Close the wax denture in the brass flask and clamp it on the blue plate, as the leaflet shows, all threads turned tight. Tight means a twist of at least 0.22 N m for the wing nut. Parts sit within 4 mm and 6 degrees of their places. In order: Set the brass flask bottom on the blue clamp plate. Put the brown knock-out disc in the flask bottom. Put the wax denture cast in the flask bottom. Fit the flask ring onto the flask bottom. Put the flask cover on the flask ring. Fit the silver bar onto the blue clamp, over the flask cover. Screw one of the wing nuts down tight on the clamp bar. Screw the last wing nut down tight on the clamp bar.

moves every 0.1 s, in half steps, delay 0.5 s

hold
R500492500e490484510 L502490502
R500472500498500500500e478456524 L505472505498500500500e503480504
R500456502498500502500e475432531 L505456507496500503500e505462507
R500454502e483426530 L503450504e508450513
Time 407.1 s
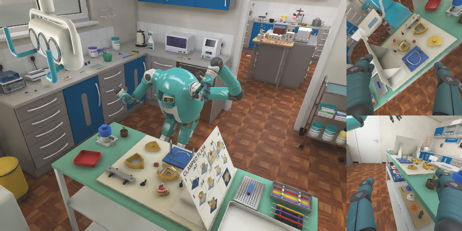C531 R430709630562506422424481438126t500425646i512574647m488574647e415754728 L540648537456573449467540586126t500575645i512426647m488426647e609662588

R500464502e495434527 L502462498e512444518
R500484500502500498500e498450523 L499482494502500498500e511456516
R500504498e499474516 L497504493504498497500e503482504
L497510494
hold
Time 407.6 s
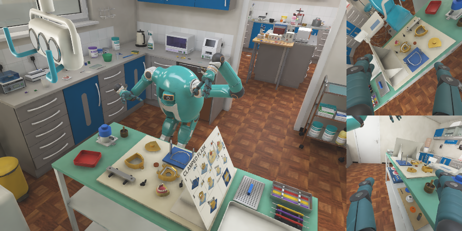C531 R430701630562506421424479439126t500425646i512574647m488574647e411746732 L541641538454572448466541585126t500575645i512426647m488426647e609657589

R500496500500500500500 L500498500
hold
R498498500501500504500
R492494500500502520500
R482486499499504537500
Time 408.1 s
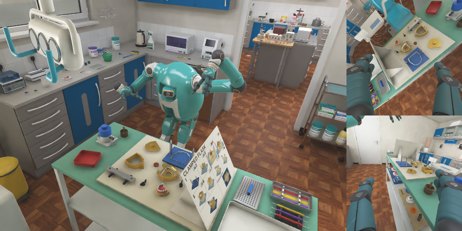C531 R430699630562506421423481439126t500425646i512574647m488574647e410735738 L540638537456574449467540586126t500575645i512426647m488426647e611649591

R463474499500504553500
R444466496502502563500
R432460494503500569500
R426456494503498571500
R423452492505494570500
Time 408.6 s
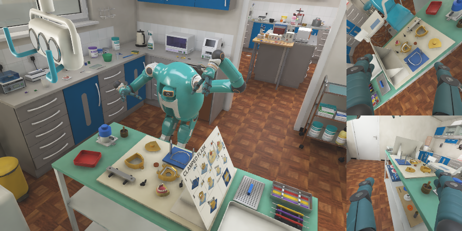C531 R428697630559515421426470440126t500425646i512574647m488574647e406731737 L540638537456573449466540585126t500575645i512426647m488426647e611649591

R423452492507492570500
R421454492509492570500
R419452493511490567500
R417450493513486567500
R419452493516486566500
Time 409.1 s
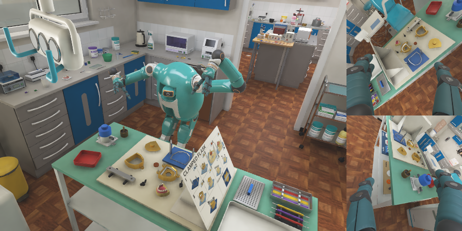C531 R410687628539549422460433438126t500425646i512574647m488574647e388705732 L540638537456573449466540585126t500575645i512426647m488426647e611649591

R419452493519484568500
R424454494520484565500
R426456494522482563500
R429458493526482562500
R437462491528482562500
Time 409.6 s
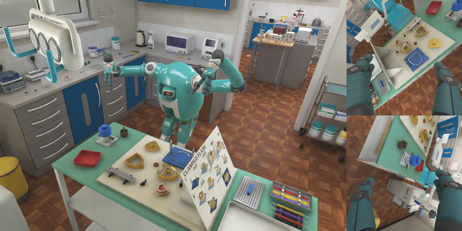C531 R387674626507573432514431429126t500425646i512574647m488574647e380680724 L540638537456573448466540585126t500575645i512426647m488426647e611649591

R446466494529482558500
R465478496527486546500
R481488497521490535500
R491496498510494519500
hold
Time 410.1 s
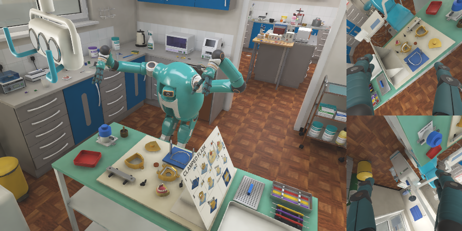C531 R366662625470580448558472424126t500425646i512574647m488574647e380664713 L540638537456573448466540585126t500575645i512426647m488426647e611649591

hold
R500500500500500500500
hold
B502502501
B504505503
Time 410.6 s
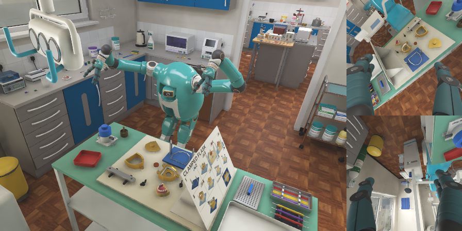C531 R360659624453577456568500427126t500425646i512574647m488574647e381660709 L540638537456573449466540585126t500575645i512426647m488426647e611649591

B506509505
B509513506
B512517508
B514520510
B516522511
B518525512
B520527514
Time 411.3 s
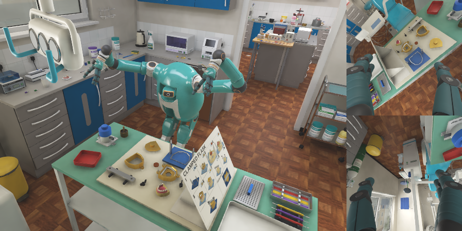C531 R361659621454577456569500428126t500425646i512574647m488574647e381660706 L542638535456573448466540585126t500575645i512426647m488426647e612649590

B521530516
B522532516
B524534517
B525536518
B526537519
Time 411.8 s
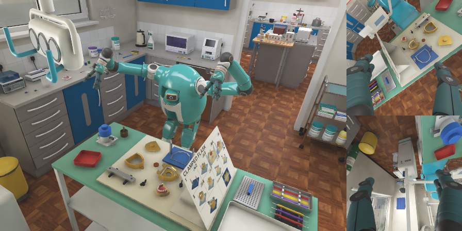C531 R370659599455577454572500431126t500425646i512574647m488574647e386660682 L554638521458573446462540584126t500575645i512426647m488426647e623649578

B527538519
B527538519
B526538519
R500500502 B526538519
B527538519
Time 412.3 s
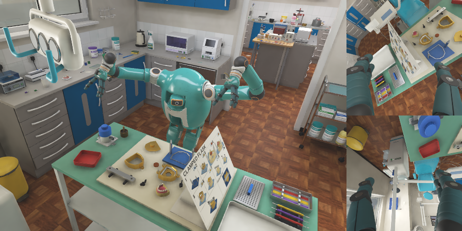C531 R382659571458577451576500435126t500425646i512574647m488574647e393660657 L571638504462573444457540581126t500575645i512426647m488426647e635649566

B526537519
B525535518
B524534517
B523533516
B522531516
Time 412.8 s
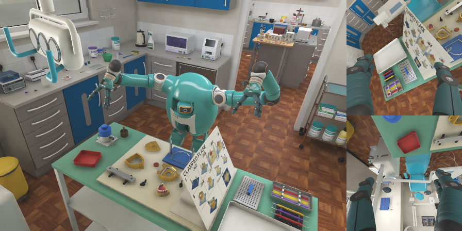C531 R400659537462577448581500441126t500425646i512574647m488574647e404660624 L593638484466573441451540578126t500575645i512426647m488426647e652649551

B520528514
B518525513
B516522512
B514519510
B512516508
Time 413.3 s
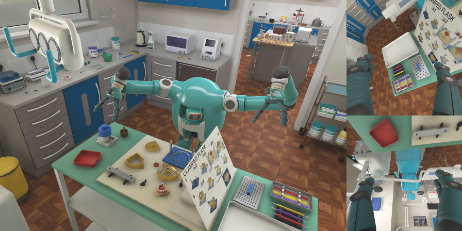C531 R420659504466577446585500447126t500425646i512574647m488574647e419660588 L617638465470573439446540574126t500575645i512426647m488426647e672649535

B509513506
B507510505
B504506503
hold
hold
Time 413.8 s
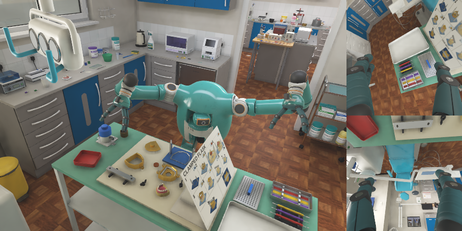C531 R433659486468577444587500451126t500425646i512574647m488574647e427660573 L631638456473573438442540572126t500575645i512426647m488426647e682649529

L497498504
hold
hold
hold
hold
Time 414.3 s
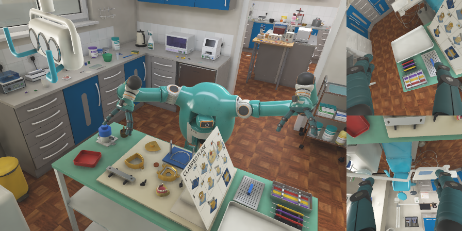C531 R438659479469577444588500452126t500425646i512574647m488574647e431660566 L636638452474573437441540571126t500575645i512426647m488426647e686649527

hold
E493502
E471509
E439518
E407527
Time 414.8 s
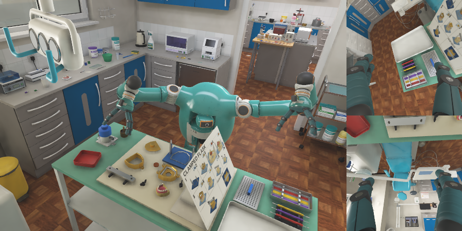C531 R438659479469577444588500452126t500425646i512574647m488574647e430660566 L636638453474573437441540571126t500575645i512426647m488426647e686649527

E387533
E384535
E398530
E430521
hold
hold
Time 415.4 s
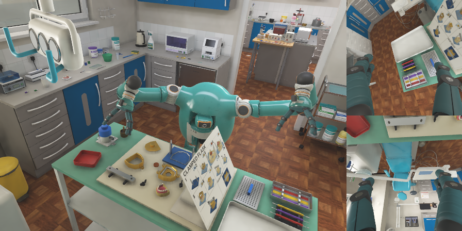C531 R438659479469577444588500452126t500425646i512574647m488574647e430660566 L636638453474573437441540571126t500575645i512426647m488426647e686649527

hold
hold
hold
hold
R500502500499502498500
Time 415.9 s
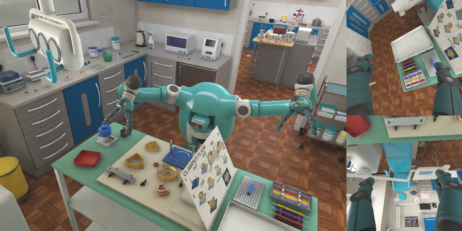C531 R438659479469577444588500452126t500425646i512574647m488574647e430660566 L636638453474573437441540571126t500575645i512426647m488426647e686649527

R507506500499514488500
R516514499498530475500e507494486
R532530498496544464500e506488491
R548544500496554457500e506486491
R559554502497560456500e509490484
R566560502498562458500e512500475
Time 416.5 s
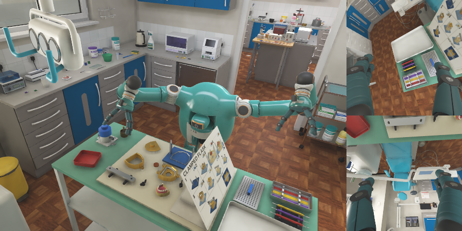C531 R438660479470578445585497448126t500425646i512574647m488574647e431660566 L636638453474573437441540571126t500575645i512426647m488426647e686649527

R569564500498564458500e512504475
R570568501500564460500e514502474
R570566501502566463500e516504470
R572566500503568465500e521516462
R575570501505570468500e522514461
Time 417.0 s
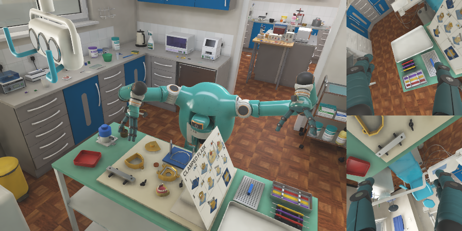C531 R452672480475587457543470415126t500425646i512574647m488574647e433658561 L636638453474573437441540571126t500575645i512426647m488426647e686649527

R572566500504568471500e525512462
R570566501506570472500e527524461
R570566501508570476500e528532460
R568566501509570477500
R565562500510572479500
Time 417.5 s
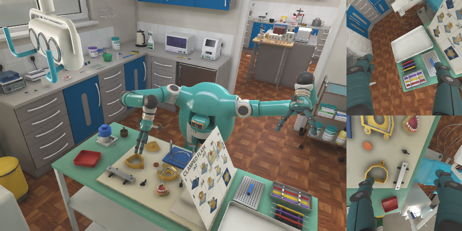C531 R472691480484595473473469409126t500425646i512574647m488574647e438661552 L636638453474573437441540571126t500575645i512426647m488426647e686649527

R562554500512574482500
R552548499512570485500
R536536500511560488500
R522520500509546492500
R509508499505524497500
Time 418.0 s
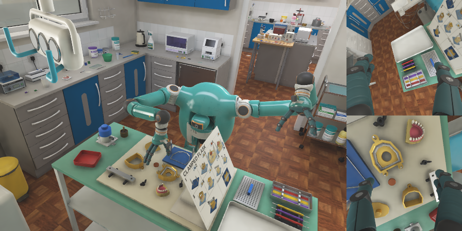C531 R492709480493599489417488446126t500425646i512574647m488574647e446670541 L636638453474573437441540571126t500575645i512426647m488426647e686649526

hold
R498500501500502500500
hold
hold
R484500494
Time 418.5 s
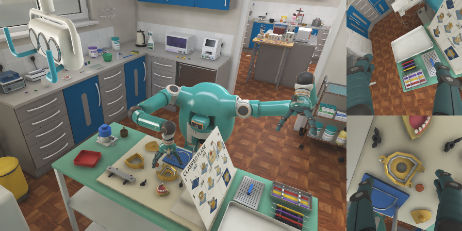C531 R501718481500600500400500491126t500425646i512574647m488574647e452676536 L636638453474573437441540571126t500575645i512426647m488426647e686649527

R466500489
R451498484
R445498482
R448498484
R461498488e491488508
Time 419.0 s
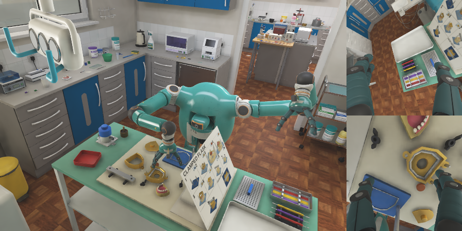C531 R499718480500600500400500492126t500425646i512574647m488574647e452676536 L636638453474573437441540571126t500575645i512426647m488426647e686649527

R478500493
hold
R500502500
hold
R500502500500498500500
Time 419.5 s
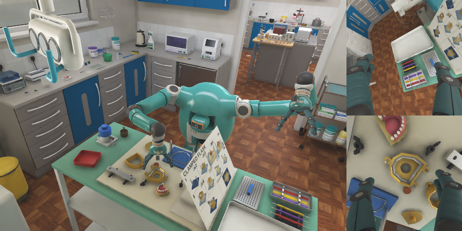C531 R486717476500600500400500492126t500425646i512574647m488574647e448674539 L636638453474573437441540571126t500575645i512426647m488426647e686649527

R500514500
R502528499
R502536499
R500536500
R501534502
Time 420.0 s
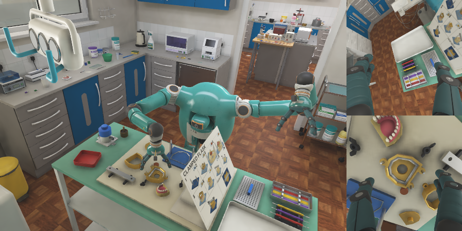C531 R486717476500600500400500491126t500425646i512574647m488574647e448674540 L636638453474573437441540571126t500575645i512426647m488426647e686649527

R501528502
R500522500
R500514500
hold
hold
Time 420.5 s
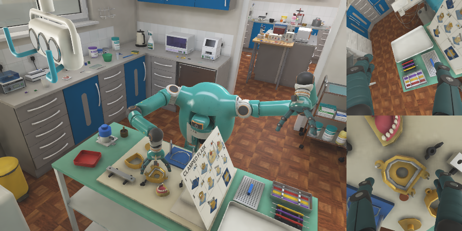C531 R486726475500600500400500491126t500425646i512574647m488574647e448677540 L636638453474573437441540571126t500575645i512426647m488426647e686649527

hold
Rt500508500i500492500m500492500
Rt500512500i500488500m500488500
Rt500511500i500489500m500489500
Rt500509499i500490499m500490499
Rt500507500i500502500m500503500
Rt500503502i500497501m500497501
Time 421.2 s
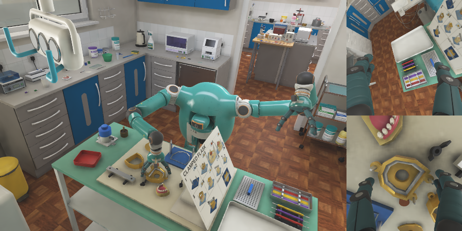C531 R486730476500600500400500491126t500425646i512573647m488573647e448680540 L636638453474573437441540571126t500575645i512426647m488426647e686649527

Rt500513504i500486503m500486503
Rt500525503i500473502m500473502
Rt500531501i500472501m500471501
Rt500533499i500472500m500471500
Rt500534499
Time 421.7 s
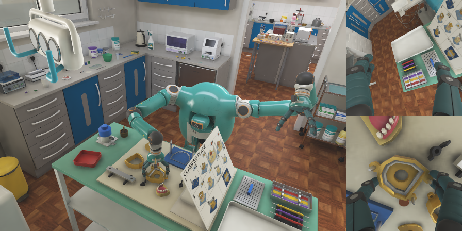C531 R486730476500600500400500491108t500438645i512563647m488564646e448680540 L636638453474573437441540571126t500575645i512426647m488426647e686649527

Rm500473500
hold
R500486500500498500500
R502460499500496500500
R505426497498492501500
R509398499500486500500e508444490
R517390503500480500500e511424491
R525392505500476500500e515414490
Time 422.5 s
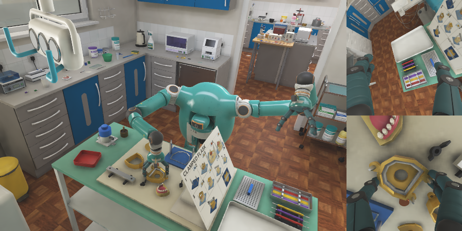C531 R486729476500600500400500491103t500439647i512559648m488559647e448680540 L636638453474573437441540571126t500575645i512426647m488426647e686649527

R534398508500470500500e519418492
R544402512500464500500e524416493
R552408521502458499500e526414499
R560416530502450499500e527422504
R566432542500442500500e522438507
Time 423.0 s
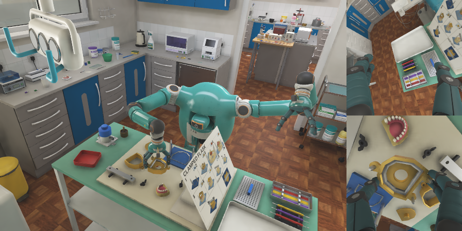C531 R488710476500600500402500480103t500439647i512559648m488559647e449668539 L636638453474573437441540571126t500575645i512426647m488426647e686649527

R571452556500434500500e515462504
R567484568502430499500e504488502
R560514576502430499500
R546542577502436499500
R531566568502446499500
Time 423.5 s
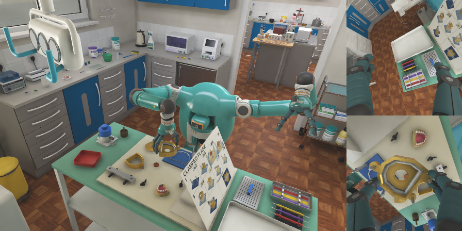C531 R501685481500600500416500445103t500439647i512559648m488559647e456646538 L636638452474573437441540571126t500575645i512426647m488426647e686649527

R520582559502454499500
R512590547502462499500
R506594534502470499500
R502600525502476499500
R501592516502482499500e492550498
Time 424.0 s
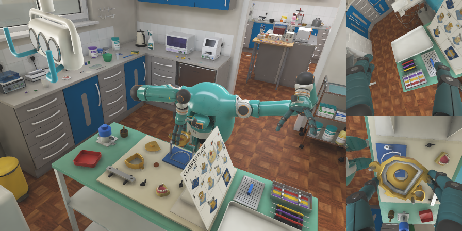C531 R518684500499600499466499406103t500439647i512559648m488559647e456643539 L636638453474573437441540571126t500575645i512426647m488426647e686649527

R501572509502488499500e496538498
R502546503502494499500e499526498
R501520502500498500500e499512498
Re500498500
R500494500500500500500
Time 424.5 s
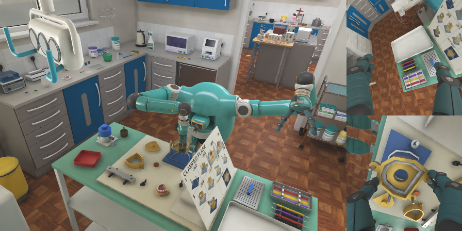C531 R521713512499600500502500400103t500439647i512558648m488559647e451661538 L636638453474573437441540571126t500575645i512426647m488426647e686649527

hold
hold
R502510496
R502520492499500498500
R501516494
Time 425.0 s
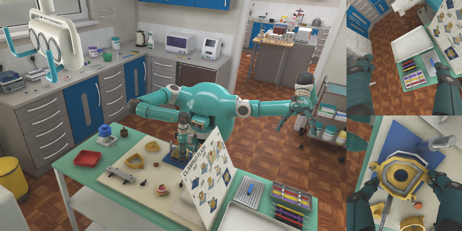C531 R521722512500600500507500400103t500439647i512558648m488559647e450664538 L636638452474573437441540571126t500575645i512426647m488426647e686649527

R501508497
R500504500
R501502502
R501500502
hold
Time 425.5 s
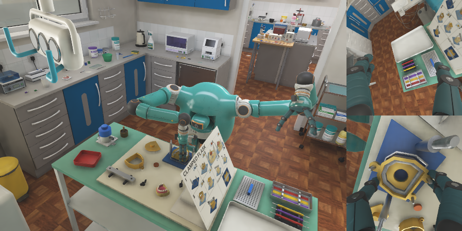C531 R521724511500600499507499400103t500439647i512558648m488559647e450666538 L636638453474573437441540571126t500575645i512426647m488426647e686649527

hold
R500500500t500525502i500480501m500480501
R500502500t500509501i500493501m500493501
Rt500499500i500501500m500501500
Rt500498500i500502500m500502500
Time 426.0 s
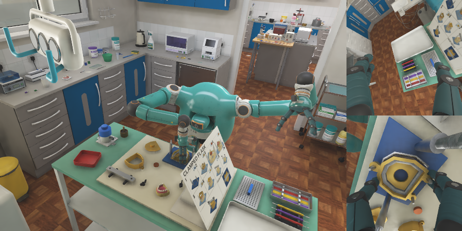C531 R521727511500600499507499400103t500439647i512558648m488559647e450667538 L636638453474573437441540571126t500575645i512426647m488426647e686649527

Rt500497500i500503500m500503500
Rt500497500i500504500m500504500
Rt500489499i500512500m500509501
Ri500512499m500511499
Rt500494499i500508499m500508499
Ri500501499m500502499
R500482500500498500500t500513500i500491500m500490500
R500454500i500488500m500488500
R484432506500490500500t500512500i500489500m500489500
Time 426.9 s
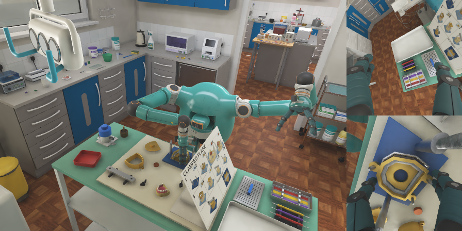C531 R521727511500600499507499400126t500426646i512572647m488571647e450668538 L636638453474573437441540571126t500575645i512426647m488426647e686649527

R464422514500474500500t500508500i500489500m500489500
R436430516500460500500t500506500i500489500m500489500
R412456513500452500500t500505500i500489500m500489500
R400484497501448502500t500505500i500489500m500489500
R400506475501444502500t500506500i500489500m500489500
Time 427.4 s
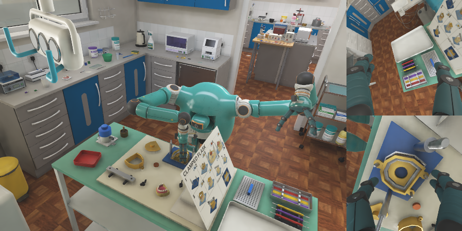C531 R520718511500600499510499401107t500438646i512562647m488562647e449663539 L636638453474573437441540571126t500575645i512426647m488426647e686649527

R410526454501446502500t500508500i500490500m500490500
R427542441500448500500t500509500i500496500m500495500
R447552446500456500500t500509500i500496500m500497500e497524499
R469554461498468501500t500508500
R486540476498480501500t500504499i500492499m500493499
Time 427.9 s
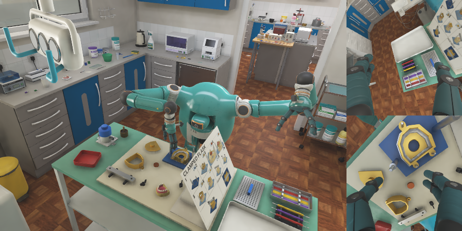C531 R497708511501600499553499415082t500446646i512546647m488546647e436660556 L636638453474573437441540571126t500575645i512426647m488426647e686649527

Rt500500499i500499500m500499500
R502504499t500505499i500497499m500496499
Rt500502500i500503500m500502500
R500500500500498500500t500501500i500499500m500499500
R501516497t500507500i500491500m500491500
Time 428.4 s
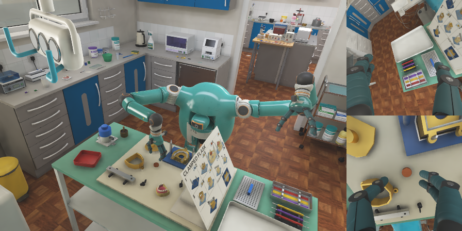C531 R484721499501600500579499439063t500458646i512538647m488539647e435666557 L636638453474573437441540571126t500575645i512426647m488426647e686649527

R503544493t500512500i500488500m500488500
R504556495t500512500i500488500m500488500
R501550497t500511500i500488500m500488500
R500534500t500511500i500488500m500488500
R500518500t500511500i500495500m500495500
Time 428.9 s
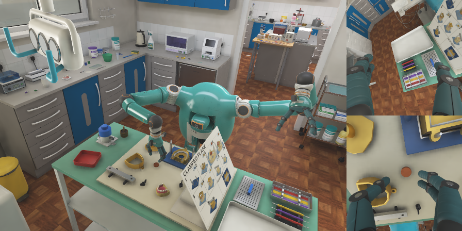C531 R484722499501600500580499440057t500461645i512535646m488535646e435667556 L636638453474573437441540571126t500575645i512426647m488426647e686649527

R500506500t500504500i500495500m500501500
Rt500502499i500499499m500498499
Rt500506497i500494498m500493498
Rt500511496i500491497m500490497
hold
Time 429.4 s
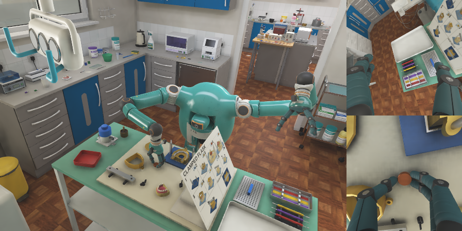C531 R484733498501600500580499440025t500477645i512519647m488519647e435673556 L636638453474573437441540571126t500575645i512426647m488426647e686649527

R498504501
hold
R498502501
R500498500
R504482502
R511458502
R528440510
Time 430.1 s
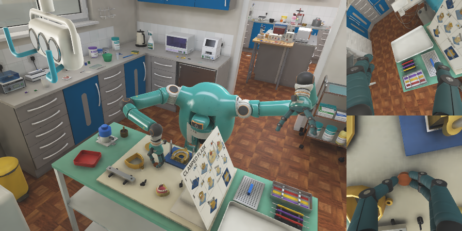C531 R484733498501600499580499440022t500479645i512517646m488518646e435673556 L636638453474573437441540571126t500575645i512426647m488426647e686649527

R553428522
R572426529e523462470
R580432531e529462464
R585444535e536468460
R590458538e542474455
R586494536
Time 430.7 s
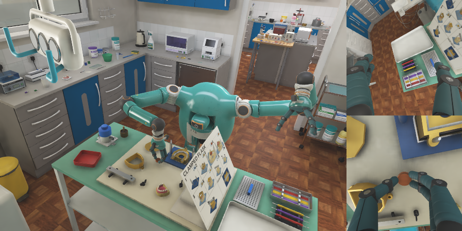C531 R491721501501600499580499440022t500479645i512517646m488518646e437668553 L636638453474573437441540571126t500575645i512426647m488426647e686649527

R573540531
R550564522
R524566511
R506548506
R501520502
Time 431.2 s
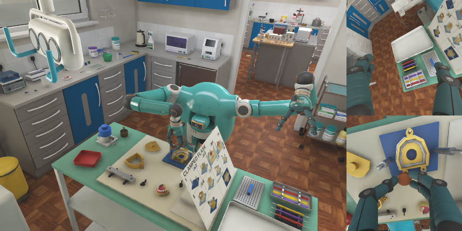C531 R514709511500600499580499440022t500479645i512517646m488518646e446661542 L636638453474573437441540571126t500575645i512426647m488426647e686649527

hold
hold
R499502498
R499512498
R499522498
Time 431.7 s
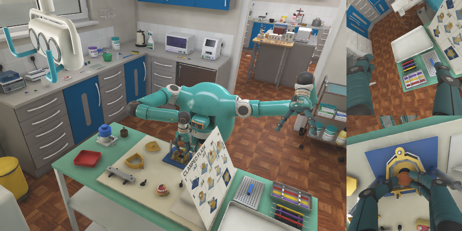C531 R521723514500600500580499440022t500479645i512517646m488518646e450668538 L636638453474573437441540571126t500575645i512426647m488426647e686649527

R499520498
R500514500
R500510500
R500506500
hold
hold
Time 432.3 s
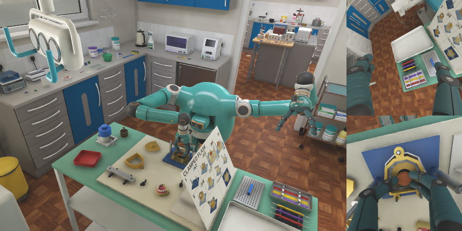C531 R521725513501600500580499440022t500479645i512517646m488518646e450670538 L636638453474573437441540571126t500575645i512426647m488426647e686649527

R500502500t500506498i500496499m500496499
R500504500t500501500i500500501m500499500
Rt500498500i500502500m500502500
Rt500497500i500503500m500503500
Rt500496500i500505500m500504500
R503500501i500505500
R503486501t500496500i500506500m500504500
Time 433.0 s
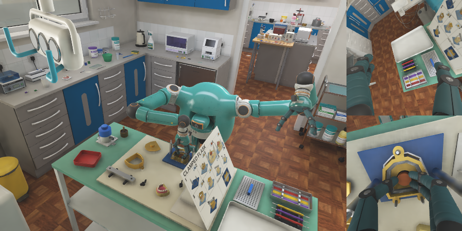C531 R521728513501600499580499440022t500479645i512517646m488519646e450672538 L636638453474573437441540571126t500575645i512426647m488426647e686649527

R502468499t500496500i500506500m500502500
R499450498t500499500i500505500m500502500
R500440500
R500446500
R499460498m500501500
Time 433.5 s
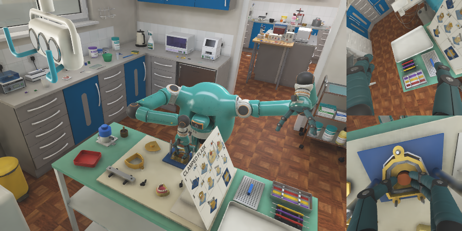C531 R521728513501600500580499440028t500476645i512519646m488522646e450671538 L636638453474573437441540571126t500575645i512426647m488426647e686649527

R499480498
R500494500
hold
hold
R494484484500504500500t500495500i500505500m500505500
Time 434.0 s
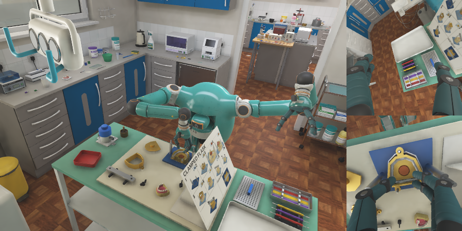C531 R521714513501600499580499440034t500474645i512525646m488525646e450663538 L636638453474573437441540571126t500575645i512426647m488426647e686649527

R486470464500510500500t500486500i500514500m500514500e503476501
R474474436501514502500t500479500i500521500m500521500
R465488415501514502500t500480500i500520500m500520500
R463498405500514500500t500487500i500513500
R462508403498514501500
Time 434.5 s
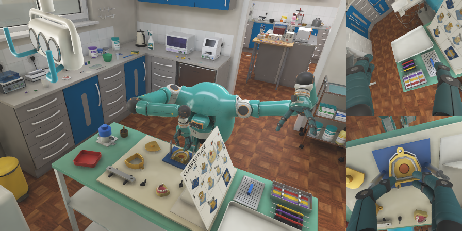C531 R521712513501600500580499440035t500474645i512526646m488525646e450663538 L636638453474573437441540571126t500575645i512426647m488426647e686649527

R460512404498514501500
R460514404498514501500
R460518404498514501500e536504474
R463520405497514502500e543502471
R462520403497516502500
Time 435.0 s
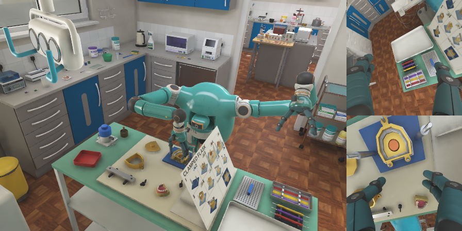C531 R512708489500600501570500429082t500450645i512549646m488549647e453661535 L636638453474573437441540571126t500575645i512426647m488426647e686649527

R462522407498516501500
R470518422498514501500
R477514441497512502500
R488506467497508502500
hold
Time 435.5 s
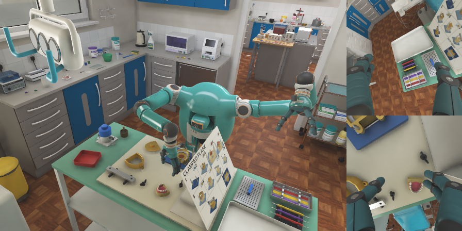C531 R501713463500600501560501420083t500449645i512550646m488549646e465663528 L636638453474573437441540571126t500575645i512426647m488426647e686649527

hold
R500502500
R502506499t500507500i500495500m500496500
R504530502t500514500i500487500m500488500
R508552504500498500500m500488500
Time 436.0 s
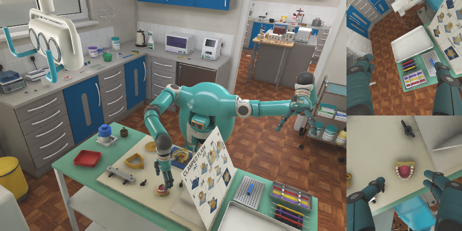C531 R496716450500600501552500415083t500449645i512550646m488550646e477665522 L636638453474573437441540571126t500575645i512426647m488426647e686649527

R505554504i500488500m500488500
R504542502t500510500i500488500m500488500
R501528502t500501500i500499500m500499500
R500512500t500505500i500497500m500497500
R500504500t500508499i500494499m500494499
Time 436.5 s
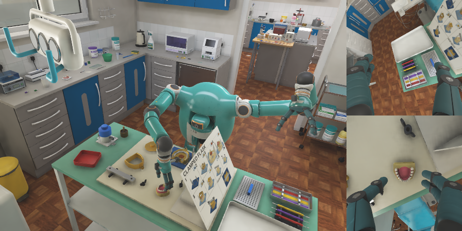C531 R497720451500600500552500415068t500458645i512542646m488543647e476666522 L636638453474573437441540571126t500575645i512426647m488426647e686649527

R500502500t500510498i500492499m500492499
Rt500506499i500494499m500495499
Rt500507499i500493499m500494499
hold
hold
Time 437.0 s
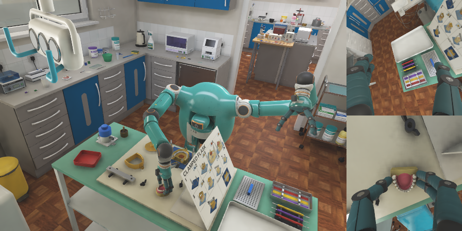C531 R497728451500600500553500415050t500467645i512533646m488533647e475672523 L636638453474573437441540571126t500575645i512426647m488426647e686649527

R501486502500490500500t500508499i500491499m500496500
R502470503500476500500t500509498m500495499
R506464513500454500500e486474504
R509470525501436502500t500509498i500491499m500494499
R513472534502426499500
R517474539502426499500
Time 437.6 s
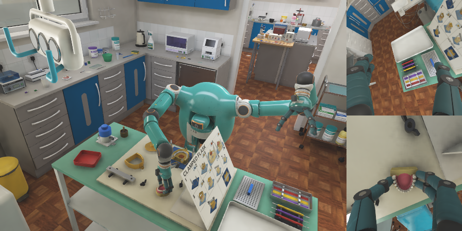C531 R498728451500600500555500417044t500470645i512531646m488529646e475671523 L636638453474573437441540571126t500575645i512426647m488426647e686649527

R517476544502426499500
R518476546502426499500
R518476548502426499500e471484517
R519476550503426501500e473482518
R519478550503426501500e477488515
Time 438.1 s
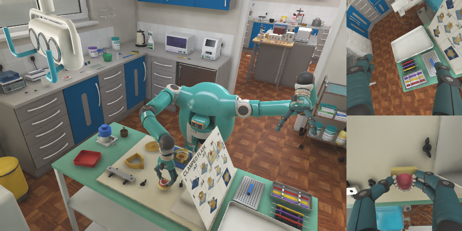C531 R500720457500600500589500455043t500470645i512531647m488529646e470667525 L636638453474573437441540571126t500575645i512426647m488426647e686649527

R520478549502426499500e479492516
R522480551502426499500e479492516
R520482552502426499500
R520484552502426499500
R520482552502426499500
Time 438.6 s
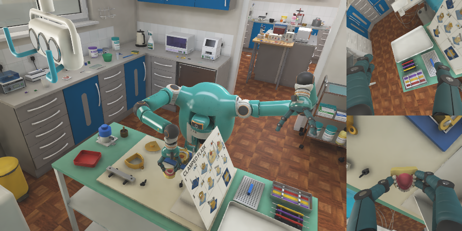C531 R505713472500600500595500531043t500470645i512531647m488529646e460663531 L636638453474573437441540571126t500575645i512426647m488426647e686649526

R520486552502426499500
R520488552500426500500
R519490550500426500500e491494508
R519494547503426501500e493496507
R519496547502426499500e495504503
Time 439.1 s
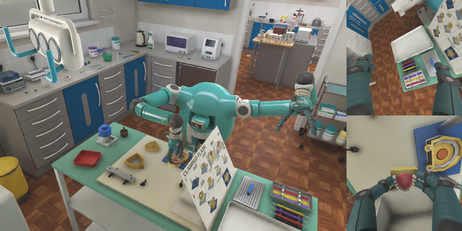C531 R511708486500600500551500586043t500470645i512531647m488529646e455662535 L636638453474573437441540571126t500575645i512426647m488426647e686649527

R519500547502426499500e495506503
R517506547502426499500e497508502
R516508542502426499500e497510502
R514522536502426499500e497518499
R513528530500428500500
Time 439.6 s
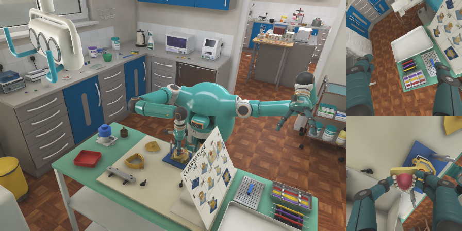C531 R516706498500600500489500599043t500470645i512531647m488529646e452662536 L636638453474573437441540571126t500575645i512426647m488426647e686649527

R507538522500444500500
R505538511502460499500
R503526505502480499500
hold
R500500500500500500500
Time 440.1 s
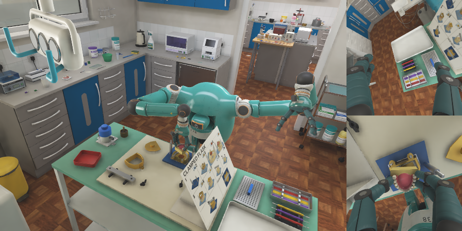C531 R520710511500600500423500563043t500470645i512531647m488529646e451666537 L636638453474573437441540571126t500575645i512426647m488426647e686649526

hold
R497502499
R498512497504500499500
R497522492509498496500
R498528494
R501528497
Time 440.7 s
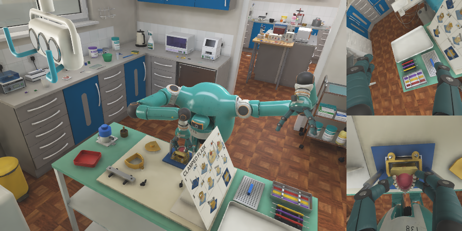C531 R521716512500600500412500548043t500470645i512531647m488529646e451670537 L636638453474573437441540571126t500575645i512426647m488426647e686649526

R501520502
R501510502
hold
hold
R500504500t500507498i500493498m500496499
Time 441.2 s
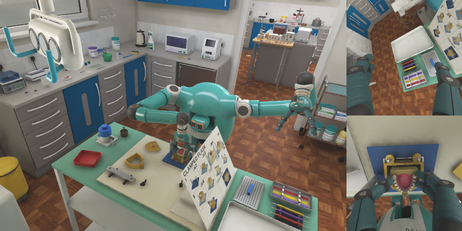C531 R520722511502600505412499547043t500470645i512531647m488529646e451674537 L636638453474573437441540571126t500575645i512426647m488426647e686649526

R500506500t500502500i500498500m500499500
Rt500499500i500501500m500501500
Rt500498500i500502500m500502500
Rt500497500i500504501m500503500
R500502500t500496500i500505501m500504500
R500484500t500494500i500508501m500506500
R499462498i500506500
R499436498t500497500i500502500m500503500
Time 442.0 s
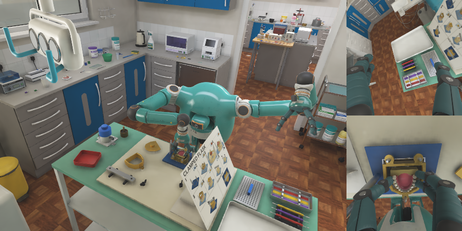C531 R521723511501600504412499547046t500468645i512531646m488531647e451675537 L636638453474573437441540571126t500575645i512426647m488426647e686649526

R500424500
R500432500i500499500
R500454500
R500476500
hold
hold
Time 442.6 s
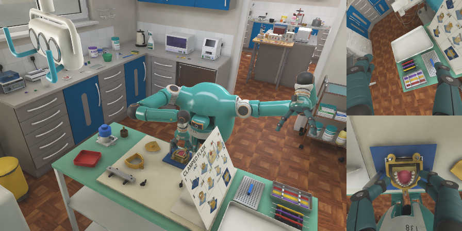C531 R520713511502600504412499547058t500462645i512538647m488536647e451668537 L636638453474573437441540571126t500575645i512426647m488426647e686649526

hold
R496490498499518503500t500492500i500508500m500509500
R489478498496538505500t500483500i500516500m500517500e496472508
R479474497494554506500t500479500i500523500m500524500e488464518
R466478496493566507500t500478500i500523499m500522500
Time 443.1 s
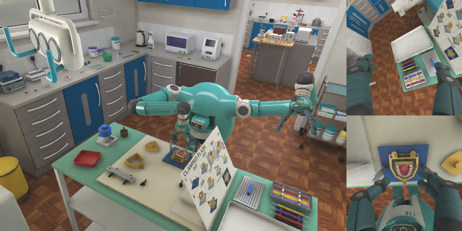C531 R520704511502600504412499547058t500462645i512538647m488537647e452664536 L636638453474573437441540571126t500575645i512426647m488426647e686649526

R458482494492570506500i500517499m500517499e475464531
R453488495492572506500t500489500e472458538
R452488493491572504500t500493500e475464538
R448490491489570502500t500496500m500502500
R445498493489572502500t500500499
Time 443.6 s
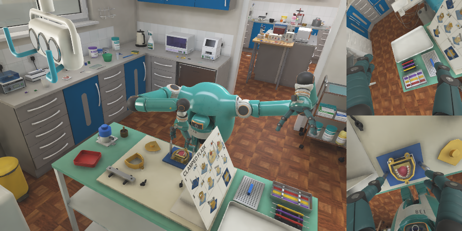C531 R517700510499600501431498573094t500444646i512556648m488556647e451660538 L636638453474573437441540571126t500575645i512426647m488426647e686649527

R445500493488572503500t500501500
R446502490487570502500
R444502492486572500500
R444504492486570500500
R444508492484570498500e479494538
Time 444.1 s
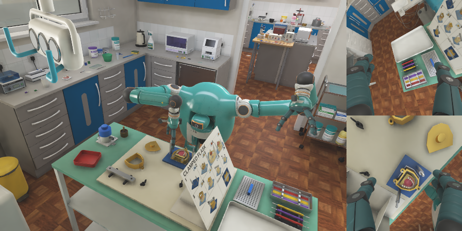C531 R502697508493600494501506600122t500430646i512568647m488569646e442651550 L636638453474573437441540571126t500575645i512426647m488426647e686649527

R442510493483572497500
R445510493482570495500
R445514493482570495500
R445518493482570495500
R447522492481568493500
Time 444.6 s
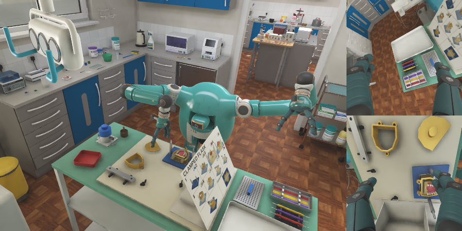C531 R488697506488599488558517580122t500430646i512568647m488569646e437650558 L636638453474573437441540571126t500575645i512426647m488426647e686649527

R448524491478568493500
R450526493477570491500
R453530495479568490500
R459538496479566490500
R463544496478564488500
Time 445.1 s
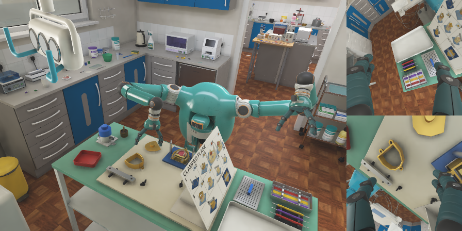C531 R471702503482596481596521516122t500430646i512568647m488569646e430652570 L636638453474573437441540571126t500575645i512426647m488426647e686649527

R474546498479554490500
R487542499486542493500
R496524501492524496500
R500508500
R500500500
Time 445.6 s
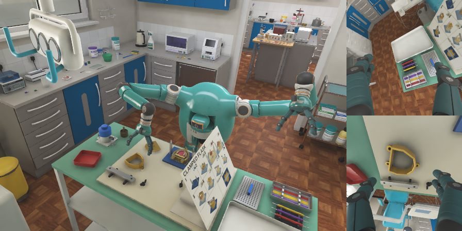C531 R458712501477594474587508451121t500430646i512568647m488569646e427656577 L636638453474573437441540571126t500575645i512426647m488426647e686649527

R500500500
R500504500t500504500i500496500m500495500
R496528498t500512500i500488500m500488500
R494552494i500488500m500488500
R495554496t500509500i500489500m500488500
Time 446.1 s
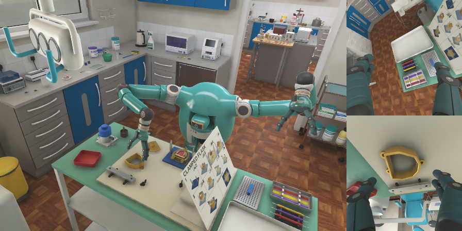C531 R456717501475593472575500434121t500430646i512568647m488569646e426659578 L636638453474573437441540571126t500575645i512426647m488426647e686649527

R499542498t500505500i500488500m500488500
R500526500t500504500i500488500m500488500
R500512500t500505499i500489500m500490500
Rt500507499i500502500m500502500
Rt500502500i500497500m500496500
R498502501500500500500t500515501i500486500m500486500
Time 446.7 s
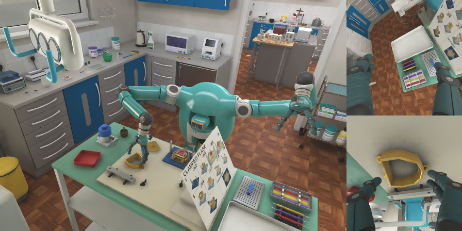C531 R455726500475593472575500434097t500442646i512556647m488556647e426663577 L636638453474573437441540571126t500575645i512426647m488426647e686649527

Rt500526499i500474498m500474498
Rt500532497i500472497m500472497
Rt500533496i500470495m500470495
R500498500500498500500t500536494i500471495
R505478497500492500500
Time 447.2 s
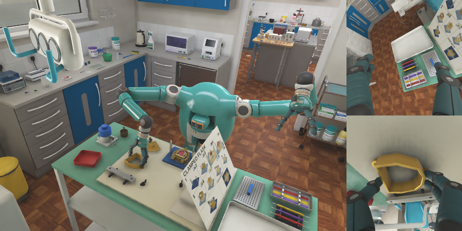C531 R455730500475593472575500434085t500447645i512549647m488549646e426665577 L636638453474573437441540571126t500575645i512426647m488426647e686649527

R514456488500482500500t500536495
R536446471498466501500e507476486
R560450460500452500500
R577458456500444500500
R584466461500444500500
R589470472500444500500
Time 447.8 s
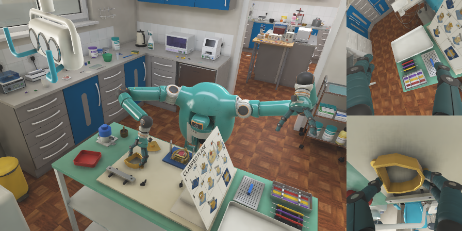C531 R456727500476593471578500438081t500447645i512546647m488545647e426663577 L636638452474573437441540571126t500575645i512426647m488426647e686649527

R593474484499442498500
R595476499499438498500
R594478512500438500500e514492471
R593484527500438500500e512490478
R587486541500440500500
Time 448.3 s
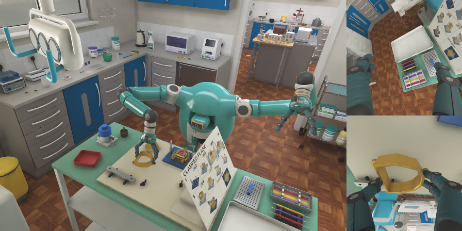C531 R473716490490593464597501476081t500447645i512546647m488545647e429661569 L636638452474573437441540571126t500575645i512426647m488426647e686649527

R581488554501440497500
R574494564502440499500
R564500571500442500500
R555504572499444498500
R537512555502454499500
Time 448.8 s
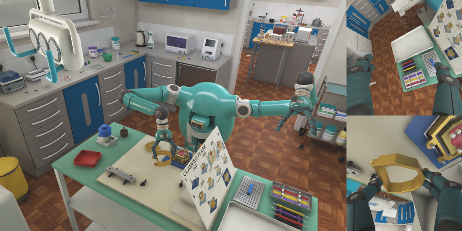C531 R501710493514593465592501539081t500447645i512546647m488545647e434660559 L636638452474573437441540571126t500575645i512426647m488426647e686649527

R519520536502466499500
R507514514500482500500
R501502504500494500500
hold
R500498500
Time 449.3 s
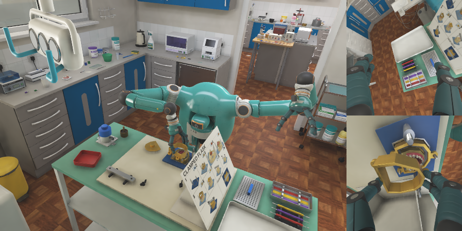C531 R519710509529593476562501579081t500447645i512546647m488545647e435661557 L636638453474573437441540571126t500575645i512426647m488426647e686649527

R500500500
R499506503
R499514506498500501500
R499516506
R499516503
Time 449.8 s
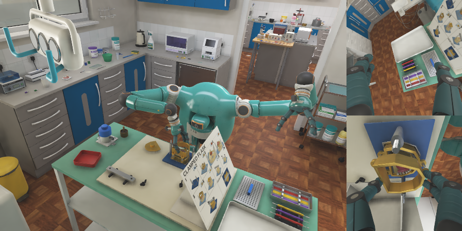C531 R521713514533593482548500588081t500447645i512546647m488545647e435663557 L636638453474573437441540571126t500575645i512426647m488426647e686649527

R500518500
R500518500
R501512502
R501506502
hold
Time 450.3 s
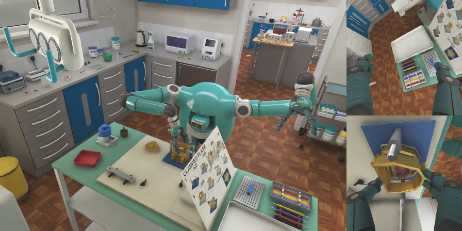C531 R521716515532593481548501588081t500447645i512546647m488545647e434665557 L636638453474573437441540571126t500575645i512426647m488426647e686649527

hold
R500502500t500519500i500485499m500485499
R500504500t500501500i500500501m500500501
Rt500498500i500501500m500501500
Rt500498500i500502500m500502500
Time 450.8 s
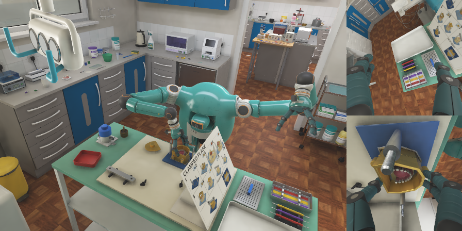C531 R521720515532593481548501588081t500447645i512546647m488545647e434667557 L636638453474573437441540571126t500575645i512426647m488426647e686649527

Rt500497500i500504500m500503500
Rt500494500i500509500m500509500
Rt500490500i500517500m500514500
Rt500494500i500513499
Ri500506499
Rt500501500
R500498500t500504500i500498500m500500499
R498482501501500502500t500516500i500490500m500491499e500480500
R496458501502500503500t500513500i500487500m500489500
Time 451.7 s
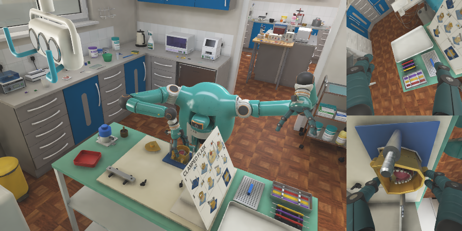C531 R521720515532593481548501588100t500439645i512556647m488555647e434668557 L636638453474573437441540571126t500575645i512426647m488426647e686649527

R472450512508502512500i500488500m500488500
R439460528517506522500t500491500i500488500m500487500
R420480539519506526500i500487500m500488500
R412496544518506527500i500488500m500488500
R410510545518506527500t500508500i500497500m500497500
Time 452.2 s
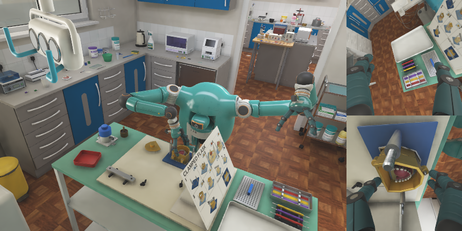C531 R521716515531593482548501588090t500448645i512554646m488555646e435664557 L636638453474573437441540571126t500575645i512426647m488426647e686649527

R411516547518506527500t500507500i500499500m500499500
R413520546518504527500t500514500i500497500m500496500e485486546
R415522542517504525500t500515500i500496500
R426522537515506526500t500514500
R443520530514506524500t500507500i500499500m500499500
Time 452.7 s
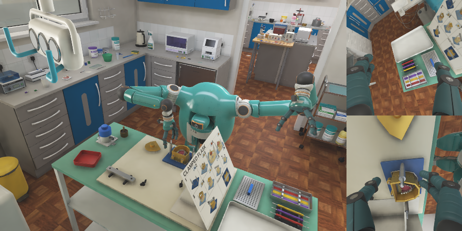C531 R502711524511599494552499585083t500440646i512539646m488540646e432657565 L636638453474573437441540571126t500575645i512426647m488426647e686649527

R468510517509504518500t500511498i500489498m500489498
R489504505t500503500i500499500m500499500
hold
R500500500
Rt500502500i500499500m500499500
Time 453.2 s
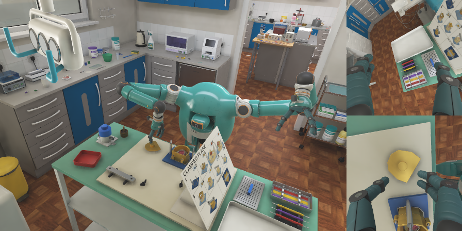C531 R478717537485598511558500582058t500460646i512536646m488536647e428655577 L636638453474573437441540571126t500575645i512426647m488426647e686649527

R496520498500498500500t500511500i500489500m500489500
R495548496t500512500i500488500m500488500
R496556498t500512500i500488500m500488500
R497546499t500513500i500488500m500488500
R500530500500500500500
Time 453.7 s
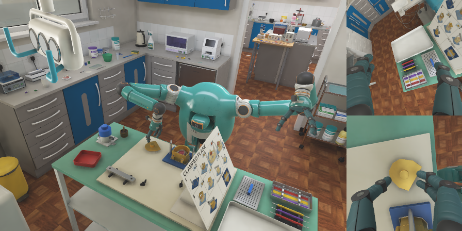C531 R476718538482597513558500581053t500464646i512534646m488534646e428655576 L636638453474573437441540571126t500575645i512426647m488426647e686649527

R500516500t500505498i500497499m500497499
R500508500t500503497m500497498
Rt500504497i500498498m500497498
Rt500509497i500493498m500492498
hold
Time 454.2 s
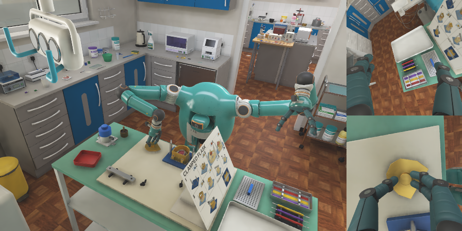C531 R475729537482597513558500582022t500481646i512518647m488520647e427661575 L636638453474573437441540571126t500575645i512426647m488426647e686649527

Rt500510497i500492498m500491498
Rt500511497m500491498
Rt500512497i500492498m500490498
R500482500500504500500
R502454499500512500500t500513495i500490497m500489497
R511422491500532500500t500514494i500489496m500487495
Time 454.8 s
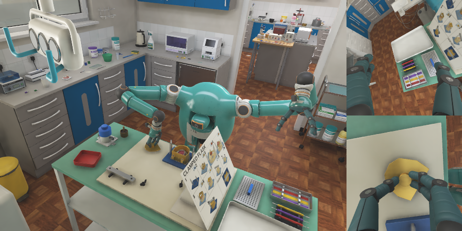C531 R475730537482597513558500582019t500482645i512517646m488518646e427662575 L636638453474573437441540571126t500575645i512426647m488426647e686649527

R522400483501554502500e512456482
R535402477501568502500t500515494i500488496m500486495e517454472
R544412473500574500500
R548428471500576500500t500517493i500486495m500485494
R551440468501578502500
R556450468501578502500t500518492m500484494
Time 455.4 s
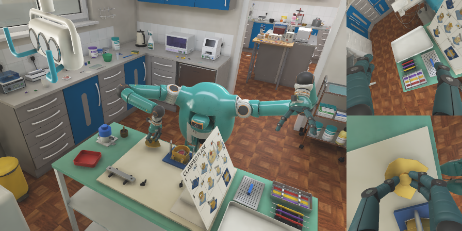C531 R477718536485598516571500570019t500482645i512517646m488519647e428658575 L636638453474573437441540571126t500575645i512426647m488426647e686649527

R556458468500580500500t500519491i500485494m500483493e525474469
R556468468498580501500e522474476
R557474470498578501500t500520491i500484494m500482493e520476480
R555484471500578500500t500521490i500483493m500481492e518482481
R555492471500578500500e516482484
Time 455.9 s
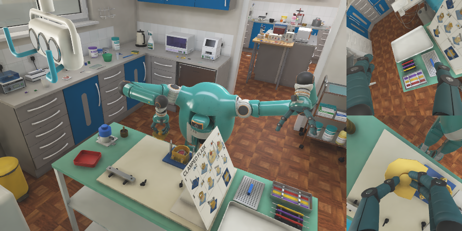C531 R490697529498597523600500506018t500482645i512517646m488518647e433648565 L636638453474573437441540571126t500575645i512426647m488426647e686649527

R553504472500578500500t500522489i500482492m500480491e514486486
R550514474500578500500e514490486
R547536476500578500500t500524488i500481492m500479491e510498486
R542554480497576499500e508502487
R528566488498562501500t500525487i500480491m500478490e502510489
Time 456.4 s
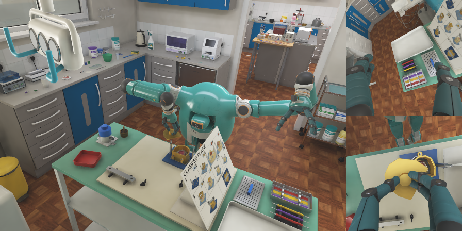C531 R506691520514597518577501436018t500483645i512517646m488518647e440642558 L636638453474573437441540571126t500575645i512426647m488426647e686649527

R514564496500540500500e501514490
R504542499499522498500t500526487i500478491m500476490e498512497
R501516502t500527486i500478490m500476489e498504501
R498498501
hold
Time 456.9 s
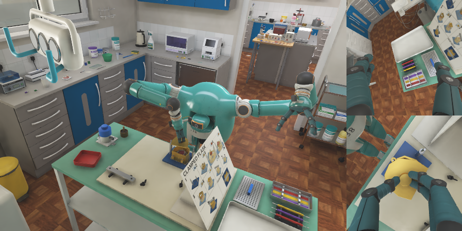C531 R520703513522598503511500401017t500483645i512517646m488518647e444641552 L636638453474573437441540571126t500575645i512426647m488426647e686649527

hold
R502502503494500499500
R504512507489502498500
R504516507489502498500
R503514505
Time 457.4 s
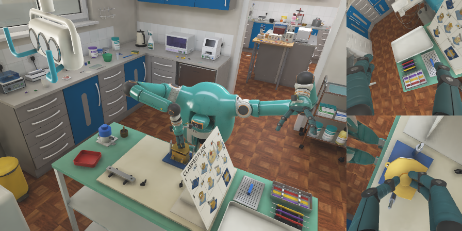C531 R520709513523597500501500400017t500483645i512516646m488518647e444642552 L636638453474573437441540571126t500575645i512426647m488426647e686649527

R501510502
R500506500
R500502500
hold
hold
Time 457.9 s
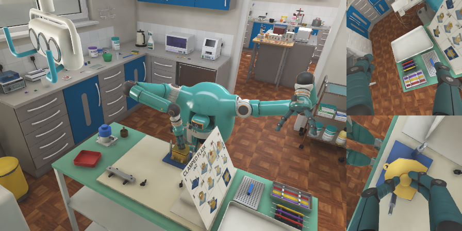C531 R521712514524597494500493400017t500483645i512516646m488518647e442643553 L636638453474573437441540571126t500575645i512426647m488426647e686649527

Rt500525487i500479491m500477490
R500504500t500512496i500490497m500489497
Rt500499500i500501500m500501500
Rt500498500i500502500m500502500
Rt500497500i500503500m500503500
Rt500497500i500503500m500503500
Rt500491500i500509500m500508500
Rm500509500
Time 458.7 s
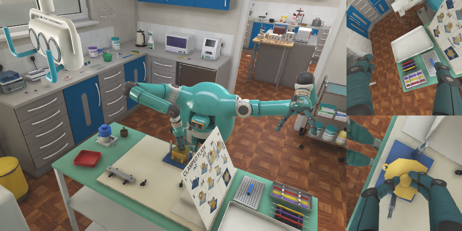C531 R521713513524597493500493400020t500482645i512518647m488520647e442644553 L636638453474573437441540571126t500575645i512426647m488426647e686649527

Ri500506500m500509499
Rt500499500i500501500m500504499
R498484501t500490500i500508500m500507500
R496458498500502500500t500485500i500511500m500509500
R479440487500506500500t500488500
R454436478503512501500t500495500
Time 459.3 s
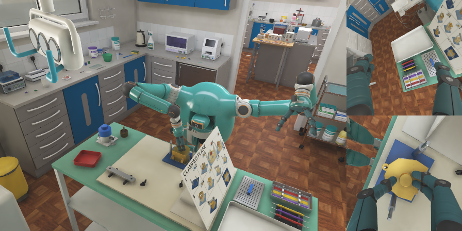C531 R521714514524597494500493400035t500474645i512526647m488526647e442645553 L636638453474573437441540571126t500575645i512426647m488426647e686649527

R430450467503516501500m500502500
R414472461503516501500t500501500
R405494458504514502500e479504533
R405506458502514503500
R407514458501514502500
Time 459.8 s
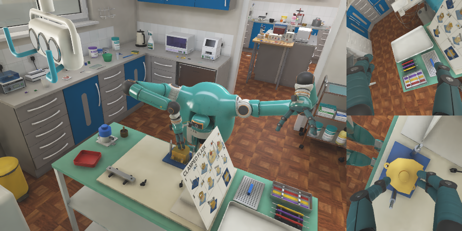C531 R519706513524597493498493400059t500460645i512536647m488537646e441642556 L636638453474573437441540571126t500575645i512426647m488426647e686649527

R407520458501514502500
R406526459501514502500
R409526460501514502500
R407530458501514502500
R410532459501512502500e501514487
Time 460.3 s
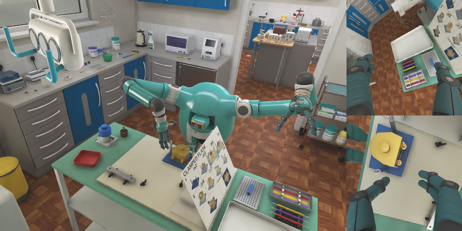C531 R494699501522597493483496402061t500460645i512538647m488539646e435643566 L636638452474573437441540571126t500575645i512426647m488426647e686649526

R411534460501512502500
R411534460501514502500
R411538460502514503500
R414536461502514503500
R423534467501516502500
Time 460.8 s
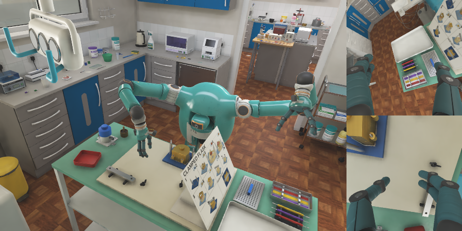C531 R468707489521597492470498405061t500460645i512538647m488539646e433649566 L636638453474573437441540571126t500575645i512426647m488426647e686649527

R439528473501516502500
R462516482499510503500
R486506493
R497500499
R500500500500500500500
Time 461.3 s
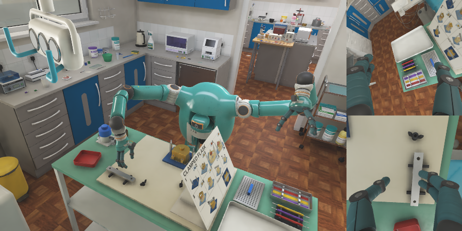C531 R444717478519598491458500409061t500460645i512538647m488539646e435656558 L636638453474573437441540571126t500575645i512426647m488426647e686649527

hold
Rt500501500i500499500m500499500
R506516498t500509500i500491500m500491500
R511542495t500512500i500488500m500488500
R511552495t500512500i500488500m500488500e503516493
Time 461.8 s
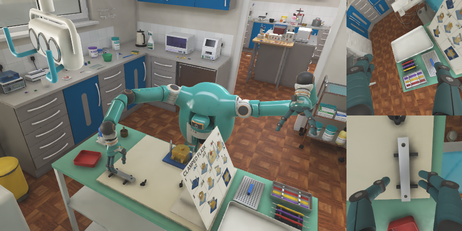C531 R437720475518598490452500412061t500460645i512538647m488539646e437658555 L636638453474573437441540571126t500575645i512426647m488426647e686649527

R505546497t500512500i500488500m500488500
R502528499t500512500i500488500m500488500
R498518501t500508500i500492500m500492500
Rt500507497i500494498m500495498
R501504502t500517492i500487494m500488495
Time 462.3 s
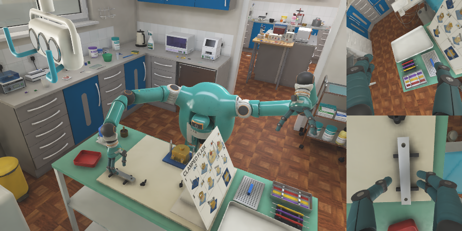C531 R438726474518598490452500412044t500469645i512530647m488530646e437661554 L636638453474573437441540571126t500575645i512426647m488426647e686649527

Rt500527486i500479491m500480492
Ri500479491m500480492
Rt500527486i500477491m500478491
hold
hold
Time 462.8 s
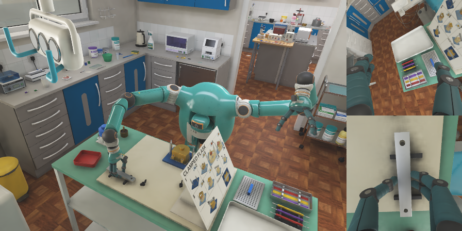C531 R438731474518598490452500412024t500479645i512520647m488520646e437663554 L636638453474573437441540571126t500575645i512426647m488426647e686649527

R504488502m500479492
R513468506
R536452514
R562446528
R579452536
R585458537e493462529
R588462538
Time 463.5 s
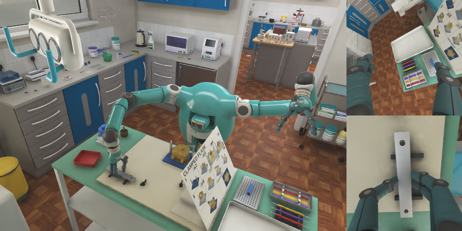C531 R439730475518598491452500412022t500481644i512520646m488520646e436661555 L636638452474573437441540571126t500575645i512426647m488426647e686649527

R586462539501500497500
R584466540
R586466539
R588466538
R588468538e511470498
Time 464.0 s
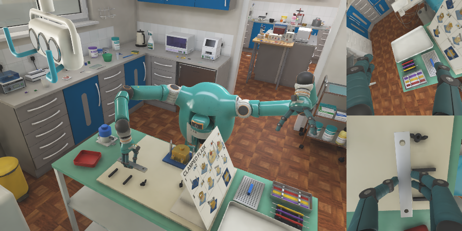C531 R458718483518598490452500412022t500481644i512520646m488520646e434651563 L636638453474573437441540571126t500575645i512426647m488426647e686649527

R587470541
R587470541
R589470540
R589472540
R586476539
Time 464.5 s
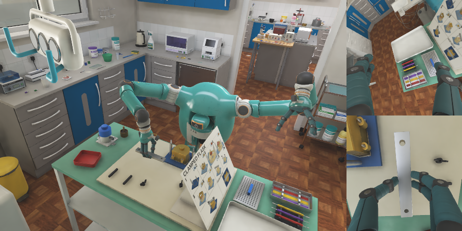C531 R479710493518598490452500412022t500481644i512520646m488520646e434647565 L636638453474573437441540571126t500575645i512426647m488426647e686649527

R587478541
R573490533e527476472
R552506523e523486477
R528510513t500526488m500478491
R511506505
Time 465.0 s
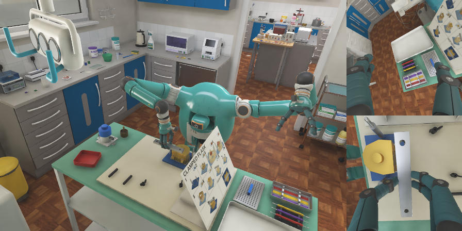C531 R506702506518598490452500412022t500481644i512520646m488520646e440639560 L636638453474573437441540571126t500575645i512426647m488426647e686649527

hold
hold
hold
R501504502
R503510501499502503500
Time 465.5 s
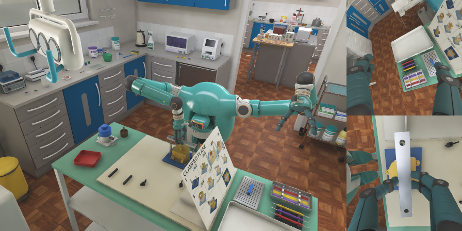C531 R521702513518598490452500412022t500481644i512520646m488520646e445636554 L636638453474573437441540571126t500575645i512426647m488426647e686649527

R503518501
R501524502
R498526501
R500524500
R501518502
R501508502
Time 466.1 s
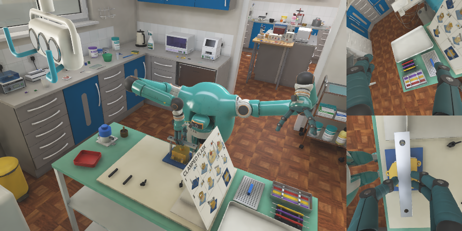C531 R521704513517598490452500412022t500481644i512520646m488520646e446636553 L636638453474573437441540571126t500575645i512426647m488426647e686649527

R500500500
hold
hold
R500502500t500514495i500488496m500488496
Rt500501500i500499500m500499500
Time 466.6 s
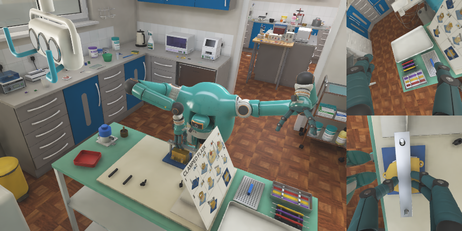C531 R522711513517598490452500413022t500481644i512520646m488520646e446639551 L636638453474573437441540571126t500575645i512426647m488426647e686649527

R500502500t500499500i500502500m500502500
Rt500498500i500503500m500503500
Rt500497500i500504500m500504500
Rt500492500i500508500m500507500
Rt500492500m500507500
hold
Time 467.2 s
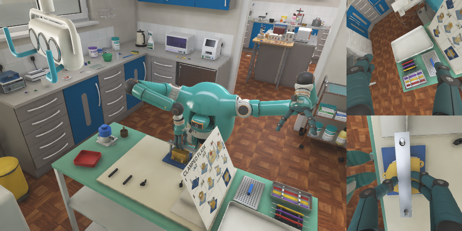C531 R522711513517598490452499413024t500479645i512520646m488521646e446639551 L636638453474573437441540571126t500575645i512426647m488426647e686649527

Rt500498500i500501500m500502500
R500480500498496501500
R499458496498490501500
R499450477497470507500
R499454455495448511500e524484482
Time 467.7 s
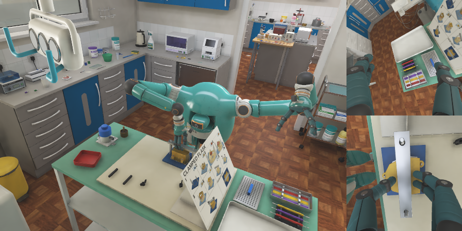C531 R522711513517598490451499413038t500472645i512528646m488527646e446639551 L636638453474573437441540571126t500575645i512426647m488426647e686649527

R498474436493434512500
R496498426494432513500
R496516418496430512500
R497526416495430511500
R497536416497430509500
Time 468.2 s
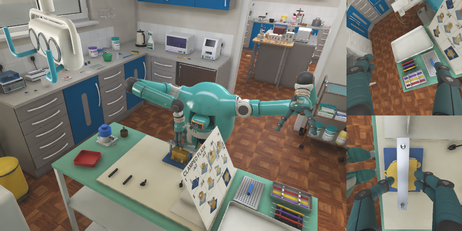C531 R521704511516598490462497408042t500470645i512529646m488529646e446637552 L636638453474573437441540571126t500575645i512426647m488426647e686649527

R497540413498430511500e549532451
R497542416498430511500
R498542417497428509500
R498544422498430508500
R497542427500430507500
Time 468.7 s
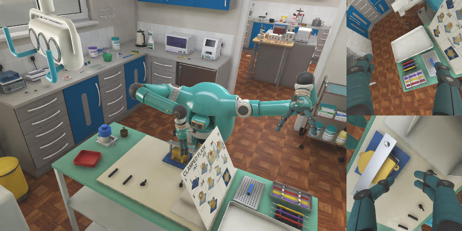C531 R521705488509599495532492405042t500470645i512529646m488529646e458645537 L636638453474573437441540571126t500575645i512426647m488426647e686649527

R496532447500440507500
R498520468500452507500
R500508486499472503500
hold
R499500498
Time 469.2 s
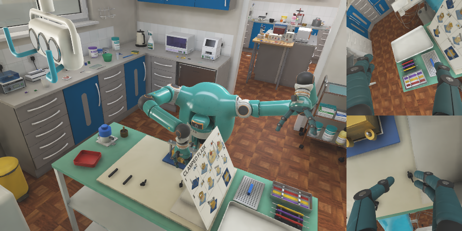C531 R520715468504600499580496440042t500470645i512529646m488529646e470654526 L636638453474573437441540571126t500575645i512426647m488426647e686649527

hold
R500502500t500501500i500498500m500498500
R501522504500502500500t500504500i500495500m500496500e497504499
R501548509e493516500
R501554509500502500500t500504500i500496500m500496500e494524499
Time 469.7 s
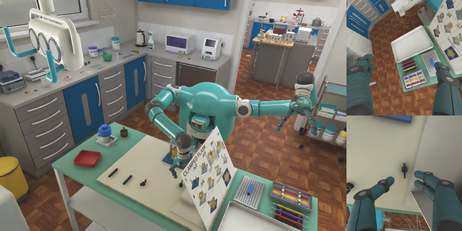C531 R520720460500600500596500472042t500470645i512529646m488529646e478659522 L636638453474573437441540571126t500575645i512426647m488426647e686649527

R499544503t500504500i500496500m500496500e497522499
R499530503i500496500m500496500
R501518502t500504500i500496500m500496500
R500506500i500496500m500496500
Rt500503500i500496500m500496500
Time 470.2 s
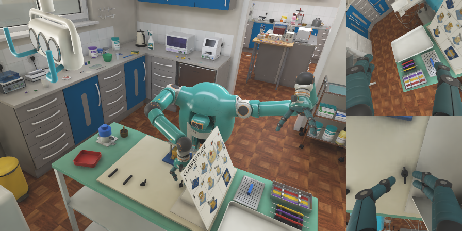C531 R520729461500600500596500471034t500474645i512524646m488525646e477662522 L636638453474573437441540571126t500575645i512426647m488426647e686649527

Rt500503500i500496500m500496500
Rt500503500i500496500m500496500
Rt500503500i500496500m500496500
Rt500503500i500496500m500496500
Rt500503500i500496500m500496500
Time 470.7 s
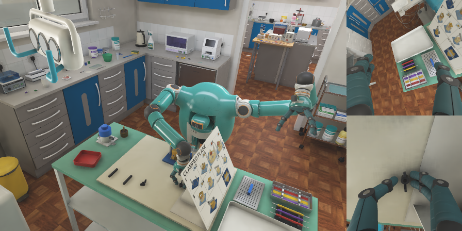C531 R520733461500600500596500471024t500479645i512519646m488520646e477664522 L636638453474573437441540571126t500575645i512426647m488426647e686649527

Rt500503500i500496500m500496500
Rt500503500m500496500
R498488501500492500500t500502499m500499499
R499470506500480500500t500507497i500495498m500496498
R496458519500458500500t500511495i500492496m500492496
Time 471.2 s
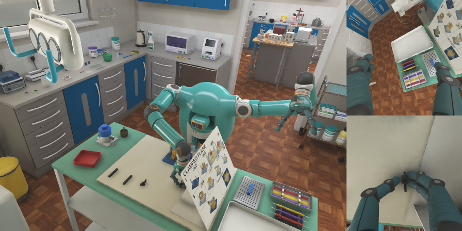C531 R520733461500600500596500471014t500483645i512514646m488515646e477664522 L636638453474573437441540571126t500575645i512426647m488426647e686649527

R493456536500438500500i500492496m500491497
R493454548502426499500t500510496i500492497m500491497e459468522
R496454555502422499500t500509497
R501456559501424502500i500493498
R507454560501422502500t500510496i500493497
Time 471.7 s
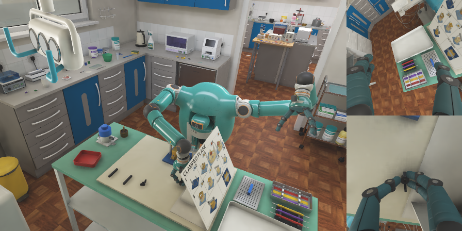C531 R520729462500600500598500482010t500485644i512511646m488513646e476663522 L636638453474573437441540571126t500575645i512426647m488426647e686649527

R512456557502422499500
R516458557502424499500e482476517
R520458556503422501500e490476514
R525460553503422501500e496484508
R532462551502422499500e501484504
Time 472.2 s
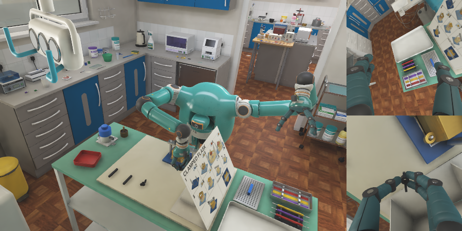C531 R519716477500600499586501551009t500486644i512510646m488512646e465655528 L636638453474573437441540571126t500575645i512426647m488426647e686649527

R534466547502424499500e506486501
R539464544500424500500
R542470542500424500500
R544476538503422501500
R543480532503422501500
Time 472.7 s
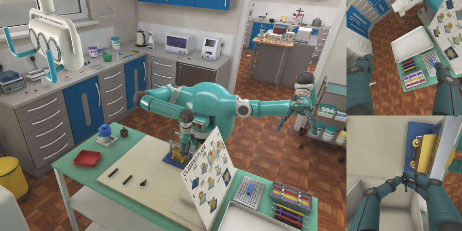C531 R524705492500600500529500596008t500486644i512510646m488513646e461649533 L636638453474573437441540571126t500575645i512426647m488426647e686649527

R533496521500434500500e520502487
R519512511500452500500e509506492
R508514504502474499500
hold
R500502500500498500500
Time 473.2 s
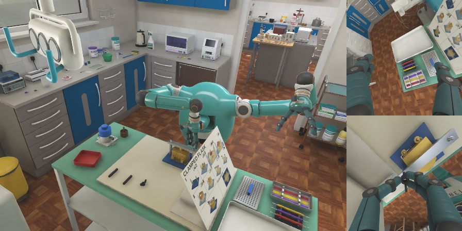C531 R536696505500600500450500587008t500486644i512510646m488513646e466647530 L636638453474573437441540571126t500575645i512426647m488426647e686649527

R500500500
hold
R499502498
R498506494
R497508492
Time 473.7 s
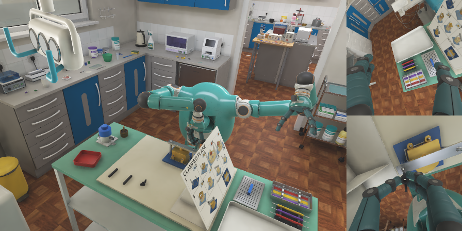C531 R539698506500600500431500572008t500486644i512510646m488513646e468648529 L636638453474573437441540571126t500575645i512426647m488426647e686649527

R498508494
R497508495
R498510497501500502500
R498510497
R499508496m500490496
R501508497502500499500
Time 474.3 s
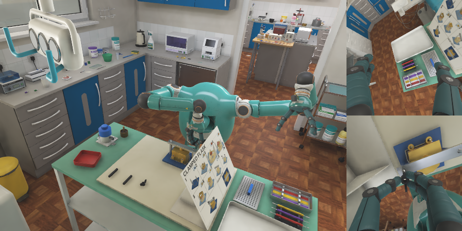C531 R538699505500600500431500573008t500486644i512510646m488513646e468649529 L636638453474573437441540571126t500575645i512426647m488426647e686649527

R500510500503500501500
R500510500
R499508498
R500508500
R500510500
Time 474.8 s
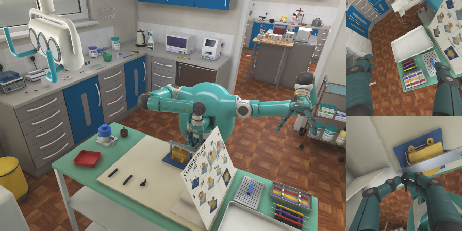C531 R538702504499600501431499573008t500486644i512510646m488512646e468651528 L636638453474573437441540571126t500575645i512426647m488426647e686649527

R500510500
R500510500
hold
hold
hold
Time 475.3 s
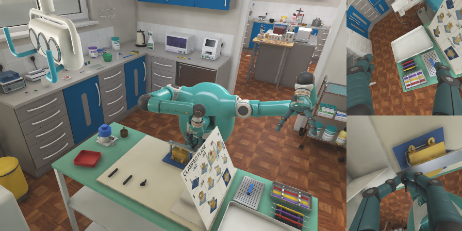C531 R538704504499600502431498573008t500486644i512510646m488512646e468652528 L636638453474573437441540571126t500575645i512426647m488426647e686649527

R500502500500524500500
R500502500498558501500t500506498i500496499m500493498
R500500500498580501500t500507498m500493497
R501500502498586501500t500508497i500495498m500491497
R501502502499588503500t500510496i500493497m500490496
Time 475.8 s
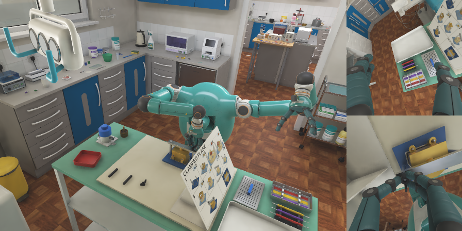C531 R538706504499600502431498573008t500486644i512510646m488512646e468653528 L636638453474573437441540571126t500575645i512426647m488426647e686649527

R502502499499588503500
R502502499498588501500
R503500501498570501500
R503500501500536500500
hold
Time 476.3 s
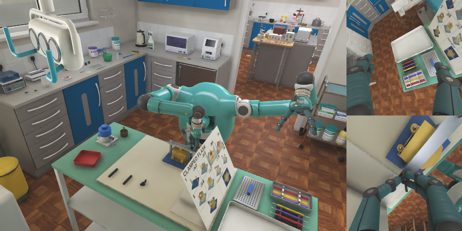C531 R538706504499600502495498600008t500486645i512510646m488512646e468651528 L636638453474573437441540571126t500575645i512426647m488426647e686649527

hold
R500500500500500500500
hold
hold
hold
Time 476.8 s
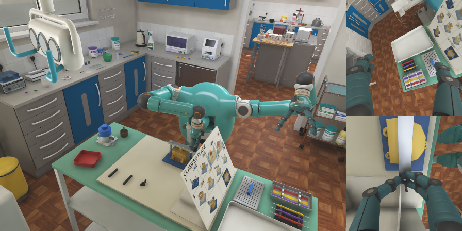C531 R538706504499600502543499590008t500486644i512510646m488512646e468650529 L636638453474573437441540571126t500575645i512426647m488426647e686649527

R502500499500504500500t500509496i500495498m500492497
R504502499500508500500t500504498i500498499m500496498
Rt500499500i500501500m500501500
Rt500498500i500502500m500502500
R502500499t500497500i500503500m500503500
Rt500497500i500504500m500504500
Rt500490500i500514500m500510500
R499500503t500491501i500517501m500511501
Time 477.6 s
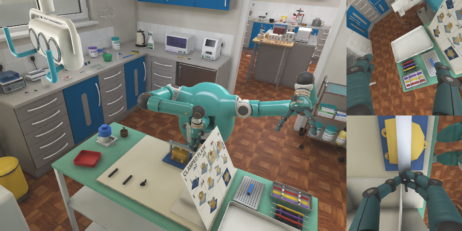C531 R538706504499600502547499588009t500485644i512510646m488512646e468650529 L636638453474573437441540571126t500575645i512426647m488426647e686649527

R489494524497496499500t500492501i500513501m500509501
R480486547496490498500i500505501
R493488555496486498500m500503500
R516498549499486498500
R539502529500486500500
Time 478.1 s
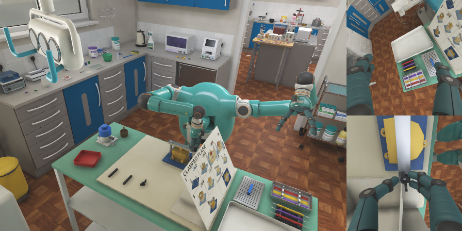C531 R538706504499600502547499588029t500476645i512522646m488521646e468650529 L636638453474573437441540571126t500575645i512426647m488426647e686649527

R550500507501486502500t500503499
R547500481502486499500t500503499
R531500460502486499500e532502483
R503502450500488500500e513502494
R477502451500488500500
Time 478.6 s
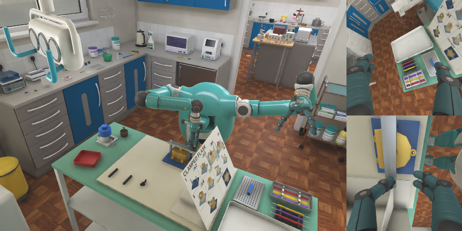C531 R538704515500600499537501593041t500469646i512527647m488527647e464648531 L636638453474573437441540571126t500575645i512426647m488426647e686649527

R457502468500486500500t500498501
R447502492500486500500t500497501
R449500517498486501500t500496501
R461500538500486500500
R487500549500488500500
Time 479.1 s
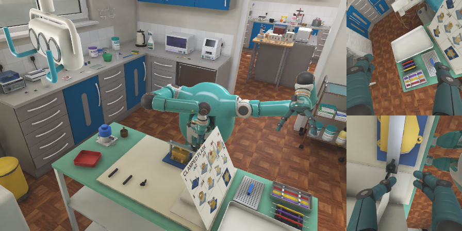C531 R544704506500600500524500597035t500475644i512527647m488527646e471649527 L636638453474573437441540571126t500575645i512426647m488426647e686649527

R512500550500488500500
R535500534500486500500
R549500516502486499500t500504500e541492478
R550500486502486499500t500503500
R539502462500486500500t500503500
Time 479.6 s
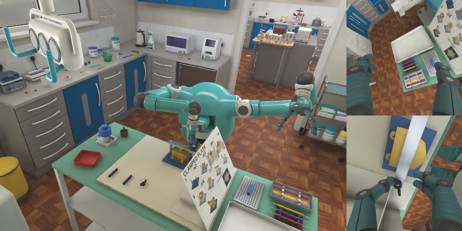C531 R533705510500600499512500599041t500469646i512527647m488527646e462651532 L636638453474573437441540571126t500575645i512426647m488426647e686649527

R512502449500486500500
R485502448500486500500
R460502464500486500500t500497500
R447500485500486500500
R447500511500488500500t500496500
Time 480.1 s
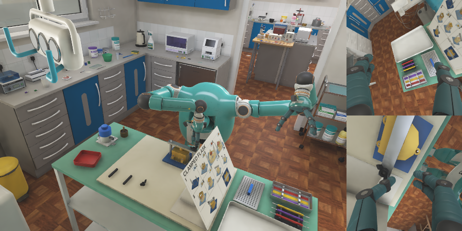C531 R544705513500600500498500600036t500474645i512527647m488527646e470650527 L636638453474573437441540571126t500575645i512426647m488426647e686649527

R459500532500488500500
R480500547500486500500e473492520
R507500550500486500500
R531500539500486500500t500503500
R547502519500486500500t500505500
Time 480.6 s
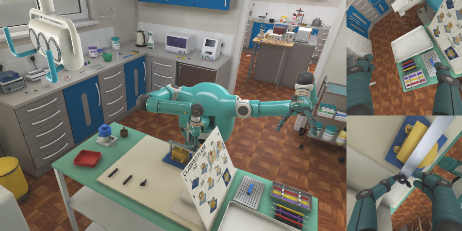C531 R534705506500600500485500599039t500471645i512527647m488527646e463653530 L636638453474573437441540571126t500575645i512426647m488426647e686649526

R552502492500486500500t500504500
R543500467502486499500
R517500450502486499500
R491502446500486500500
R466502460500488500500t500497500
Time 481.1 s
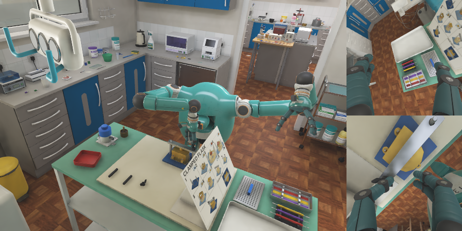C531 R536705516500600499472501596039t500471646i512527647m488527646e463652531 L636638453474573437441540571126t500575645i512426647m488426647e686649527

R450502478500488500500
R446500505500486500500t500497500
R455500530500486500500t500498500e455496530
R477500544500488500500
R502500549500488500500t500502500
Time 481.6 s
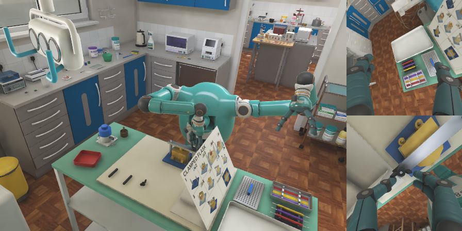C531 R538705505500600500460500592036t500474645i512527647m488527646e467654528 L636638453474573437441540571126t500575645i512426647m488426647e686649527

R528500542500486500500
R547500524500484500500t500504500
R551500497500486500500
R545502470500486500500t500501500
R521502452500486500500
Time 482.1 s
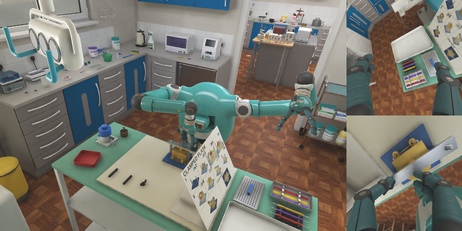C531 R529705512500600500449500586041t500469646i512527647m488527646e458654534 L636638453474573437441540571126t500575645i512426647m488426647e686649527

R496502447500486500500t500497500
R471502459500486500500
R457500478500488500500t500496500e468502517
R467500491e476496514
R489500498500498500500
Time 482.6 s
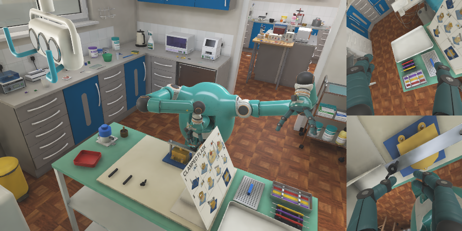C531 R540705510500600499438500578035t500475645i512527647m488527646e467655528 L636638453474573437441540571126t500575645i512426647m488426647e686649527

hold
hold
R511500498500502500500t500499500i500495499m500496500
R518500495500504500500i500494499m500495500
R518500495500506500500i500494500
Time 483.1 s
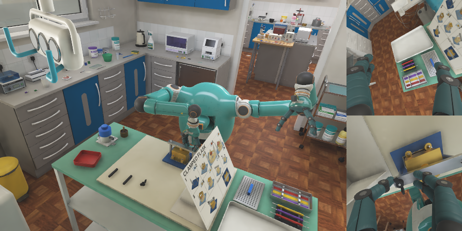C531 R533706504500600500431500573040t500470645i512527647m488527646e463656530 L636638453474573437441540571126t500575645i512426647m488426647e686649526

R514500496500506500500i500495500m500495500
R508500497500506500500i500496500m500495500
R503500501500506500500i500499500m500499500
Rt500508499i500495499m500496499
R500500500500506500500t500503500i500498500m500498500
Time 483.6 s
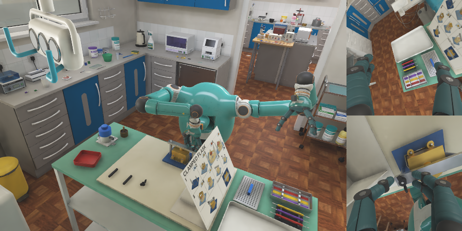C531 R536705503500600500433500574036t500469645i512522646m488523646e465655528 L636638453474573437441540571126t500575645i512426647m488426647e686649526

R500500500500520500500t500510500
R498500501500532500500t500507498i500494498m500494498
R498500501500538500500t500518494i500485495m500485495
R499500503500538500500t500523489i500479491m500478491
R501500502500538500500t500516493i500486494m500482493
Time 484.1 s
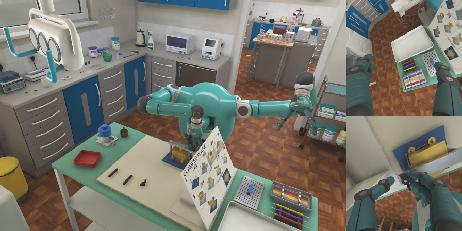C531 R537705503500600500437500577029t500473645i512518646m488519646e466655528 L636638453474573437441540571126t500575645i512426647m488426647e686649526

R502500499498540501500t500508498i500493499m500485495e499488503
R501500497498540501500t500500502i500499502m500491498
R501500497499538498500t500494504i500503503m500495500
R501502497499538498500t500491504i500505503m500497500
R499502498500540500500i500506502m500497499
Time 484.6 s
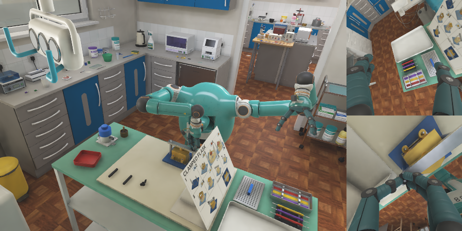C531 R537705504500600500463500593000t500491640i512503641m488512645e466655528 L636638453474573437441540571126t500575645i512426647m488426647e686649526

R502502499500540500500t500494501m500498499
R503502498500538500500t500496501i500503501e501490502
R503502498500538500500i500502501
R504502499499540498500m500497500
R506502498499540498500t500499500
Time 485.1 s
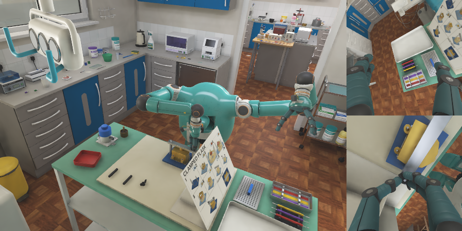C531 R536705504500600500499500600009t500485644i512506645m488514647e466653529 L636638453474573437441540571126t500575645i512426647m488426647e686649526

R506502498500538500500t500499500i500501500
R506502498500528500500
R505502497500518500500i500501500
R505502497500514500500t500503500i500507500m500502499
R504502495499514498500
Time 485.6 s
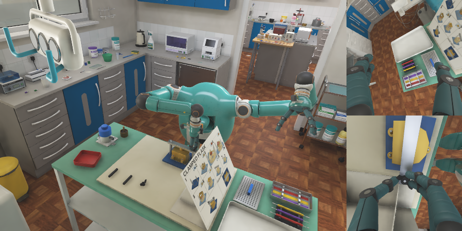C531 R536705505500600500539500592017t500479645i512510646m488517647e465650530 L636638453474573437441540571126t500575645i512426647m488426647e686649526

R502502496497512499500m500502499
hold
R503500498
R500500500
Rm500498499
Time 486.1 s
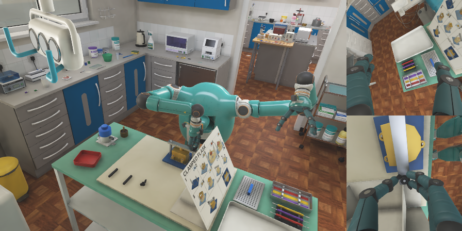C531 R537705505500600500554500584019t500480645i512514646m488517647e466650529 L636638453474573437441540571126t500575645i512426647m488426647e686649526

Rm500497500
hold
Rt500501501
Rm500497499
R502500499500512500500m500496499
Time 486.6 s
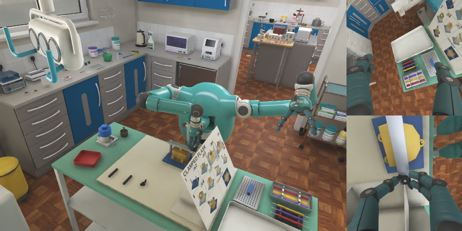C531 R536705505500600499557501582020t500481645i512518646m488519647e465650530 L636638453474573437441540571126t500575645i512426647m488426647e686649526

R503500501500528500500t500501500
R503502501500536500500
R503502501500538500500t500501499
R503500501500540500500m500495499
R503500501500540500500t500502499
R502502499500540500500
R502502499500540500500t500503499m500495499e504486502
R502500499500540500500
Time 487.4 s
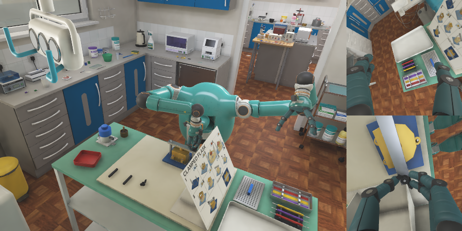C531 R537705505500600499573501568021t500481646i512518646m488519647e466649530 L636638453474573437441540571126t500575645i512426647m488426647e686649526

R502500499500538500500t500504498
R502502499500532500500t500505498m500494498
R502502499500522500500
R500500500500494500500t500506498m500493498
hold
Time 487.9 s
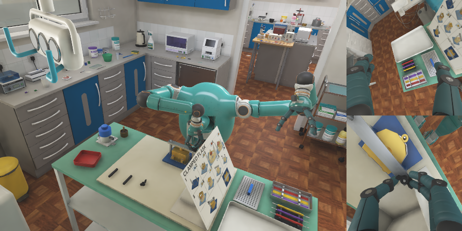C531 R537705506499600500593501537022t500479646i512518646m488519647e466646530 L636638453474573437441540571126t500575645i512426647m488426647e686649526

Rt500506498m500493498
Rt500506498
Rt500507498
R499500498500494500500t500500498i500507500m500500498
R499498498500474500500t500493499i500511500m500507499
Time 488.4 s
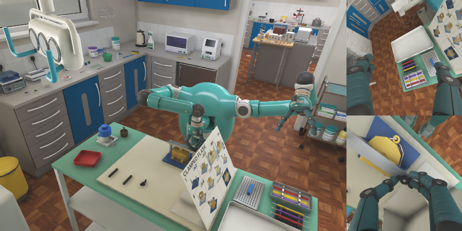C531 R538706506500600500597501526021t500480646i512518646m488518647e467646530 L636638453474573437441540571126t500575645i512426647m488426647e686649526

R497490499500464500500t500491499m500509499
R497468499t500491500m500509499
R490450492500502500500t500495501m500506501
R463448474500524500500
R436464458500538500500e470480527
R418490449500542500500
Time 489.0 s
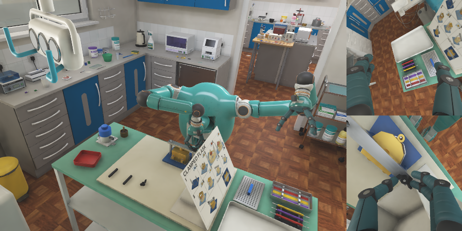C531 R537705505500600500593501538029t500477644i512525646m488521646e466647530 L636638453474573437441540571126t500575645i512426647m488426647e686649526

R416512445500540500500
R415526444501538502500
R416530445499536503500
R417534447498534501500
R417538447498534501500e481520508
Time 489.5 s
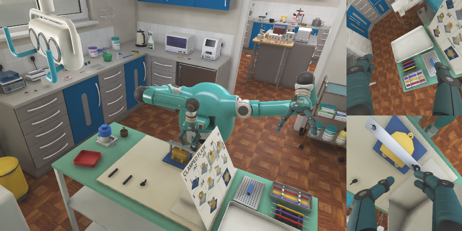C531 R527694499500600500597500524042t500470645i512529646m488529647e462642534 L636638453474573437441540571126t500575645i512426647m488426647e686649526

R417540447500532500500e486518504
R420540448500532500500
R420540448498534501500
R421544449498534501500
R421546449498536501500
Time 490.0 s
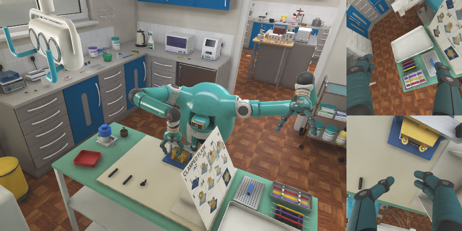C531 R501703482500600500599500485042t500470645i512529646m488529647e453649539 L636638453474573437441540571126t500575645i512426647m488426647e686649526

R427544452498536501500
R441534462499534503500
R461524473499530503500
R479512487498516501500
hold
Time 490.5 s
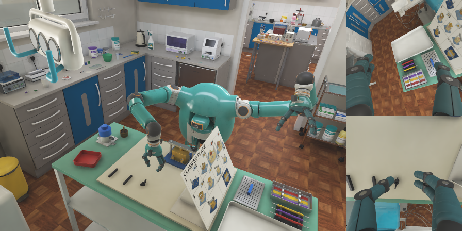C531 R479715467501600501589500454042t500470645i512529646m488529647e452657537 L636638453474573437441540571126t500575645i512426647m488426647e686649526

hold
hold
hold
R503528501500502500500t500501500i500499500m500498500e502506499
R504554499t500505500i500495500m500495500
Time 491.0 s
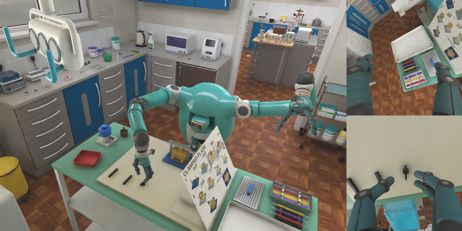C531 R470721461500600500578500437042t500470645i512529646m488529647e454661535 L636638453474573437441540571126t500575645i512426647m488426647e686649526

R503554501m500495500
R500544500t500505500i500495500m500495500
R500524500t500505500i500495500m500495500
R500512500t500505500i500495500m500495500
R500504500t500505500i500495500m500495500
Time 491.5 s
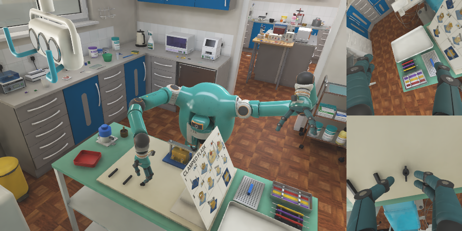C531 R470726461500600500577500436039t500471645i512527646m488527647e455663534 L636638453474573437441540571126t500575645i512426647m488426647e686649526

Rt500505500i500495500m500495500
Rt500505500i500495500m500495500
Rt500505500i500495500m500495500
Rt500505500i500495500m500495500
Rt500505500i500495500m500495500
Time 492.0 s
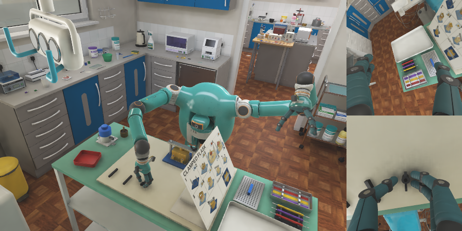C531 R470733461500600500577500436024t500479645i512520646m488520647e454667534 L636638453474573437441540571126t500575645i512426647m488426647e686649526

R501496502t500501500i500499500m500499500
R504478507t500504498i500498499m500496498
R511456517500498500500t500509496i500495498m500493497
R524444539500494500500t500511495i500492497m500490496
R538444564500494500500e463454539
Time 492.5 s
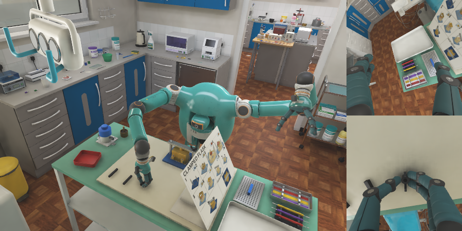C531 R470733461500600500577500436012t500485646i512514647m488515647e454667534 L636638453474573437441540571126t500575645i512426647m488426647e686649526

R544444574500494500500t500511496i500491497m500489496e464454543
R546448577502494499500e470462542
R548450576502494499500e477466537
R548452576502494499500t500512495e480468535
R549454578502494499500e483470533
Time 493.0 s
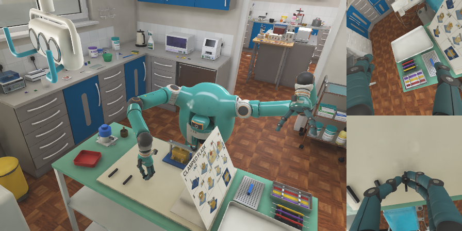C531 R475722470499600500579500439009t500487645i512512646m488514647e449659540 L636638453474573437441540571126t500575645i512426647m488426647e686649526

R550454579502494499500e487470530
R549454581501494497500e490472528
R549460581502494499500e494474523
R550460579502492499500e499470520
R548468576502492499500e498474518
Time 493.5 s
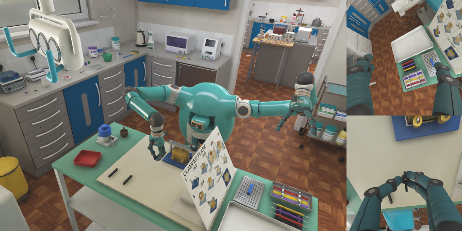C531 R488708491499600500583500444008t500487645i512511646m488514647e442649550 L636638453474573437441540571126t500575645i512426647m488426647e686649526

R537488562502494499500e501486509
R526504543502496499500e501496502
R513508520t500510496i500494497m500490496
R503502505502498499500t500508497i500496498m500492497
hold
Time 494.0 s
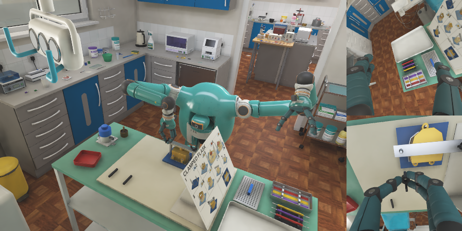C531 R502697514499600499586500450008t500487645i512511646m488514647e440641557 L636638453474573437441540571126t500575645i512426647m488426647e686649526

Ri500495498
hold
R499504503
R500506507
R500508507
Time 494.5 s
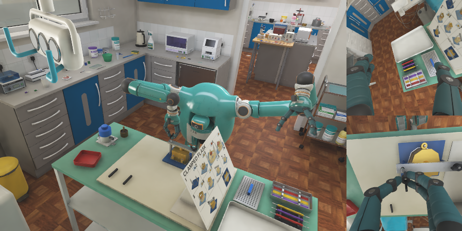C531 R505698520500600500588500452009t500487645i512512646m488514647e440641558 L636638453474573437441540571126t500575645i512426647m488426647e686649526

R500508507
R497508507
R499508506
R501508504
R499508503499500498500
R499508503
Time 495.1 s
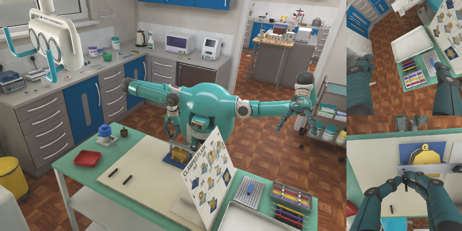C531 R505699521500600500588500452009t500487645i512512646m488514647e440641558 L636638453474573437441540571126t500575645i512426647m488426647e686649526

R499508503
R500510500
R500510500
R500510500
R500510500
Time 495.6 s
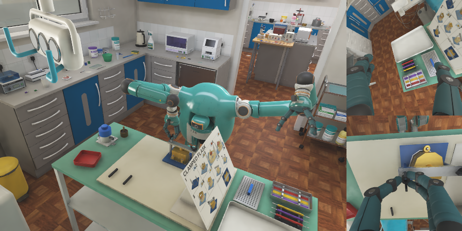C531 R505702522500600500588500452009t500487645i512512646m488514647e439642559 L636638453474573437441540571126t500575645i512426647m488426647e686649526

R500510500
R501508502
R501506502
Rt500509496m500491497
Rt500510495i500494498m500490496
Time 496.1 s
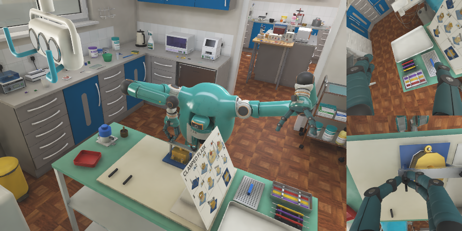C531 R505704522500600500588500452009t500487645i512512646m488514647e439644558 L636638453474573437441540571126t500575645i512426647m488426647e686649526

R500500500t500511495i500493498m500489496
hold
hold
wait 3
R501500502500520500500t500508497i500496498m500492497
R501502502500556500500
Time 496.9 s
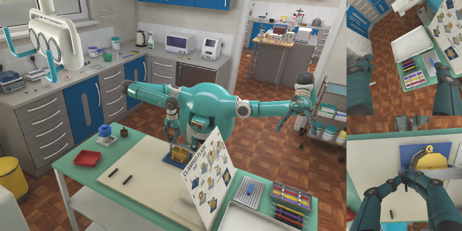C531 R505706522500600500588499452008t500487645i512511646m488513647e438644558 L636638453474573437441540571126t500575645i512426647m488426647e686649526

R501502502500580500500
R501502502501586502500
R503504501501586502500
R502502499500586500500t500509496m500490496
R500502500500588500500t500510496i500495498m500489496
R500502500500574500500t500512495i500494498m500488496
R500502500500540500500i500493498
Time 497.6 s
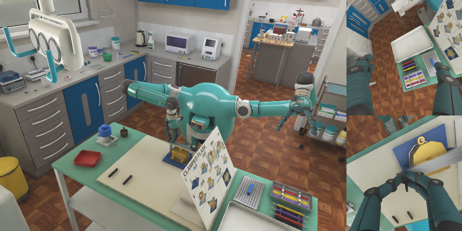C531 R505706522500600499558499419009t500487645i512511646m488514647e439644559 L636638453474573437441540571126t500575645i512426647m488426647e686649526

hold
hold
R498502501500506500500t500510496i500495498m500490496
R498502501500510500500t500504498i500498499m500496498
Rt500499500i500501500m500501500
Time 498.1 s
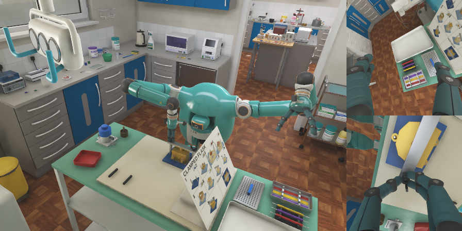C531 R506706522500600499487499401008t500487645i512511646m488514647e440641558 L636638453474573437441540571126t500575645i512426647m488426647e686649526

Rt500498500i500502500m500502500
Rt500497500i500503500m500503500
Rt500496500i500504500m500504500
Rt500490500i500512500m500510500
R502500496t500489500i500516500m500510500
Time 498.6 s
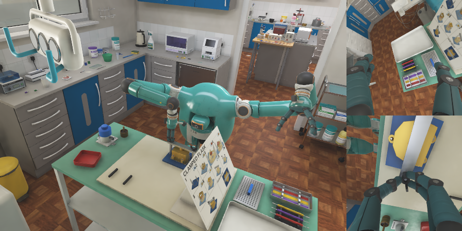C531 R506706522500600499482499402009t500487645i512512646m488514647e439641559 L636638453474573437441540571126t500575645i512426647m488426647e686649526

R519492478500494500500t500491500i500512500e519488478
R530486458503490501500i500505500e533488459
R520490446503488501500
R498498446500486500500
R472502458497486499500
R456502477497486499500
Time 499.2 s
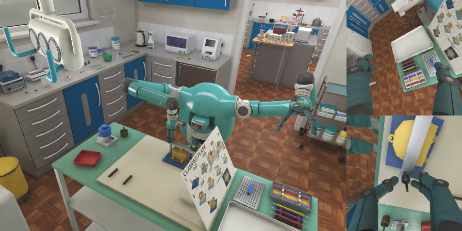C531 R506706522500600499483499402032t500475645i512525646m488525647e441640557 L636638453474573437441540571126t500575645i512426647m488426647e686649526

R453500505500486500500t500503500
R459500529500486500500
R480502547500486500500
R504502553500486500500
R530500542500486500500t500497501
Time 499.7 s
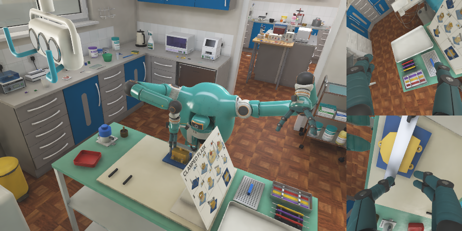C531 R506704510500600500495500400040t500470646i512528646m488527647e443642553 L636638453474573437441540571126t500575645i512426647m488426647e686649526

R550500524500486500500
R555500500500486500500t500496501e532490457
R548500475500488500500e534494453
R526500456500488500500e529500461
R503498447500486500500t500501499e517508475
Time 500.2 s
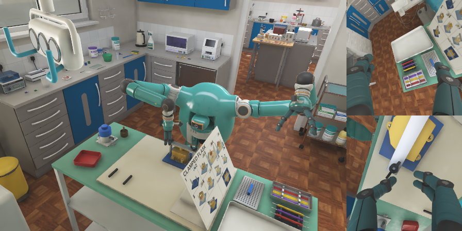C531 R501705519500600500508500400036t500475645i512528646m488527647e438643559 L636638453474573437441540571126t500575645i512426647m488426647e686649526

R478504457502486499500e497514495
R460502472499488498500t500504499
R450502500498488501500t500504499
R454500525500486500500
R474500544500486500500
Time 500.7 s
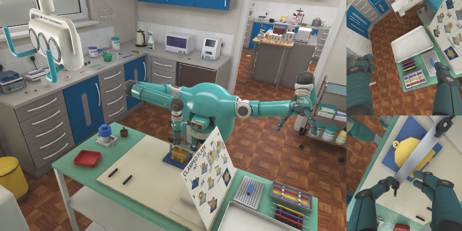C531 R512704516500600500520500402042t500468647i512528646m488527647e445641550 L636637453474573437441540570126t500575645i512426647m488426647e686649526

R498502554500486500500
R525502548500486500500t500497501
R544500531500486500500
R554500505500486500500t500496501
R552500480500488500500e534494453
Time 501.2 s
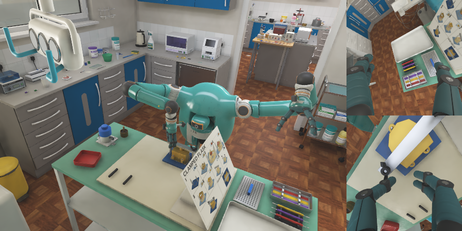C531 R502705513500600500533500406036t500475644i512528646m488527647e440644557 L636638452474573437441540571126t500575645i512426647m488426647e686649526

R533500459500488500500e529496461
R510500450500486500500
R482500454500486500500t500503500
R460502469500486500500t500504500
R450502493500486500500t500504500
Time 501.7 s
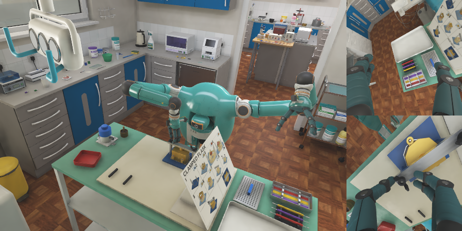C531 R509705521500600500544500410039t500472645i512528646m488527647e442643554 L636638453474573437441540571126t500575645i512426647m488426647e686649526

R451502520500486500500
R468502543500486500500
R493500555500486500500t500498500
R520500549500488500500
R542500534500488500500t500497500
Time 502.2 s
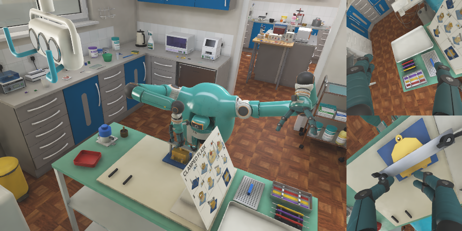C531 R509705510500600500557500418038t500472646i512528646m488527647e444645550 L636638453474573437441540571126t500575645i512426647m488426647e686649526

R553500511500486500500e527490465
R552500487500486500500t500498500e535494455
R534500465502488499500e531500460
R514502452502488499500
R488500453499486498500t500503499
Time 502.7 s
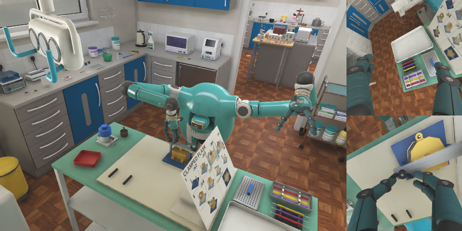C531 R506705521500600500567500425037t500473645i512528646m488527647e440644555 L636638453474573437441540571126t500575645i512426647m488426647e686649526

R464502464497486499500t500504499
R449502488498486501500t500504499
R448502515500486500500
R465500538500486500500t500499501
R487500552500486500500t500498501
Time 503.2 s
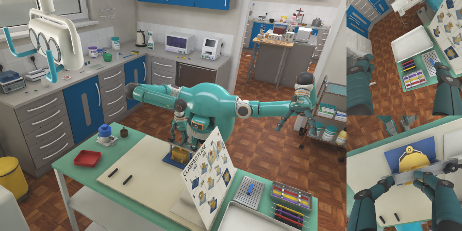C531 R515705515500600501576501435042t500469646i512528646m488527647e447645547 L636638453474573437441540571126t500575645i512426647m488426647e686649526

R515500548500486500500t500497501
R533500536500488500500t500497501
R528500520t500497501
Rt500498501
R503500501
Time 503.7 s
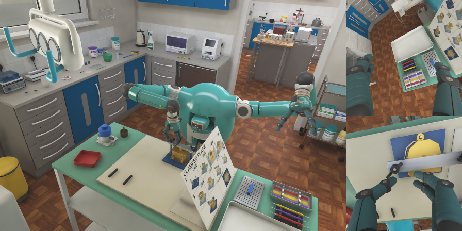C531 R505705517500600500584500445035t500475645i512528646m488527647e439646556 L636638453474573437441540571126t500575645i512426647m488426647e686650526

hold
Rt500501500
Rt500502499
R494500499i500493501m500495500
R484502498500502500500i500490500
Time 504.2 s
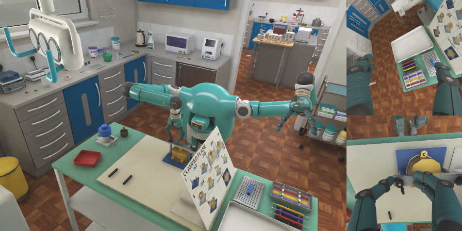C531 R510705524500600500587500451040t500470646i512528646m488527647e441646554 L636638453474573437441540571126t500575645i512426647m488426647e686650526

R481502496500506500500i500494500m500495500
R483502497500506500500i500495500m500495500e493496514
R489502498500506500500i500497500m500495500
R494500499500506500500t500508498i500495498m500495498
R498500501500506500500t500503500i500499500m500498500
R500498500500506500500t500504500m500499500
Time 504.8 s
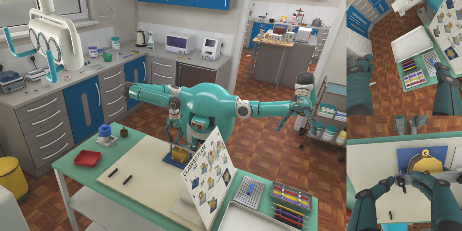C531 R508706523500600500587500450034t500471646i512521647m488523647e440646555 L636638453474573437441540571126t500575645i512426647m488426647e686650526

R502500499500512500500t500503501i500501501
R502500499501526502500
R502500499501536502500t500504500
R502500499500538500500t500507498i500494499m500494499
R501500497500538500500t500516494i500487496m500487496
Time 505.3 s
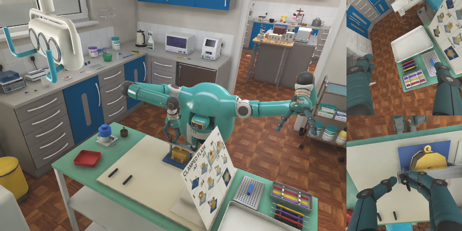C531 R506706523500600500584500445025t500476645i512517646m488518646e439646557 L636638453474573437441540571126t500575645i512426647m488426647e686649526

R499500498500538500500t500518492i500485494m500484494
R500500500500538500500t500497502i500505501m500502500
R502500499500538500500t500491504m500505501e504486502
R502500499500538500500t500488505
R502500499500538500500t500492503m500503501
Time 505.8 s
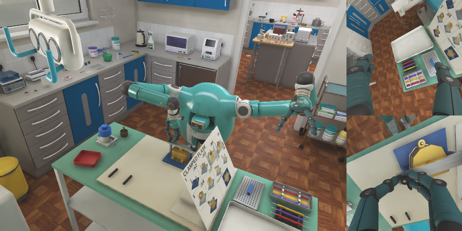C531 R506706523500600500565500424017t500482645i512515646m488517646e439645557 L636638453474573437441540571126t500575645i512426647m488426647e686649526

R502500499500538500500t500499500m500501500
R501502497500538500500t500502499
R501500497500538500500m500499500
R499500498498538501500
R499500498498538501500m500498500
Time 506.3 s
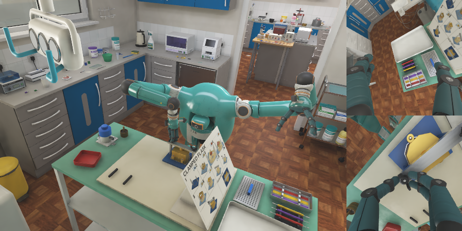C531 R506706522500600500530500405021t500479646i512517646m488518646e440642557 L636638453474573437441540571126t500575645i512426647m488426647e686649526

R499500498501538502500
R499500498501538502500t500502500
R499500498500538500500m500497500
R497500499500538500500
R496500498500538500500e502490503
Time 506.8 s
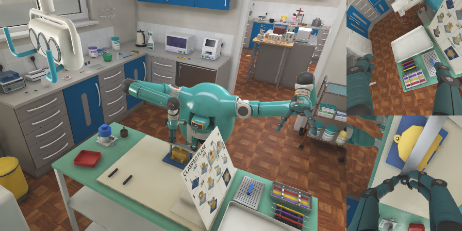C531 R507706522500600500497500400021t500480646i512517646m488519647e440642557 L636638453474573437441540571126t500575645i512426647m488426647e686649526

R498502497500538500500t500502499m500497499
R497502499500538500500t500503499
R497500499500538500500
R497500499500540500500m500497499
R497500499500540500500t500504499
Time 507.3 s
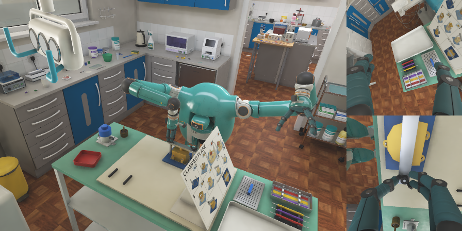C531 R506706521500600500458500409021t500480646i512517646m488518647e441640557 L636638453474573437441540571126t500575645i512426647m488426647e686649526

R497500499500538500500m500496498
R497500499501538502500
R497500499501540502500t500505498m500495498e504488502
R497500499500534500500
R497502499500524500500m500494498
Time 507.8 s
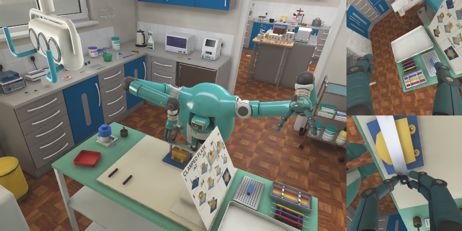C531 R506706521500600500428500430021t500480646i512517646m488519647e441639558 L636638453474573437441540571126t500575645i512426647m488426647e686650526

R497500499500518500500t500506498
R500500500500496500500m500493498
Rt500507498
Rt500507498m500493498
Rm500493498
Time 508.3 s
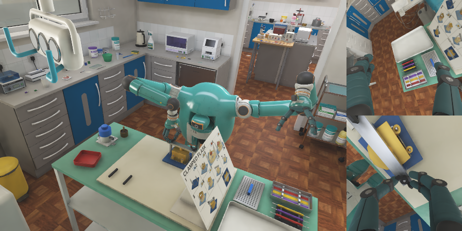C531 R506706520500600500411500455022t500480646i512517646m488519647e442637558 L636638453474573437441540571126t500575645i512426647m488426647e686649526

Rt500507498
R500500500500496500500t500501498i500506500m500499498
R500500500500478500500t500491499i500514500m500509499
R501494502500464500500t500481499i500519500m500518499
R500474500498470501500t500480499m500520500
R493456497497478502500t500488500i500509500m500513500
R473450484490464507500m500505501
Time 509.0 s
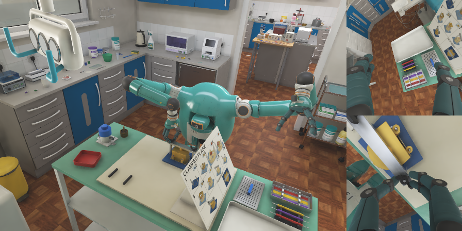C531 R506706520500600500412500453021t500480646i512517646m488519647e442637558 L636638453474573437441540571126t500575645i512426647m488426647e686649526

R450450471484446513500t500499501
R434450462484440516500t500500501e483492540
R426452458485442517500e482496541
R425454456486444519500e482500538
R422456455490446521500
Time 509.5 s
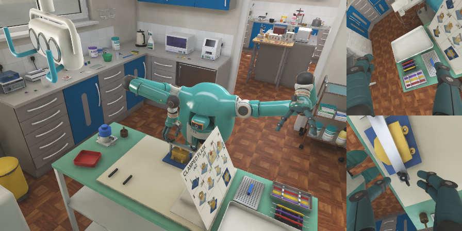C531 R505699520499600498428498430059t500461644i512537646m488538646e441636561 L636638453474573437441540571126t500575645i512426647m488426647e686649526

R422458455491446523500
R424458454491448523500
R422458455491450525500
R422458455492450527500
R422458455493450529500
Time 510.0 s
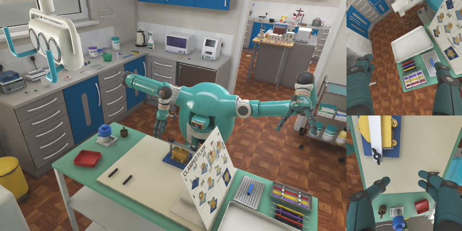C531 R485685508489597480476478405060t500461645i512537647m488538647e436635571 L636638453474573437441540571126t500575645i512426647m488426647e686649526

R422460455494450530500
R422460455495450532500
R424460454497448535500e498498511
R426462458498448540500
R431464462496450541500
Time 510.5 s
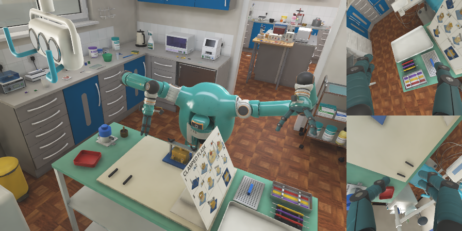C531 R464674496481592465529471409060t500461645i512537647m488538647e433637577 L636638453474573437441540571126t500575645i512426647m488426647e686649526

R452476472498458537500
R473486484500468529500
R488494493500482514500
hold
hold
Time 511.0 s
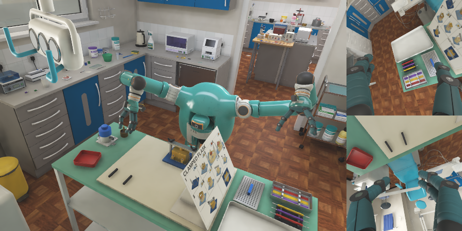C531 R444663484473583452571484432060t500461645i512537647m488538647e433637579 L636638453474573437441540571126t500575645i512426647m488426647e686649526

hold
hold
hold
hold
hold
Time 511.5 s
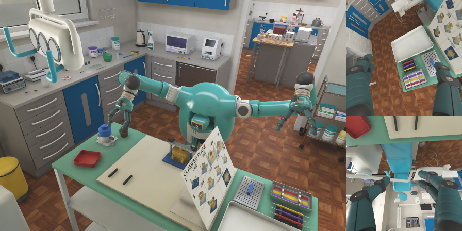C531 R437659480469577444587500451060t500461645i512537647m488538647e432638580 L636638453474573437441540571126t500575645i512426647m488426647e686649526

hold
hold
hold
hold
hold
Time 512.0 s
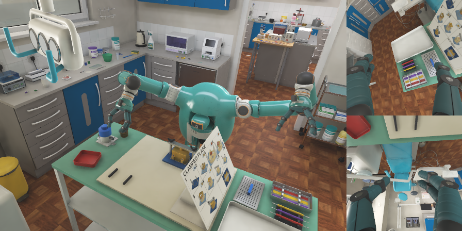C531 R437659480469577444587500451060t500461645i512537647m488538647e432638580 L636638453474573437441540571126t500575645i512426647m488426647e686649526

hold
hold
hold
hold
hold
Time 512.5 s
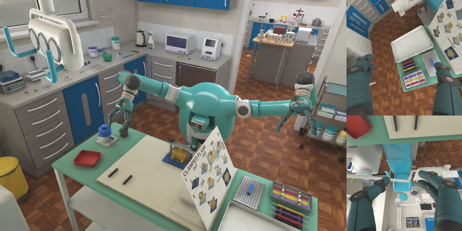C531 R437659480469577444587500451060t500461645i512537647m488538647e432638580 L636638453474573437441540571126t500575645i512426647m488426647e686649526

done
